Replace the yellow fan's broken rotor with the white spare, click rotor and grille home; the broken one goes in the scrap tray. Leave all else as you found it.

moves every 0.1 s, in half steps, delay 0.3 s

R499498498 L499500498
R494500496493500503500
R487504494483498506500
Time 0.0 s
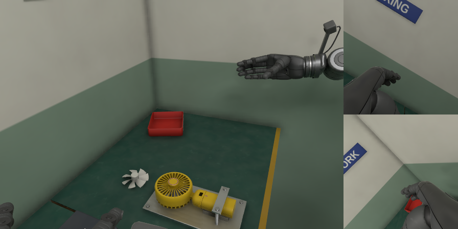C528 R558554413405514471471501596096t515488623i521606624m504606625r487607622l472604602e675557361 L465556297486529595598519508096t515512623i521394624m504394625r487393622l472396602e477600198

R475510490466498513500 L499498498
R465516488450498519500
R457520482436496523500
R452522480430496523500
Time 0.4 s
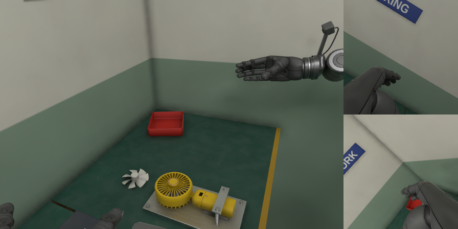C528 R556555413405510469470507595096t515488623i521606624m504606625r487607622l472604602e675557362 L465556297486530595598519508096t515512623i521394624m504394625r487393622l472396602e477600198

R449522479427496522500
R448524477424498521500
R448524475424498519500
R449524474424498519500
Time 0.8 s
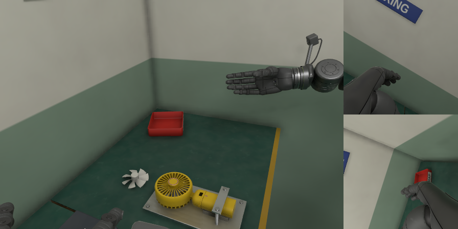C528 R548558410406483469465541584096t515488623i521606624m504606625r487607622l472604602e672558367 L465556297486530595598519508096t515512623i521394624m504394625r487393622l472396602e477600198

R449522474423498517500
R451520472422498515500
R450520470421498513500
R450522470423500512500
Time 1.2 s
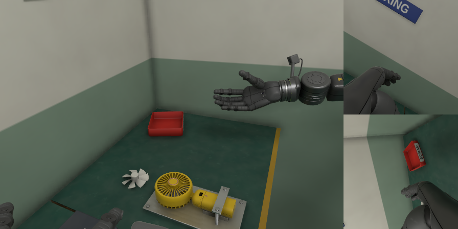C528 R539562406411458483456572554096t515488623i521606624m504606625r487607622l472604602e666558373 L465556297486530595598519508096t515512623i521394624m504394625r487393622l472396602e477600198

R452520469423500511500
R452520469422500509500
R453518467421502507500
R452518465423502506500
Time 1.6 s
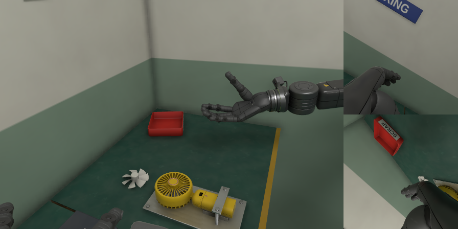C528 R529566401415448508449585512096t515488623i521606624m504606625r487607622l472604602e659560380 L465556297486530595598519508096t515512623i521394624m504394625r487393622l472396602e477600198

R454518464423504502500
R454516464421504500500
R457516461422506498500
R459514460423508495500e448510526
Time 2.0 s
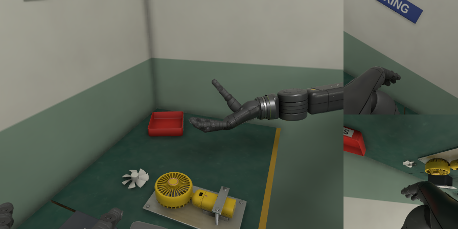C528 R520570397417456535445578469096t515488623i521606624m504606625r487607622l472604602e651563386 L465556297486530595598519508096t515512623i521394624m504394625r487393622l472396602e477600198

R460514458424510491500
R460512458425510488500
R462516452423512485500
R466516451426514481500
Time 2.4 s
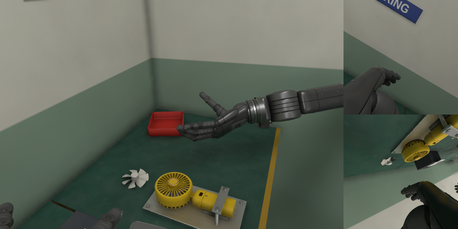C528 R512574390419482555444553436096t515488623i521606624m504606625r487607622l472604602e641567391 L465556297486530595598519508096t515512623i521394624m504394625r487393622l472396602e477600198

R468514450427516477500
R470514449429518472500
R472512449431520466500
R475514447434522463500
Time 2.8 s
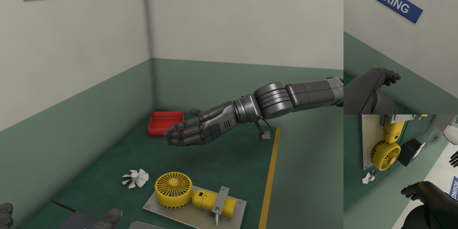C528 R505579382424521562442523422096t515488623i521606624m504606625r487607622l472604602e629568395 L465556297486530595598519508096t515512623i521394624m504394625r487393622l472396602e477600198

R478512448437524460500
R479514450440524457500
R482512453447524456500e418482497
R485512461452524459500e427482494
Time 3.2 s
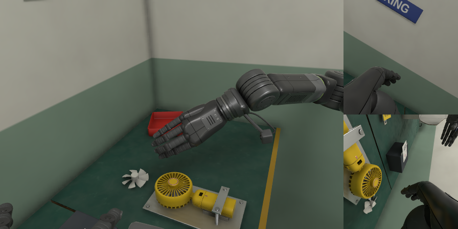C528 R500584372442563552434502425096t515488623i521606624m504606625r487607622l472604602e613567398 L465556297486530595598519508096t515512623i521394624m504394625r487393622l472396602e477600198

R489508470463520465500
R492506479475516473500
R498502488485510484500
hold
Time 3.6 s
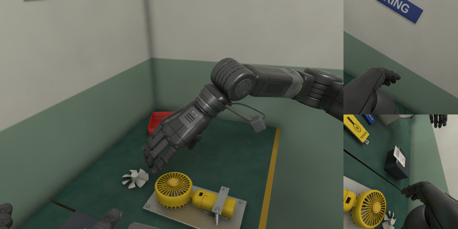C528 R497588363472591531423498437096t515488623i521606624m504606625r487607622l472604602e597564397 L465556297486530595598519508096t515512623i521394624m504394625r487393622l472396602e477600198

hold
R502498499
hold
hold
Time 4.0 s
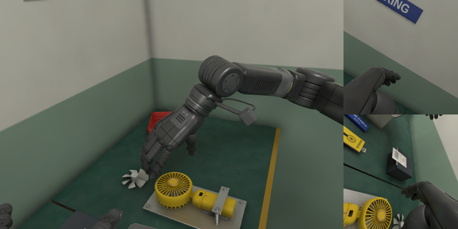C528 R497589361483596524419500441096t515488623i521606624m504606625r487607622l472604602e591563396 L465556297486529595598519508096t515512623i521394624m504394625r487393622l472396602e477600198

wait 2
R502518499
R502544499
R502570499
R501580502
R502574499
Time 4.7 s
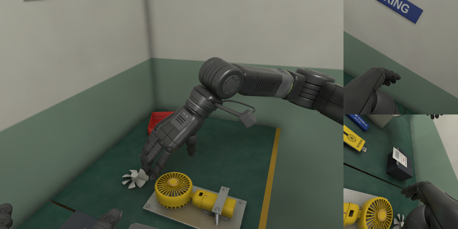C528 R497591361483595524419500441096t515488623i521606624m504606625r487607622l472604602e591564396 L465556297486529595598519508096t515512623i521394624m504394625r487393622l472396602e477600198

R502556499
R502532499
hold
hold
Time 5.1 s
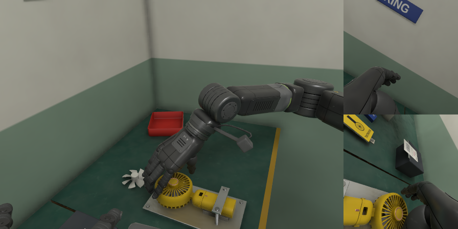C528 R497606361483595524419500441096t515488623i521606624m504606625r487607622l472604602e593570396 L465556297486530595598519508096t515512623i521394624m504394625r487393622l472396602e477600198

hold
Rt500505501i500495501m500494500r500495500l500496502
Rt500511501i500489501m500489500r500489500l500492504
Rt500508501i500492501m500488500r500488500l500492504
Rt500506500i500501500m500495500r500495500
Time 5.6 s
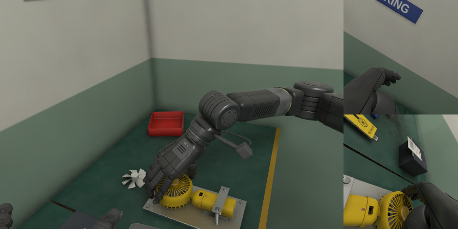C528 R497609361483595524419500441096t515488623i521606624m504606625r487607622l472604602e594572396 L465556297486529595598519508096t515512623i521394624m504394625r487393622l472396602e477600198

Rt500512502i500493502m500498500r500497500
R504496499t501537501i499480503m500492501
Rt503558493i499466501m500484500
Rt504563488i499463500m500481499
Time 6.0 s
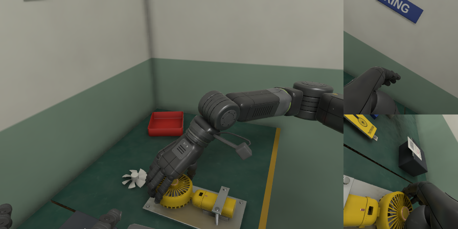C528 R497609361483595524419500441090t515495624i521602625m504599625r488596622l472596607e594572396 L465556297486530595598519508096t515512623i521394624m504394625r487393622l472396602e477600198

Rm501480499r500491500l500499501
hold
Rr501491500
Ri498463500r501496500
Rr501498500
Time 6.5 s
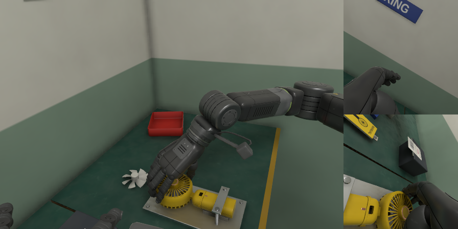C528 R497608361483595524419500442086t515499625i522600625m504599625r487594622l472596607e594572396 L465556297486530595598519508096t515512623i521394624m504394625r487393622l472396602e477600198

hold
R499490498r501496501
R499480498r501494501
R499472498e498484501
R501464497r501492500
R500456496t503562487i497464500m500481499
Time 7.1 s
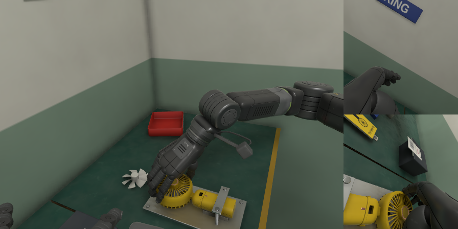C528 R497608361483596524419501441086t516499625i522600625m504599625r487594622l472593608e594572396 L465556297486530595598519508096t515512623i521394624m504394625r487393622l472396602e477600198

R505472496500500500500
R502480499r501497500
R501480502
hold
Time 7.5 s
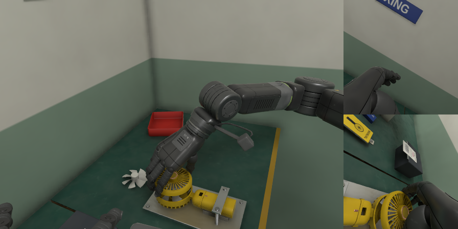C528 R497602360482595524419500441085t517499625i523600625m504599625r487592622l472593608e593569396 L465556296486529595598519508096t515512623i521394624m504394625r487393622l472396602e477600198

R502492499r501495500
hold
hold
Rr501497500
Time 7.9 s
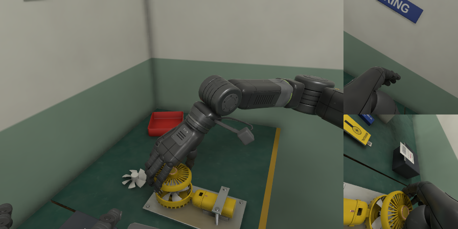C528 R497600361482595524419500441085t517499625i522600625m504599625r487593621l472593608e593568396 L465556297486530595598519508096t515512623i521394624m504394625r487393622l472396602e477600198

R505494507500502500500t501554491i498468501m501483500
R512486521500506500500t500545495i498473502m501486500r501498500
R522484547500512500500t499536498i499478502m501489500
R535488574500520500500t499528500i499482502m501490500
R545496594502524499500t499524500i499484502m501491500
R550498601502526499500t500521501i498485502m500492500
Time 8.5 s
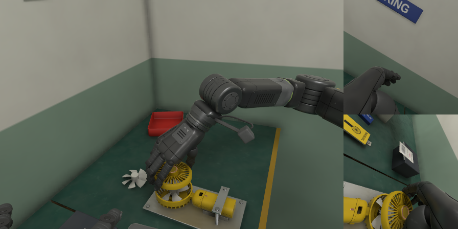C528 R497599362483595524418500442086t516499625i522600625m504600626r487593621l472593608e594568397 L465556297486530595598519508096t515512623i521394624m504394625r487393622l472396602e477600198

R547508600502526499500t500520501i498487502m500493500r501498501e563496502
R546520596500526500500t500519501e564498499
R536544576500520500500t500518501i499489502m501494500
R522570545500512500500
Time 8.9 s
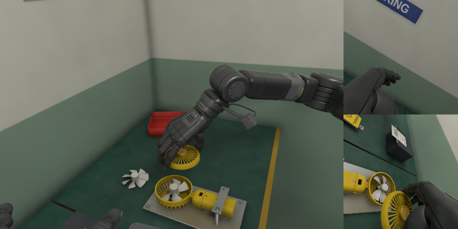C528 R505598379487595527411500455087t515498625i523600625m504600625r487594621l472593608e605567398 L465556297486530595598519508096t515512623i521394624m504394625r487393622l472396602e477600198

R508580516t501517501m500495500
R503568501
R501546497
R501530497i499490502r500499500
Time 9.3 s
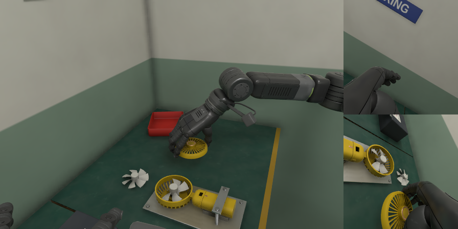C528 R512605394490595528406500467087t515497625i522600625m504600625r487593622l472593608e615569397 L465556297486530595598519508096t515512623i521394624m504394625r487393622l472396602e477600198

R501518497t500516502
hold
Rt501517502
R500506500501500497500
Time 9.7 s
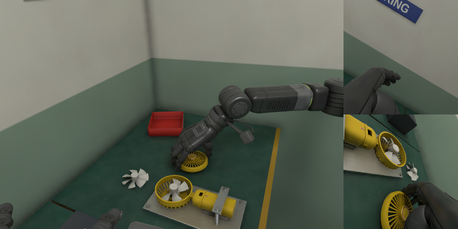C528 R512617394491595528405500468088t516497625i523600625m504600625r487593622l472593608e616572397 L465556297486530595598519508096t515512623i521394624m504394625r487393622l472396602e477600198

hold
Rt500512501i499492501m500497500
R500504500t500504501i500497501m500499500l500501500
R500502500t500499500i500501500m500501500r500501500
R500500500t500499500i500502500m500501500r500502500
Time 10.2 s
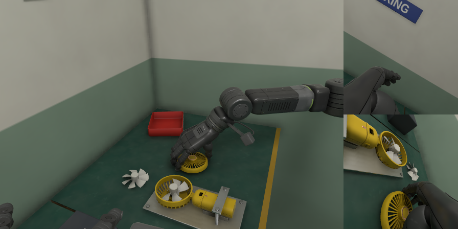C528 R512617394489595529405499467088t516497625i522600625m504600625r487593622l472593608e616572397 L465556297486530595598519508096t515512623i521394624m504394625r487393622l472396602e477600198

Rt500499500i500503500m500502500r500503500l500502499
Rt500499500i500503500m500503500r500503500l500503499
Rt500495499i500505499m500505500r500507500l500506497
R501498497t499494498r500509500l500509496
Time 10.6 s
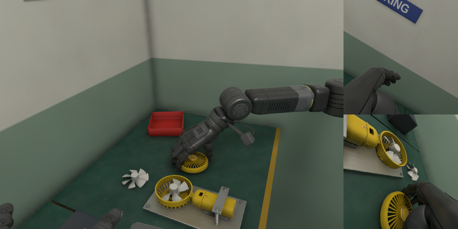C528 R512617394490595528405500467091t516495625i522601625m504600625r487594622l472594608e616572397 L465556297486530595598519508096t515512623i521394624m504394625r487393622l472396602e477600198

R501494497i499504498r501509500l500508496
R501484497t499497499
R501468497
R501452497i500502499
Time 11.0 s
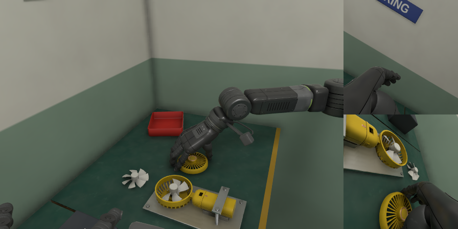C528 R512617395490595529405500468096t516491624i522605625m503605625r487601622l472600605e616572397 L465556297486530595598519508096t515512623i521394624m504394625r487393622l472396602e477600198

R501444497 L501498497
R501450497
R500460500
R502478499
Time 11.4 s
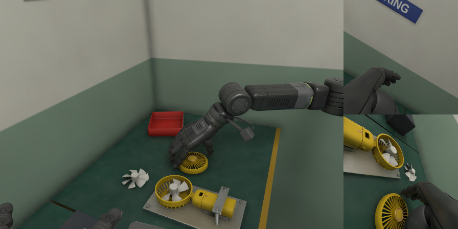C528 R512612394491595529405501468096t515487623i521603625m503606625r488607622l472605602e616571397 L465556297486530595598519508096t515512623i521394624m504394625r487393622l472396602e477600198

R502490499
hold
hold
hold
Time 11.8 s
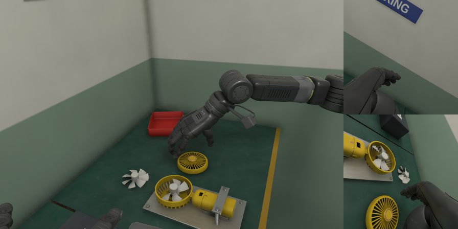C528 R512605394491595529405501468096t515487623i521602625m503606625r488607622l472605602e615569397 L465556297486530595598519508096t515512623i521394624m504394625r487393622l472396602e477600198

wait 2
Ri500504499m500498500
Ri498504498m500481498r500489501l500496502
Ri496503498m501453483r500455492l501476507
Ri495501499m502443459r502436464l506444494
Rm502459454r502448446l507439466
Rm502483466r502477454l505460454
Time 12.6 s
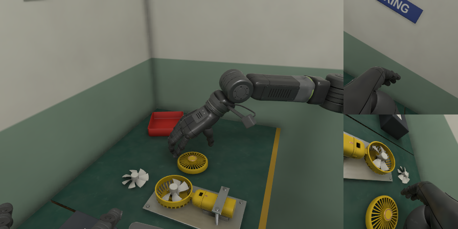C528 R512605394491595529405501468096t515487623i520605625m503601625r488605622l472604603e615569397 L465556297486530595598519508096t515512623i521394624m504394625r487393622l472396602e477600198

Rr501497477l501489464
Rm500499495l500500487
Rm500500498r500500498l501500497
Rr500500498l501500498
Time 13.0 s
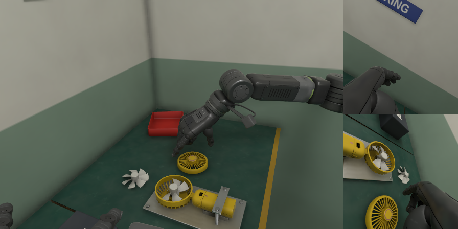C528 R512605394491595529405501468073t515487623i516606623m506544579r490540574l479538576e615569397 L465556297486530595598519508096t515512623i521394624m504394625r487393622l472396602e477600198

R499494498t500509502i500490502l501501497
R499482496t500515502i500484502
R496470489501498502500t500516501i500483501e492486501
R489466470501492502500t500512500i500487500l500500499
R481470450501486502500t500510500i500488500
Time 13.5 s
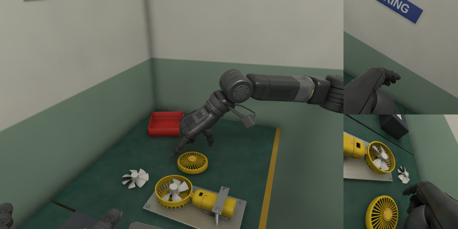C528 R512605394491595529405501468070t515489623i515604624m506544574r490540566l479539561e615569397 L465556297486530595598519508096t515512623i521394624m504394625r487393622l472396602e477600198

R472484434501482504500t500512500i500487500
R469492426502482506500t500513500i500488500
R467498420502480506500t500510500i500495500
R467498420501480504500t500503500
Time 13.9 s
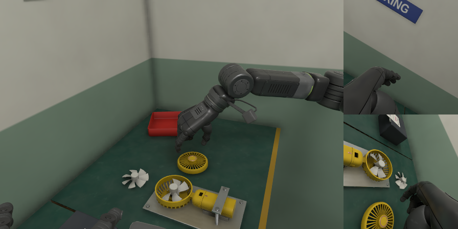C528 R510600390489595529407500463043t515506624i515584625m506544574r490540566l479539560e612567398 L465556297486530595598519508096t515512623i521394624m504394625r487393622l472396602e477600198

R465498421501480504500t500501499i500495499e452500499
R469500424502480506500t500501500i499497500
R471508430502480506500i500498500
R478518444501484504500t500508499i500494499m500500499r500501499l500500499
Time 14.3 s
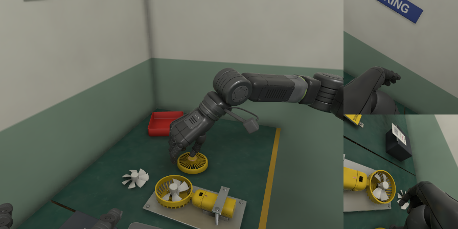C528 R503599375482594528412498452025t515519625i516574625m506544574r490540566l479539560e605568398 L465556297486530595598519508096t515512623i521394624m504394625r487393622l472396602e477600198

R488528468t500503500i500500501m500500501r500501500l501500500
R498532488t500505499i500496499m500500499l500500499
R501528497t500498501i500503501m500500501r500500501l500500501
R502520499i500502500
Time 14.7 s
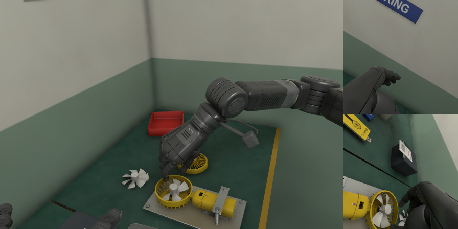C528 R497601362476593527419496441022t515520624i515571625m506544574r490540566l479539559e596569397 L465556297486530595598519508096t515512623i521394624m504394625r487393622l472396602e477600198

R502516499
R502516499
hold
hold
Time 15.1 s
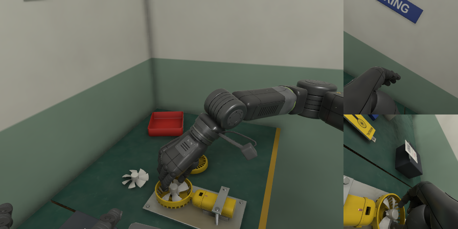C528 R497606361476593526420496440020t515522625i515571626m506543574r490541566l478539560e596572397 L465556297486530595598519508096t515512623i521394624m504394625r487393622l472396602e477600198

Rt502500500
hold
Rt502503500i500499500
R501506502t502506500i500495500
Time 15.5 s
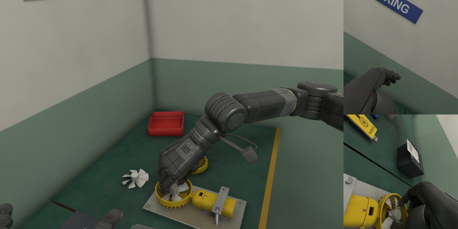C528 R497607360476593527420496440021t514521625i515572626m506543574r490541566l478539560e596573397 L465556296486529595598519508096t515512623i521394624m504394625r487393622l472396602e477600198

Rt501506500
Rt501506500i499495500
Rt501507500i500494500
Ri500494500
Rt501508500i500494500
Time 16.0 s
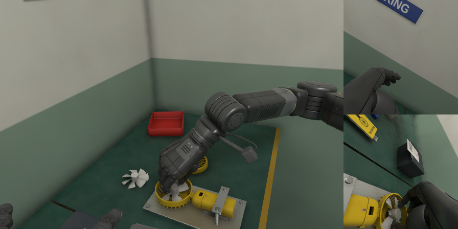C528 R497607360476593527420496440018t514522625i515568626m506543574r490541566l478539560e596573397 L465556297486529595598519508096t515512623i521394624m504394625r487393622l472396602e477600198

Rt501510499i500499499
Ri500499499
Rt501512498
hold
Rt502512499i500499500
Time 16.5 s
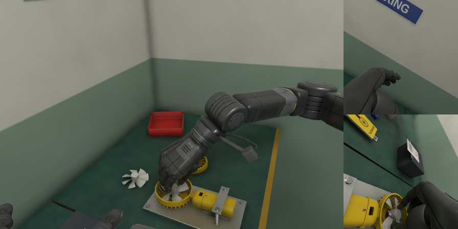C528 R497607360476593527420497440016t513523626i515564626m506544574r490541566l478539560e596572397 L465556296486529595598519508096t515512623i521394624m504394625r487393622l472396602e477600198

hold
hold
Rt501510499
Rt501511499
Rt501512498
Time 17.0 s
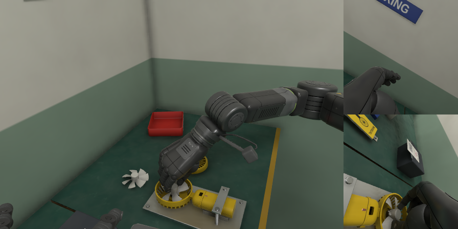C528 R497607360476593527420497440011t514528626i515565626m506544575r490541566l478539560e596572397 L465556296486529595598519508096t515512623i521394624m504394625r487393622l472396602e477600198

Rt501513498
Rt502515497i501496499
Rt503528490i503479493m500500498r500500498l501500498
Rt506542480i507464483m500500497r500500497
Rt508550471i509457475l501500497
Rt508549472m500500497r500500497l501500497
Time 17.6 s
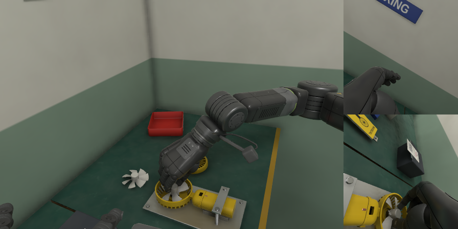C528 R497607360476593527420497441008t514531626i515565626m506544575r490541566l478539560e596572397 L465556296486529595598519508096t515512623i521394624m504394625r487393622l472396602e477600198

Rm500500497r500500497
Rm500500497r500500497l500500498
Rm500500497r500500497l500500498
hold
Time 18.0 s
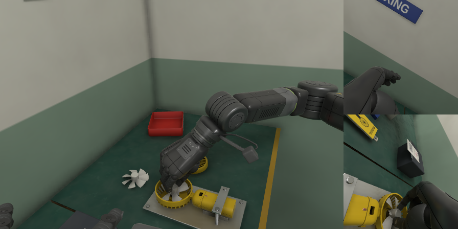C528 R497607360476593527420496440005t514534626i516563625m506544571r490540563l479539557e596572397 L465556296486529595598519508096t515512623i521394624m504394625r487393622l472396602e477600198

Rm500500497r500501497l500501498
R496504501
R496494501m500500497r500501498l500501498
R496482501
R496470500m500500497r499501498l500501498
R496458500
R497452499
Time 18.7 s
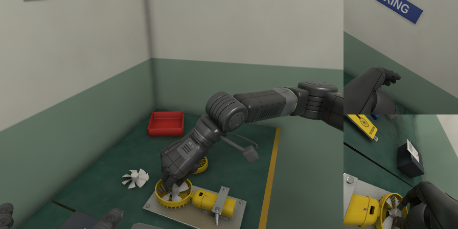C528 R497607360476593527420496440005t514534625i516563625m507544566r490541558l479540553e596572397 L465556297486530595598519508096t515512623i521394624m504394625r487393622l472396602e477600198

R503466497t508538476i506472482m500501499r500501499
R502480499m500501500
Rt504498502i498508504m500499512r500498510l501498509
Ri498507504
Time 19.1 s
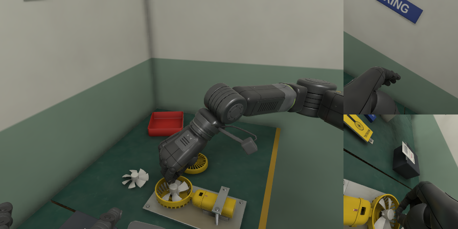C528 R496602361476593526420496440000t512545622i518550621m507544563r490542556l478541551e595570397 L465556297486529595598519508096t515512623i521394624m504394625r487393622l472396602e477600198

Ri499505503
R502498499500502500500t502490500i499506501m499500502r500500502l500500502
R501500497500508500500t501484500i499510500m499501500r500500501
R501504497500512500500t500480500i499514500
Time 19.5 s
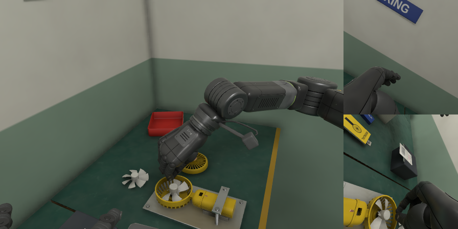C528 R497599361476593526420496440000t513543624i516555624m507543571r490540563l479539557e595569397 L465556297486530595598519508096t515512623i521394624m504394625r487393622l472396602e477600198

R499506498500516500500
R500506500500516500500
R500506500500516500500
R501506497500516500500
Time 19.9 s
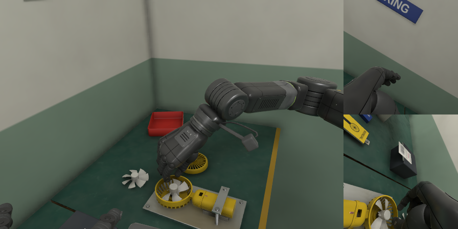C528 R497600361477593527418496444010t515529624i515565625m506544574r490540566l479539560e595570397 L465556297486530595598519508096t515512623i521394624m504394625r487393622l472396602e477600198

R501506497500516500500
R501506497502516499500
R499506498502516499500
R499506498500516500500
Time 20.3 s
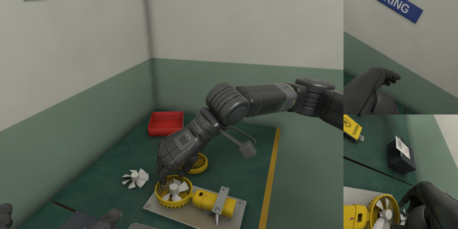C528 R496601361480593529412496453021t515522624i515571625m506544574r490540566l479539560e594570397 L465556297486530595598519508096t515512623i521394624m504394625r487393622l472396602e477600198

R500504500500516500500
R502506499500516500500
R501506497500516500500
R501508497500516500500
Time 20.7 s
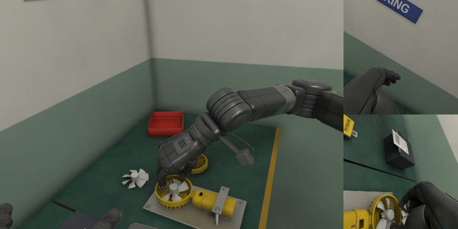C528 R496603361483593532407496463021t515522624i515571625m506544574r490540566l479539560e592571396 L465556297486530595598519508096t515512623i521394624m504394625r487393622l472396602e477600198

R499510498502516499500
R500514500502514499500
R502520499500510500500
R502518499
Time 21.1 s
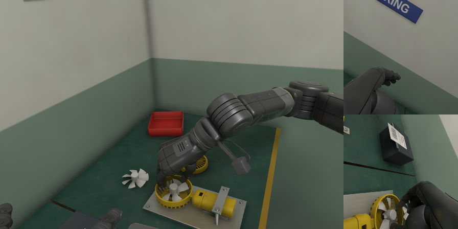C528 R496604360487593533404496473021t515522624i515571625m506544574r490540566l479539560e590572396 L465556297486530595598519508096t515512623i521394624m504394625r487393622l472396602e477600198

R502512499
R502502499
hold
hold
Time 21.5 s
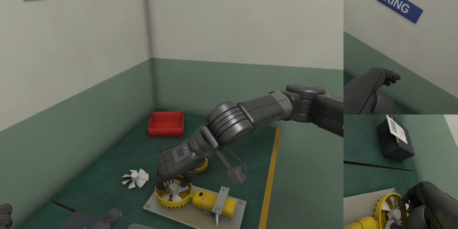C528 R496608361490593534402497480021t515522624i515571625m506544574r490540566l479539560e588573395 L465556297486530595598519508096t515512623i521394624m504394625r487393622l472396602e477600198

Rt501502500i500498500
Rt501505500i500495500
hold
Ri500495500
Rt500505500i499500500
Rt500505500
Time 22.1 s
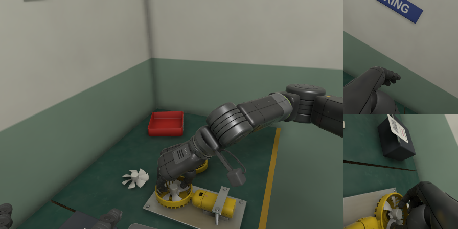C528 R496608361490593534402497480019t515522624i515569625m506544574r490540566l479539560e588574395 L465556297486529595598519508096t515512623i521394624m504394625r487393622l472396602e477600198

Ri500501500
Rt500507500
hold
Rt500508499
Rt500509499
Rt500510499
hold
Rt501509499
Rt501510499
R498502501t501510499
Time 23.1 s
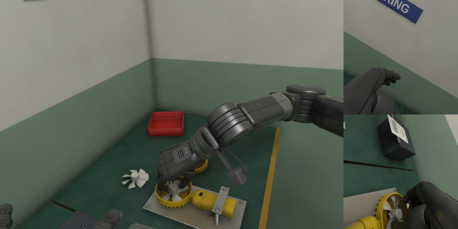C528 R497608360490593534402497480013t515528626i515569626m506544574r490540566l479539560e588573395 L465556297486529595598519508096t515512623i521394624m504394625r487393622l472396602e477600198

Rt500511499
Rt502522492i502482495m500500499r500500499l500500499
Rt505540480i506465485m500500497r500500497l500500497
Rt508552465i509455472l501500497
Rt508551467m500500497r500500497
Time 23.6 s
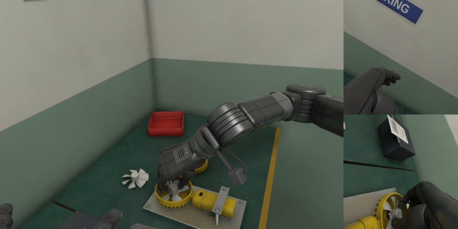C528 R497608360490593534402497480010t515532627i515568626m506544574r490540566l479539560e588573395 L465556296486529595598519508096t515512623i521394624m504394625r487393622l472396602e477600198

Rt509551467i510455472m500500497r500500497l501501498
Rt508550468l501500498
Ri510454471m500500497r500500497l500500498
Rm500500497r500500497l500500498
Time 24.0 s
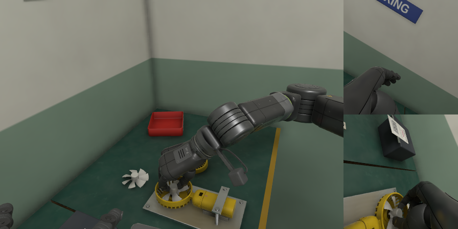C528 R497608360490593534402497480005t515535625i515565625m506544571r490540563l479539557e588573395 L465556297486529595598519508096t515512623i521394624m504394625r487393622l472396602e477600198

hold
R496496501m500500497r500501497l500501498
R496486501
R494474502m500500497l500501498
R494462500e491476499
R496450500m500501498r500501499l500501499
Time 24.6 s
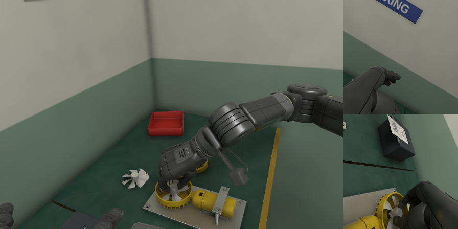C528 R497608360490593534402497479005t515535625i515566625m506544566r490540559l479540553e589574395 L465556297486529595598519508096t515512623i521394624m504394625r487393622l472396602e477600198

R499456496
R502474499t507544472i510452473r500502499
R500484500
Rt506541473i511448469
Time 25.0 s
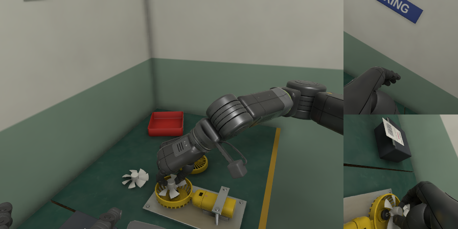C528 R496603361490593534402497479003t515538624i515568624m506544563r490541557l478541551e588570395 L465556297486529595598519508096t515512623i521394624m504394625r487393622l472396602e477600198

hold
hold
R501486515500502500500t506539476i510452475
R500474534500504500500t505533483i508458481
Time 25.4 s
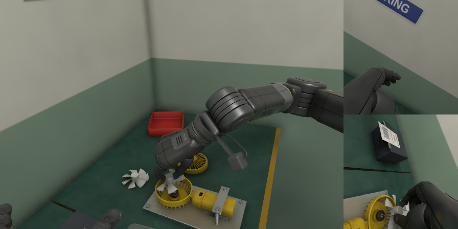C528 R496600360490593534402497480002t515540624i515570624m506545562r490542556l478542551e587569395 L465556297486530595598519508096t515512623i521394624m504394625r487393622l472396602e477600198

R500476566500508500500t504528487i507463485
R499488592500512500500t503524489i506466488
R498498612499514498500t502524489i505470489
R496498617501516497500t503526489i505473490
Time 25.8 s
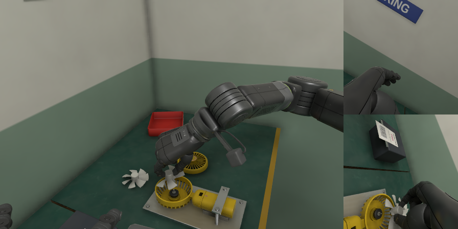C528 R496597363490593534402497481003t515540624i515569624m506545562r490543556l478542551e588568395 L465556296486529595598519508096t515512623i521394624m504394625r487393622l472396602e477600198

R496498617502516499500t503525490i502475491
R496498617502516499500t509523491i496478491e514494503
R498498617500516500500t513522492
R496498617500514500500i501478492
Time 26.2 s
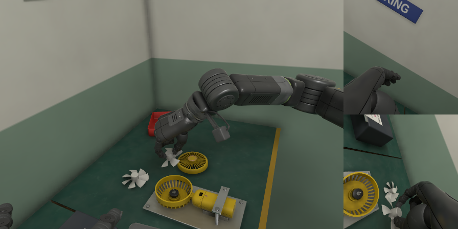C528 R495596383494594535401498489003t510537624i523564625m506545562r490543556l478542551e593568397 L465556297486530595598519508096t515512623i521394624m504394625r487393622l472396602e477600198

R496496617502514499500
R496498617502516499500i501479492
R495496615502516499500
R496496617502516499500t504523491
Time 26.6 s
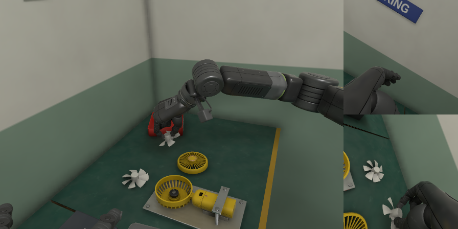C528 R494596406499594535400499500005t513535625i518565625m506545562r490543556l478542551e595567397 L465556297486530595598519508096t515512623i521394624m504394625r487393622l472396602e477600198

R497496615502514499500
R497498615502514499500e450486487
R496500611502514499500
R495504603503514501500t502523491
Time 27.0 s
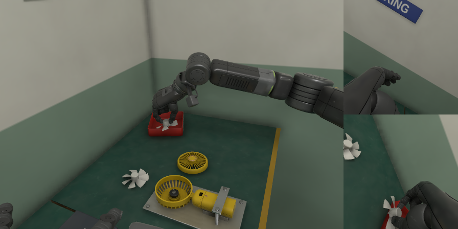C528 R493596429503594535400500510006t517534625i516565625m506545562r490543556l478542551e590567396 L465556297486530595598519508096t515512623i521394624m504394625r487393622l472396602e477600198

R497520570503510501500 L501498497
R497530537
R501524513502502499500t501523491
R501510502
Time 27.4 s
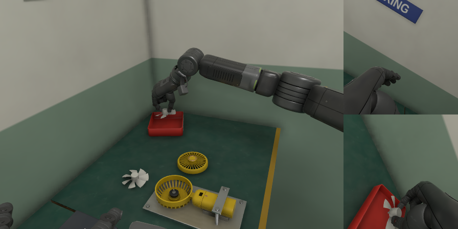C528 R493597450507594535402501519006t517534625i516565625m506545562r490543556l478542551e579564393 L465556297486530595598519508096t515512623i521394624m504394625r487393622l472396602e477600198

hold
hold
hold
hold
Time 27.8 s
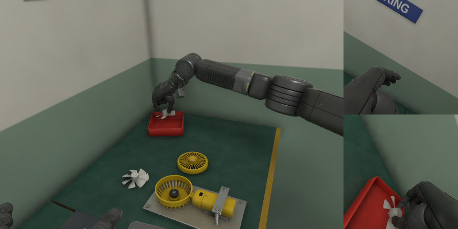C528 R492602456508593535402501522006t516534625i516565625m506545562r490543556l478542551e575565391 L465556297486530595598519508096t515512623i521394624m504394625r487393622l472396602e477600198

hold
R500496496
hold
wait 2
R501512497
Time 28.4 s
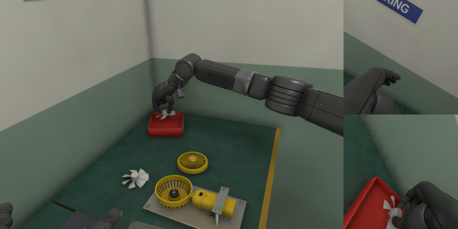C528 R492602455508593535402500522006t516534625i516565625m506545562r490543556l478542551e575565391 L465556297486530595598519508096t515512623i521394624m504394625r487393622l472396602e477600198

R501530497
R503548497499500503500
R503550497
R501542497
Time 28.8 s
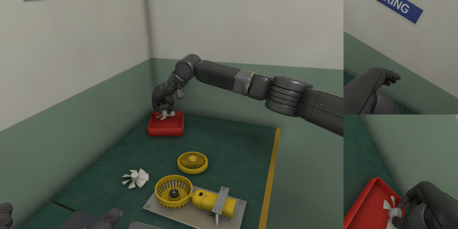C528 R492603455508593535402500522006t516534625i516565625m506545562r490543556l478542551e575566391 L465556297486530595598519508096t515512623i521394624m504394625r487393622l472396602e477600198

R501528497t502522492
R501514497
hold
hold
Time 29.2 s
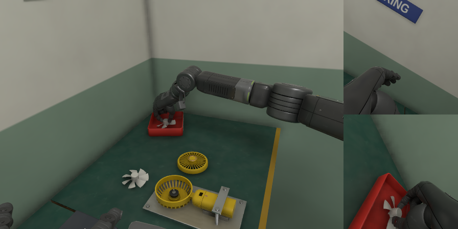C528 R492612455507594535402500522006t516534625i516565625m506545562r490543556l478542551e577571392 L465556297486530595598519508096t515512623i521394624m504394625r487393622l472396602e477600198

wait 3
Rt500512497i501489497
R502496499t501500500i500499500
Rt500499500i500501500
R502492499t500499499i500502500
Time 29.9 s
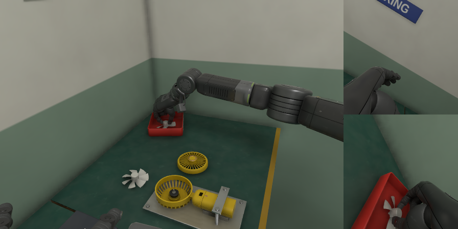C528 R492614455507594535402499522006t516534625i516565625m506545562r490543556l478542551e577572391 L465556297486530595598519508096t515512623i521394624m504394625r487393622l472396602e477600198

R501474497t500499500i500502500
R499452492500498500500t500498500i500503500
R493434471500490500500t500488499i500509500m500499504r500500503l501498502
R485432444500482500500t500490499i500508500m500498507r500499504l501497503e516474509
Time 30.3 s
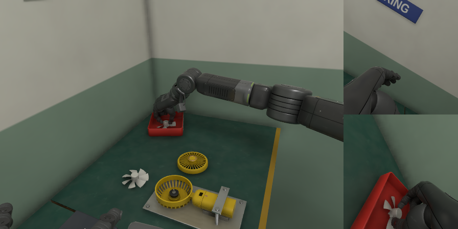C528 R492613455507594534402500522010t516532625i516567625m506545562r490543556l478542551e577571391 L465556297486530595598519508096t515512623i521394624m504394625r487393622l472396602e477600198

R476454415500472500500i500504500m500499509r500498507l500498505e523486510
R471478397500464500500t500498500i500499500m500499507l500499504e523500508
R467494386500460500500i500497500m500500505r499500504e515510505
R467498386500460500500r500500502l501500502e507510502
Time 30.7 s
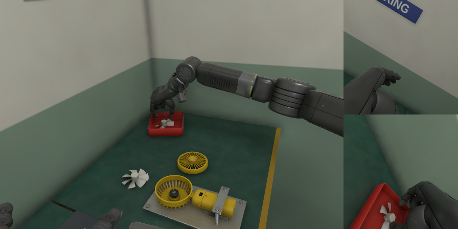C528 R490602449504594535401499514022t515522625i516575625m506543567r490542559l479539553e578568392 L465556297486530595598519508096t515512623i521394624m504394625r487393622l472396602e477600198

R466498384497460499500r500500502
R465498387497462499500l500500502
R464498385498460501500r500500502l500500502
R464498385498460501500m500501501
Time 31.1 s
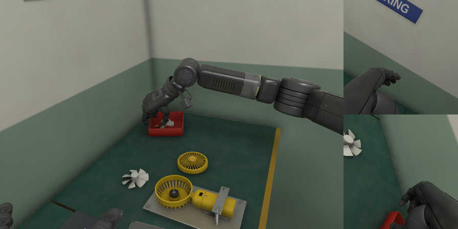C528 R483601427496593536401500488022t515521625i516573625m506543573r490541564l479539557e582568394 L465556297486530595598519508096t515512623i521394624m504394625r487393622l472396602e477600198

R467496386498460501500
R467496386498462501500e468502489
R467500393500462500500i499499500
R471504402500466500500
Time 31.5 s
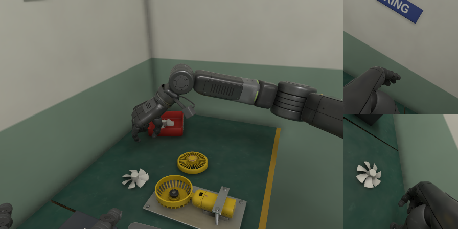C528 R476601406487594532407500463022t515521625i516573625m506543574r490541566l479539559e580570393 L465556297486530595598519508096t515512623i521394624m504394625r487393622l472396602e477600198

R479518429498474501500
R489528459498486501500
R496524484
R500510496500498500500
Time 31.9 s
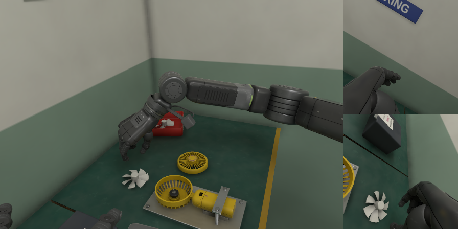C528 R470602385479594528419500442022t515521625i515572625m506544574r490541566l479539559e574571390 L465556296486530595598519508096t515512623i521394624m504394625r487393622l472396602e477600198

hold
hold
hold
hold
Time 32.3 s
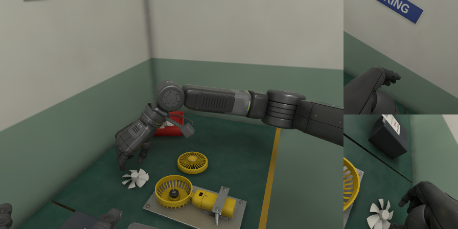C528 R468606382478594527422499438022t515521625i515572625m506544574r490541566l479539559e572574389 L465556297486530595598519508096t515512623i521394624m504394625r487393622l472396602e477600198

hold
R503498501
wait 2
R504520500
R504540500
R504550500499502498500
R502538499
R502522499
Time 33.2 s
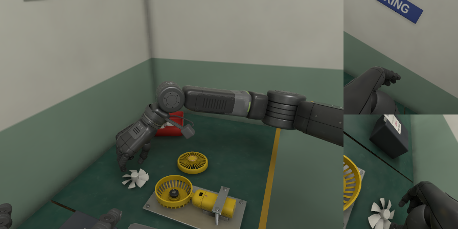C528 R469608382478594527422499438022t515521625i515572625m506544574r490541566l479539559e572574389 L465556296486529595598519508096t515512623i521394624m504394625r487393622l472396602e477600198

hold
hold
R502498499
hold
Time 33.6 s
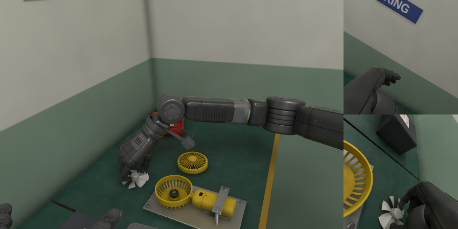C528 R469615382479594527421500439022t515521625i515572625m506544574r490541566l479539559e573578389 L465556297486530595598519508096t515512623i521394624m504394625r487393622l472396602e477600198

Rt499506500i500495500
hold
Ri500495500
Rt500506500i500494500
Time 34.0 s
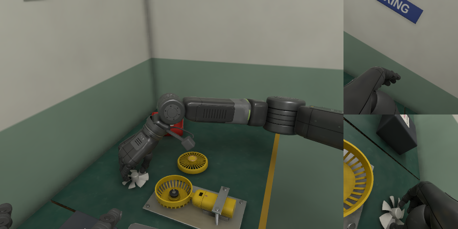C528 R469615382479594527421500439022t515521625i515572625m506544574r490541566l479539559e573578389 L465556297486529595598519508096t515512623i521394624m504394625r487393622l472396602e477600198

Rt500505500i500494500
Rt500505500i500494500
Rt500501500i501493500
Ri501492499
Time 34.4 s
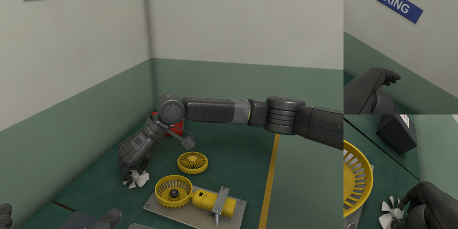C528 R469615382479594527421500439012t515529625i515567626m506544574r490541566l479539559e573578389 L465556296486529595598519508096t515512623i521394624m504394625r487393622l472396602e477600198

Ri501492499
Rt501509498i501493498
Rt502518495i503486496m500500497r500500497l500501498
Rt503525491i504479492l501500497
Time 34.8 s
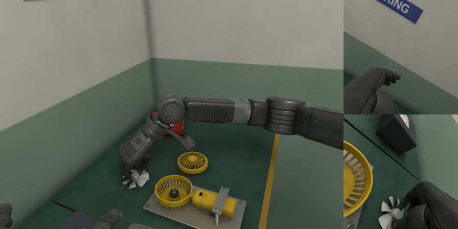C528 R469615382479594527421500439010t515529625i515563626m506544574r490541566l479539559e573578389 L465556296486529595598519508096t515512623i521394624m504394625r487393622l472396602e477600198

Rt502525491i504478491m500500497
Ri504477490m500500497r500500497l501501498
Rm500500497r500500497l501501498
Ri503477491m500500497l500500498
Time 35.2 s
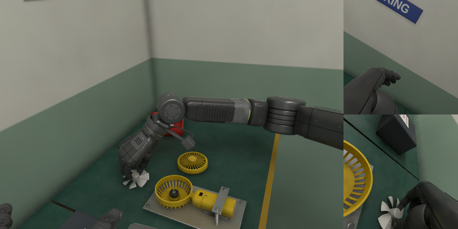C528 R469615383479594527421499439006t516532625i516562626m506544572r490541564l479539557e573578389 L465556297486530595598519508096t515512623i521394624m504394625r487393622l472396602e477600198

Rm500500497r500500497l500500498
R504500499
R502476499t503520493i502481493m500500497r500500497l500501498
R502450499t503514496i502487496m500500497r500501497l500501498e495472504
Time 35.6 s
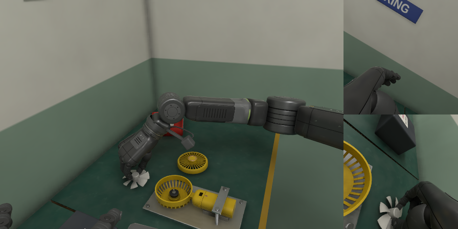C528 R469615383479594527421499439006t515532625i517561626m506544569r490541561l479540555e573578389 L465556297486529595598519508096t515512623i521394624m504394625r487393622l472396602e477600198

R505418496t503512497i502489497l500501498e495458504
R513406491m500500497e500454506
R541420467m500501498r499501499l500501499
R571450445500502500500
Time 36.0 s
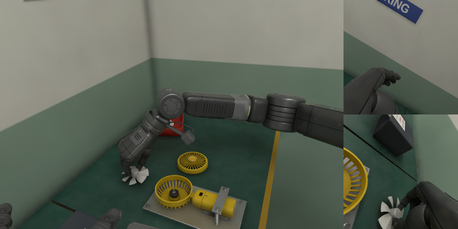C528 R469609382479594527421500439007t515532625i515562626m506544565r490541558l479541552e573576389 L465556297486530595598519508096t515512623i521394624m504394625r487393622l472396602e477600198

R591478431500504500500t502513496i502487496r499501499
R595492429500504500500t502516495i502485495r500501499
R592506428500504500500t502518494i502483494
R582516434t502520493i503481493e556502513
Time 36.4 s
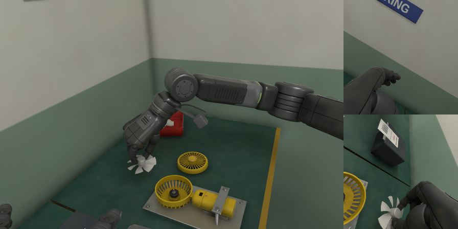C528 R478596375479594527421500439007t515531625i516562626m506545563r490542556l478542551e577570392 L465556296486529595598519508096t515512623i521394624m504394625r487393622l472396602e477600198

R559532454499502498500t503522492i504479492
R532540477t502523491i504477491
R512532491
Rt502517495i502483494
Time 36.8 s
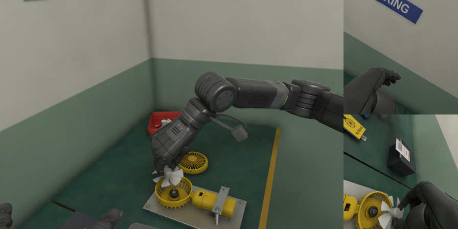C528 R495598363479594528419500441007t516532625i516562626m506545563r490543556l478542551e590571396 L465556297486529595598519508096t515512623i521394624m504394625r487393622l472396602e477600198

Rt502511497i502488497
hold
hold
R500500500498500501500t501512497
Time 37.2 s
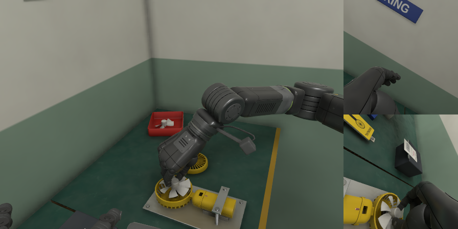C528 R497603361480594528419500442007t515532625i515562626m506545563r490543556l478542551e593573396 L465556297486530595598519508096t515512623i521394624m504394625r487393622l472396602e477600198

R498504501496500501500
R496508501494500502500
R496510501
R498510501
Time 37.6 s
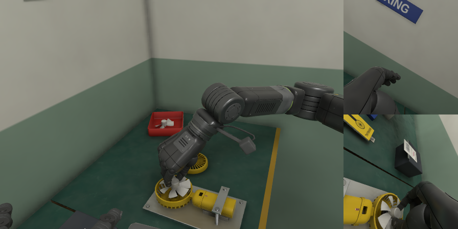C528 R497603361480594527419500441007t516531625i515562626m506545563r490543556l478542551e593573396 L465556297486529595598519508096t515512623i521394624m504394625r487393622l472396602e477600198

R500510500
R502508499
R502508499
R502508499
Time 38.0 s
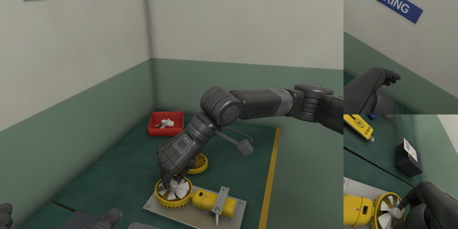C528 R496606361479595525419498442007t516531625i515562626m506545563r490543556l478542551e594574396 L465556297486530595598519508096t515512623i521394624m504394625r487393622l472396602e477600198

R502506499
hold
R502502499t500514496i502486496
Rt501517495i503484495
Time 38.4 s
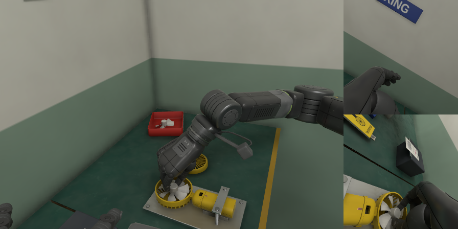C528 R496607361479595525419498441008t516531625i515562626m506545563r490543556l478542551e594575396 L465556297486530595598519508096t515512623i521394624m504394625r487393622l472396602e477600198

Rt501519494i503482493
R502502499t502524492i504477491
R504506499t504537482i507464481m500500501r500500501l500500501
R504510499t507547472i510455471
R506516498498500501500t507548471i510455470
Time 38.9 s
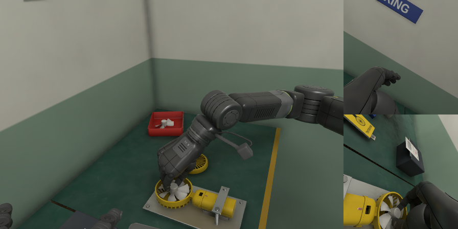C528 R496608361479594525419497441007t515532625i516562626m506545563r490543556l478542551e594575396 L465556297486530595598519508096t515512623i521394624m504394625r487393622l472396602e477600198

R506522498t508547472i511454470r500500499l501500499
R506528498t508545473i511453469m500500499
R506530498i511452470
R503530497499500498500
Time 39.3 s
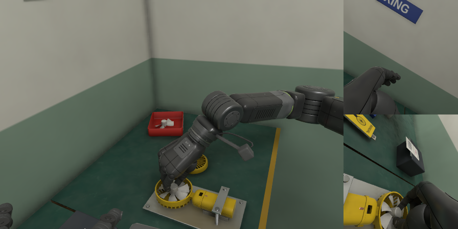C528 R496608361478594525419497442005t514534624i515563626m506545563r490543557l478542552e595575396 L465556296486529595598519508096t515512623i521394624m504394625r487393622l472396602e477600198

hold
hold
hold
R499518496
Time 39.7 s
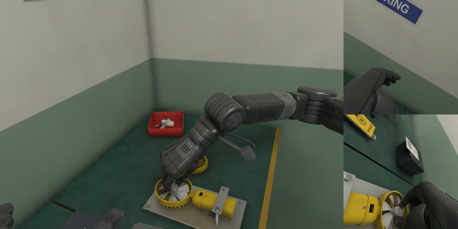C528 R497608362477594525418495442004t513536623i515564626m506545562r490543556l478542551e596576396 L465556296486529595598519508096t515512623i521394624m504394625r487393622l472396602e477600198

R499506496498498494500
R497498497
R497492497499498496500
R497490497
hold
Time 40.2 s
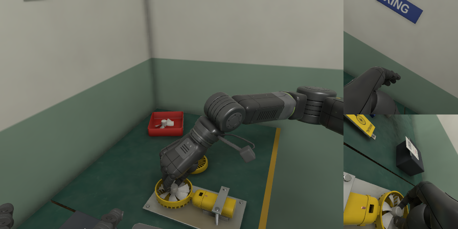C528 R497608362478594525418496442004t513536623i515564626m506545562r490543556l478542551e596576396 L465556297486530595598519508096t515512623i521394624m504394625r487393622l472396602e477600198

hold
hold
hold
R498492494t503525490i505473490
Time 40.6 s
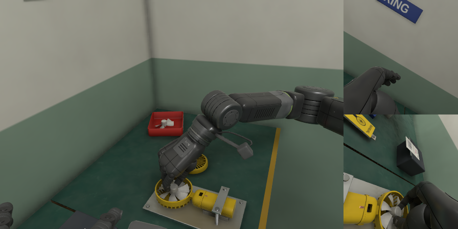C528 R497608362479595524419497442004t515535623i515564625m506545562r490543556l478542551e595576396 L465556297486530595598519508096t515512623i521394624m504394625r487393622l472396602e477600198

R498494494t500499500i500499500
Ri500501500
R499496498t500500499i500503500
Rt500501499i500503500
R499494498t500500499i500503500
R502474499t501491500i500508500m500499504r500500503l500499503
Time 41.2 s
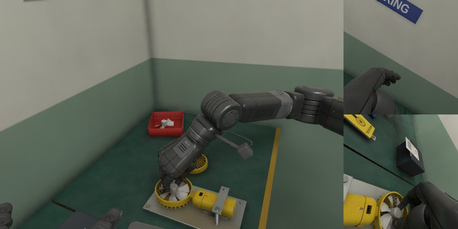C528 R496608361479595524419497442008t514531624i515564626m506545562r490543556l478542551e595576396 L465556297486529595598519508096t515512623i521394624m504394625r487393622l472396602e477600198

R505454507502502499500t501484500i500512500m500498507r500499504
R519450538501510497500t501479500i500516500m500499508r500498507l501498506
R534460573499520498500t500481500i500518500m500499507l500499503e546474508
R549478599497526497500t500483500i500518499m500500505r500500504
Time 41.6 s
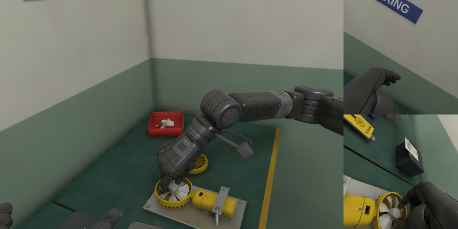C528 R496606361479595524419497442013t514529624i515568626m506545563r490542556l478542551e594575396 L465556297486530595598519508096t515512623i521394624m504394625r487393622l472396602e477600198

R553490610499528496500t500484500i500518499r500500502l500500502
R552502608499528496500t500484499i500516498r500500502
R547506600499526498500t500487499r500500502
R534520573499520498500m500500501r500500502l500500502
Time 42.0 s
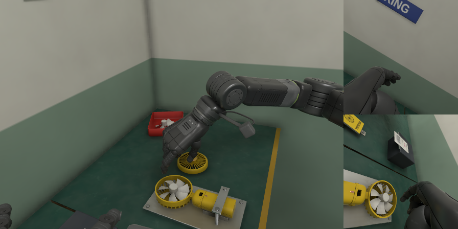C528 R501599373483595526413498451045t515506624i515589626m506543572r490541563l478540556e601570397 L465556296486529595598519508096t515512623i521394624m504394625r487393622l472396602e477600198

R520530541501512497500
R508526514
Rl501499501
hold
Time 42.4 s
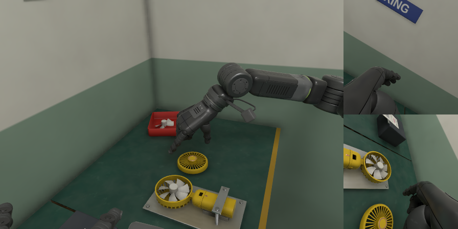C528 R510600392489596527406499466071t515489623i515605624m506543574r490541565l478540558e613570397 L465556297486530595598519508096t515512623i521394624m504394625r487393622l472396602e477600198

hold
hold
hold
hold
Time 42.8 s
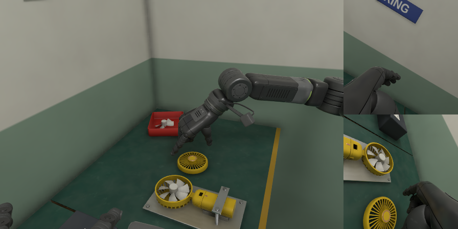C528 R511604394490595528405500468071t515488623i515605624m506543574r490541566l479539560e614571397 L465556297486530595598519508096t515512623i521394624m504394625r487393622l472396602e477600198

hold
R500496496
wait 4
Ri501500500m500500504r500499501
Ri503500500m499502520r500496511l500498505
Ri505501500m498523542r498511540l500501525
Ri505501500m498555545r495544554l497524545
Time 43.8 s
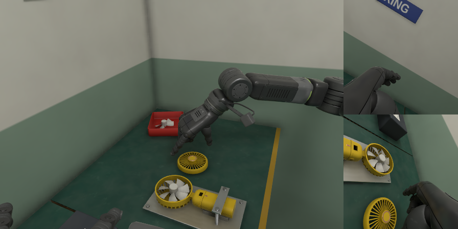C528 R511604394490595528405500468071t515488623i515605624m506543574r490541566l479539560e614571397 L465556297486530595598519508096t515512623i521394624m504394625r487393622l472396602e477600198

Rm499554530r496569541l492559540
Rm500542510r499550518l492563518
Rm500519500r501526500l495543497
Rr501510498l500516493
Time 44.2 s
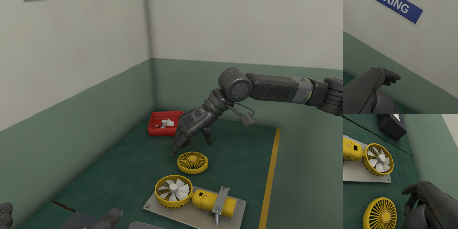C528 R511604394490595528405500468081t515488623i519606624m504563616r489548605l479539585e614571397 L465556297486530595598519508096t515512623i521394624m504394625r487393622l472396602e477600198

R502500499l500507496
R503514501
R503530503
R505546502
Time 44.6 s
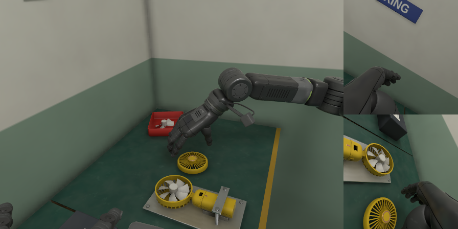C528 R511604394490595528405500468096t515488623i521606624m504605625r487602622l472599605e614571397 L465556297486530595598519508096t515512623i521394624m504394625r487393622l472396602e477600198

R505552502
R504546500
R502536499e506504500
R501518497
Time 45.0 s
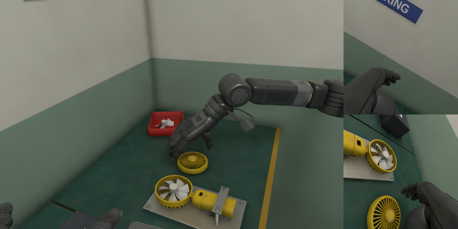C528 R511609395491596528405500468096t515488623i521606624m504606625r487606621l472601604e615573397 L465556297486530595598519508096t515512623i521394624m504394625r487393622l472396602e477600198

hold
R501498497
hold
hold
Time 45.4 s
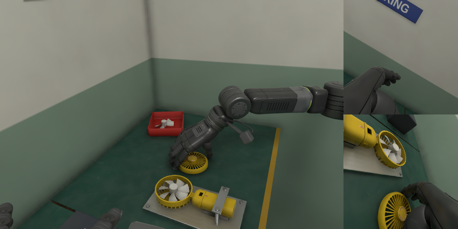C528 R512617395490595528405500468096t515488623i521606624m504606625r487606621l472601604e616574397 L465556297486530595598519508096t515512623i521394624m504394625r487393622l472396602e477600198

Rt500504501i500490501m500494500r500494500l500495503
hold
Rt500507501i500492501m500494500r500494500
Ri500496501m500494501r500494500l500497501
Rt500502500i500498500m500494500r500494500l500498501
Rm500495500r500494500
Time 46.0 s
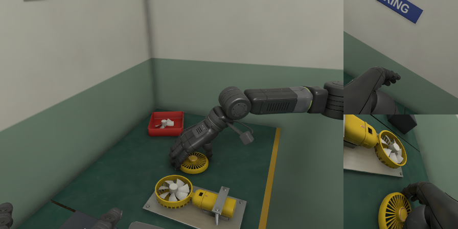C528 R512617395490595528405500468094t515491624i521599625m504602625r487602621l472598606e616574397 L465556297486530595598519508096t515512623i521394624m504394625r487393622l472396602e477600198

Rt500506502i500497501m500501500r500495500l500498501
Rt500514502i500495501m500501500
Rt500521503i500491502m500498501
Ri500489501m500495500
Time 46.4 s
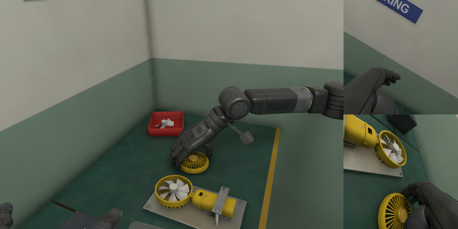C528 R512617395490595528405500468090t515491623i521597625m504596625r487595621l472595607e616574397 L465556297486530595598519508096t515512623i521394624m504394625r487393622l472396602e477600198

Rm500494500
Rt501516502i499487502
hold
hold
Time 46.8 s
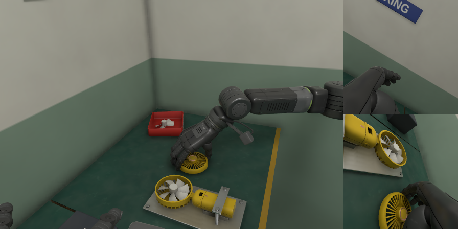C528 R512617395490595528405500468088t515496625i521599625m504598625r487592621l472593608e616574397 L465556297486530595598519508096t515512623i521394624m504394625r487393622l472396602e477600198

R502474499
R499448498
R497416493501498502500
R495410481500494500500
R481426450500488500500
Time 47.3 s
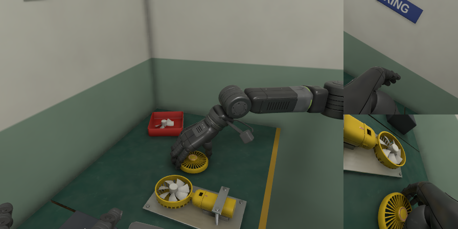C528 R512614395490596528405500468088t515495625i521598625m504598625r487592621l472593608e616574397 L465556297486530595598519508096t515512623i521394624m504394625r487393622l472396602e477600198

R464454417500480500500
R453480394500474500500e434498502
R451492388500472500500e426500498
R453500389500472500500e428502496
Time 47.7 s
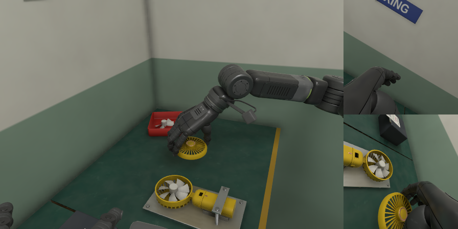C528 R509600389488595528407500463088t515495625i521598625m504598625r487592621l472593608e612570398 L465556297486530595598519508096t515512623i521394624m504394625r487393622l472396602e477600198

R457504399500474500500
R470518428500482500500
R485530461500490500500
R497526486
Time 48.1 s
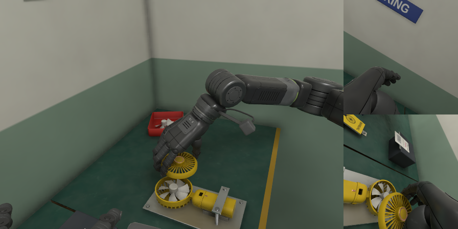C528 R500599368484595525415500447088t515495625i521598625m504598625r487592621l472593608e599570397 L465556297486530595598519508096t515512623i521394624m504394625r487393622l472396602e477600198

R500512496499498503500
R502500499
hold
hold
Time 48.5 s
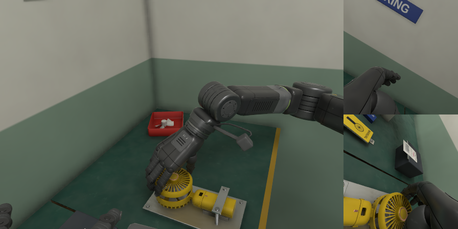C528 R497603361483595524419500441088t515495625i521598625m504598625r487592621l472593608e592573396 L465556297486530595598519508096t515512623i521394624m504394625r487393622l472396602e477600198

hold
hold
R503498501
hold
R503498501t500516501
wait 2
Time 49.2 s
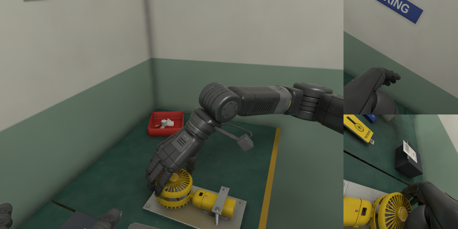C528 R497604361482595524419499441088t515495625i521598625m504598625r487592621l472593608e593573396 L465556297486530595598519508096t515512623i521394624m504394625r487393622l472396602e477600198

R501500497499500498500
R499504498496500495500
R499508498493500492500
R499510498
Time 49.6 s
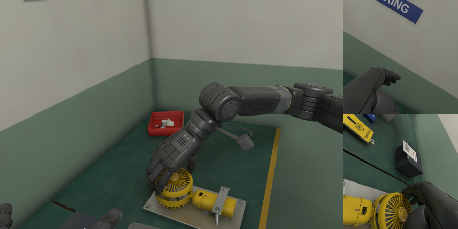C528 R497604361482595524419499441088t515495624i521598625m504598625r487592621l472593608e593573396 L465556297486530595598519508096t515512623i521394624m504394625r487393622l472396602e477600198

R501510497
R502510499
R502510499
R502508499
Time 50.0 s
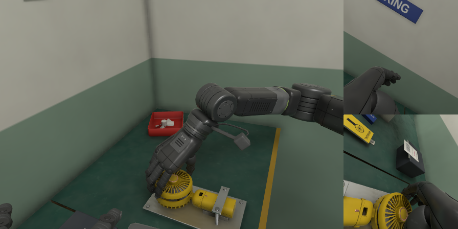C528 R496605361485597521419500441088t515495624i521598625m504598625r487592621l472593608e592574396 L465556297486530595598519508096t515512623i521394624m504394625r487393622l472396602e477600198

hold
hold
R504508500t501523502i500485501m501493500
R506516500t502543499i499475501m501488500
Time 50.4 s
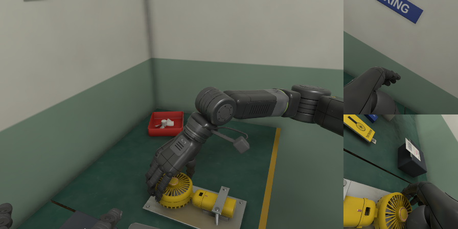C528 R496607361485597521419500441088t515495624i521598625m504598625r487592621l472593608e592575396 L465556297486529595598519508096t515512623i521394624m504394625r487393622l472396602e477600198

R508526499t504562490i499464499m501482500
R508534499500500500500t505563489m501481499r500496501
R509542501t506564487i500464499r501491500
R509548501m501481499
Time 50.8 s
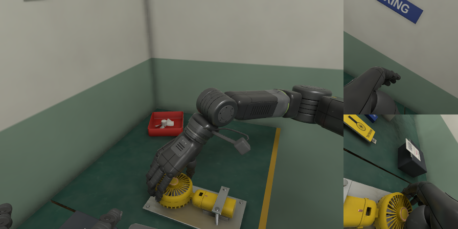C528 R497608361484597521419499441086t514496624i520598625m504597625r487592621l472593608e593575396 L465556296486529595598519508096t515512623i521394624m504394625r487393622l472396602e477600198

R507546502
R507546502
hold
hold
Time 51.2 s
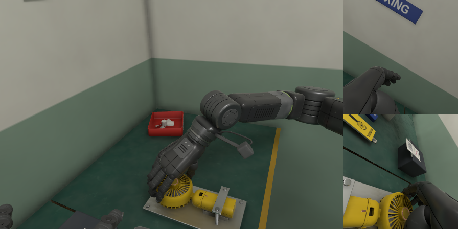C528 R497608360482596521419497442085t511498624i520598625m503598625r486592621l472593608e594576396 L466556296486529595598519508096t515512623i521394624m504394625r487393622l472396602e477600198

R503528503
R499514503
R497502503496498491500
R496494501
R498494501r501495501
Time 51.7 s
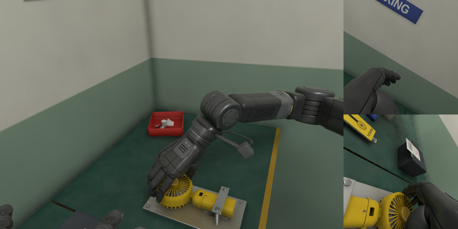C528 R497608360482596522419498442085t511498624i520598625m503598625r486592621l472593608e594576396 L465556296486529595598519508096t515512623i521394624m504394625r487393622l472396602e477600198

hold
R499496498502500499500
Rt504563486r501492500
hold
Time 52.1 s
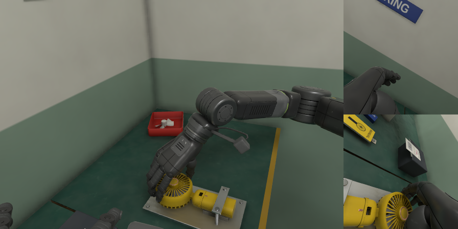C528 R497608361485597520419500441085t514498625i522598625m504598625r487591622l472593608e592575396 L465556297486530595598519508096t515512623i521394624m504394625r487393622l472396602e477600198

Rt501534499i499481501m500490500r500496500
R499494498t500500501i500500501m500500501r500501500
Rt500499500i500501500m500501500r500502500l500501500
Rt500499500i500502500m500502500r500502500l500502499
Rt499500500i500502500m500502500r500503500l500503499
Rt500499500i500502500m500503500r500503500l500504498
Rt500495499i500506499m500506500r500510500l500508496
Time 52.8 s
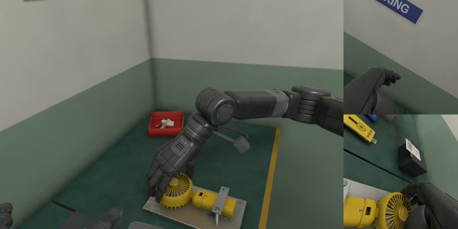C528 R497607361486597520419500441090t515494625i522600625m504599626r487592622l472593608e592575396 L465556297486529595598519508096t515512623i521394624m504394625r487393622l472396602e477600198

Rt501494498i499504499r500513500l500508496
R502488499t501495499e498488501
R502466499l499507496
R509440496
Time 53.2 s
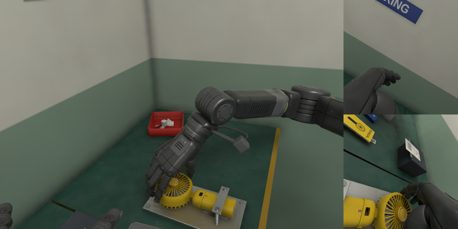C528 R497607361486597520419500441096t514492624i522603625m504603625r487596622l473595607e592575396 L465556297486529595598519508096t515512623i521394624m504394625r487393622l472396602e477600198

R526422490l499504498
R549414481
R569418473
R580428467
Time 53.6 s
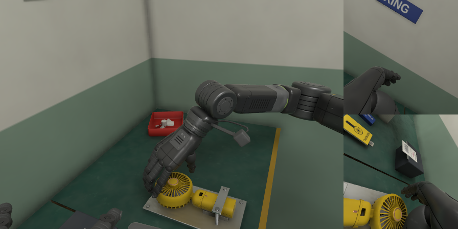C528 R497602361486597520419501441096t515487623i521606624m504606625r487607622l473601604e591572396 L465556297486530595598519508096t515512623i521394624m504394625r487393622l472396602e477600198

R581434467
R572444470
R555456477e529476502
R535472484e520480501
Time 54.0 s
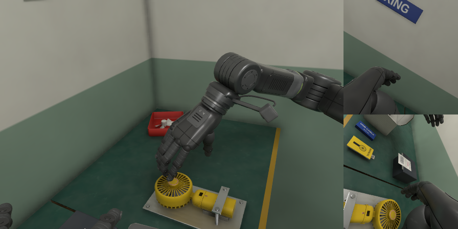C528 R508586356485597521419500441096t515487623i521606624m504606625r487607622l472604602e597565397 L465556297486529595598519508096t515512623i521394624m504394625r487393622l472396602e477600198

R516486492
R506494498
hold
hold
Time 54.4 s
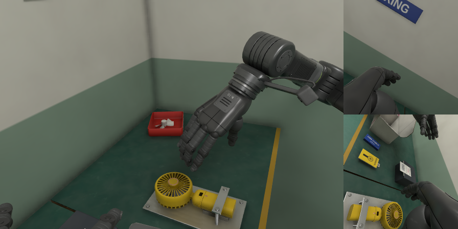C528 R519578352485597521419500441096t515487623i521606624m504606625r487607622l472604602e603561398 L465556297486530595598519508096t515512623i521394624m504394625r487393622l472396602e477600198

hold
hold
hold
hold
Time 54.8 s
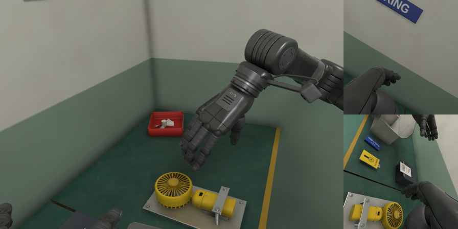C528 R520577352486597520419501441096t515487623i521606624m504606625r487607622l472604602e603560398 L465556297486530595598519508096t515512623i521394624m504394625r487393622l472396602e477600198

hold
hold
hold
hold
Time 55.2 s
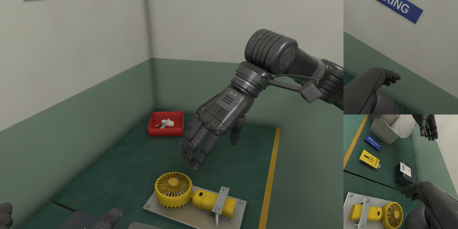C528 R520577352486597520419501441096t515487623i521606624m504606625r487607622l472604602e603560398 L465556297486530595598519508096t515512623i521394624m504394625r487393622l472396602e477600198

done
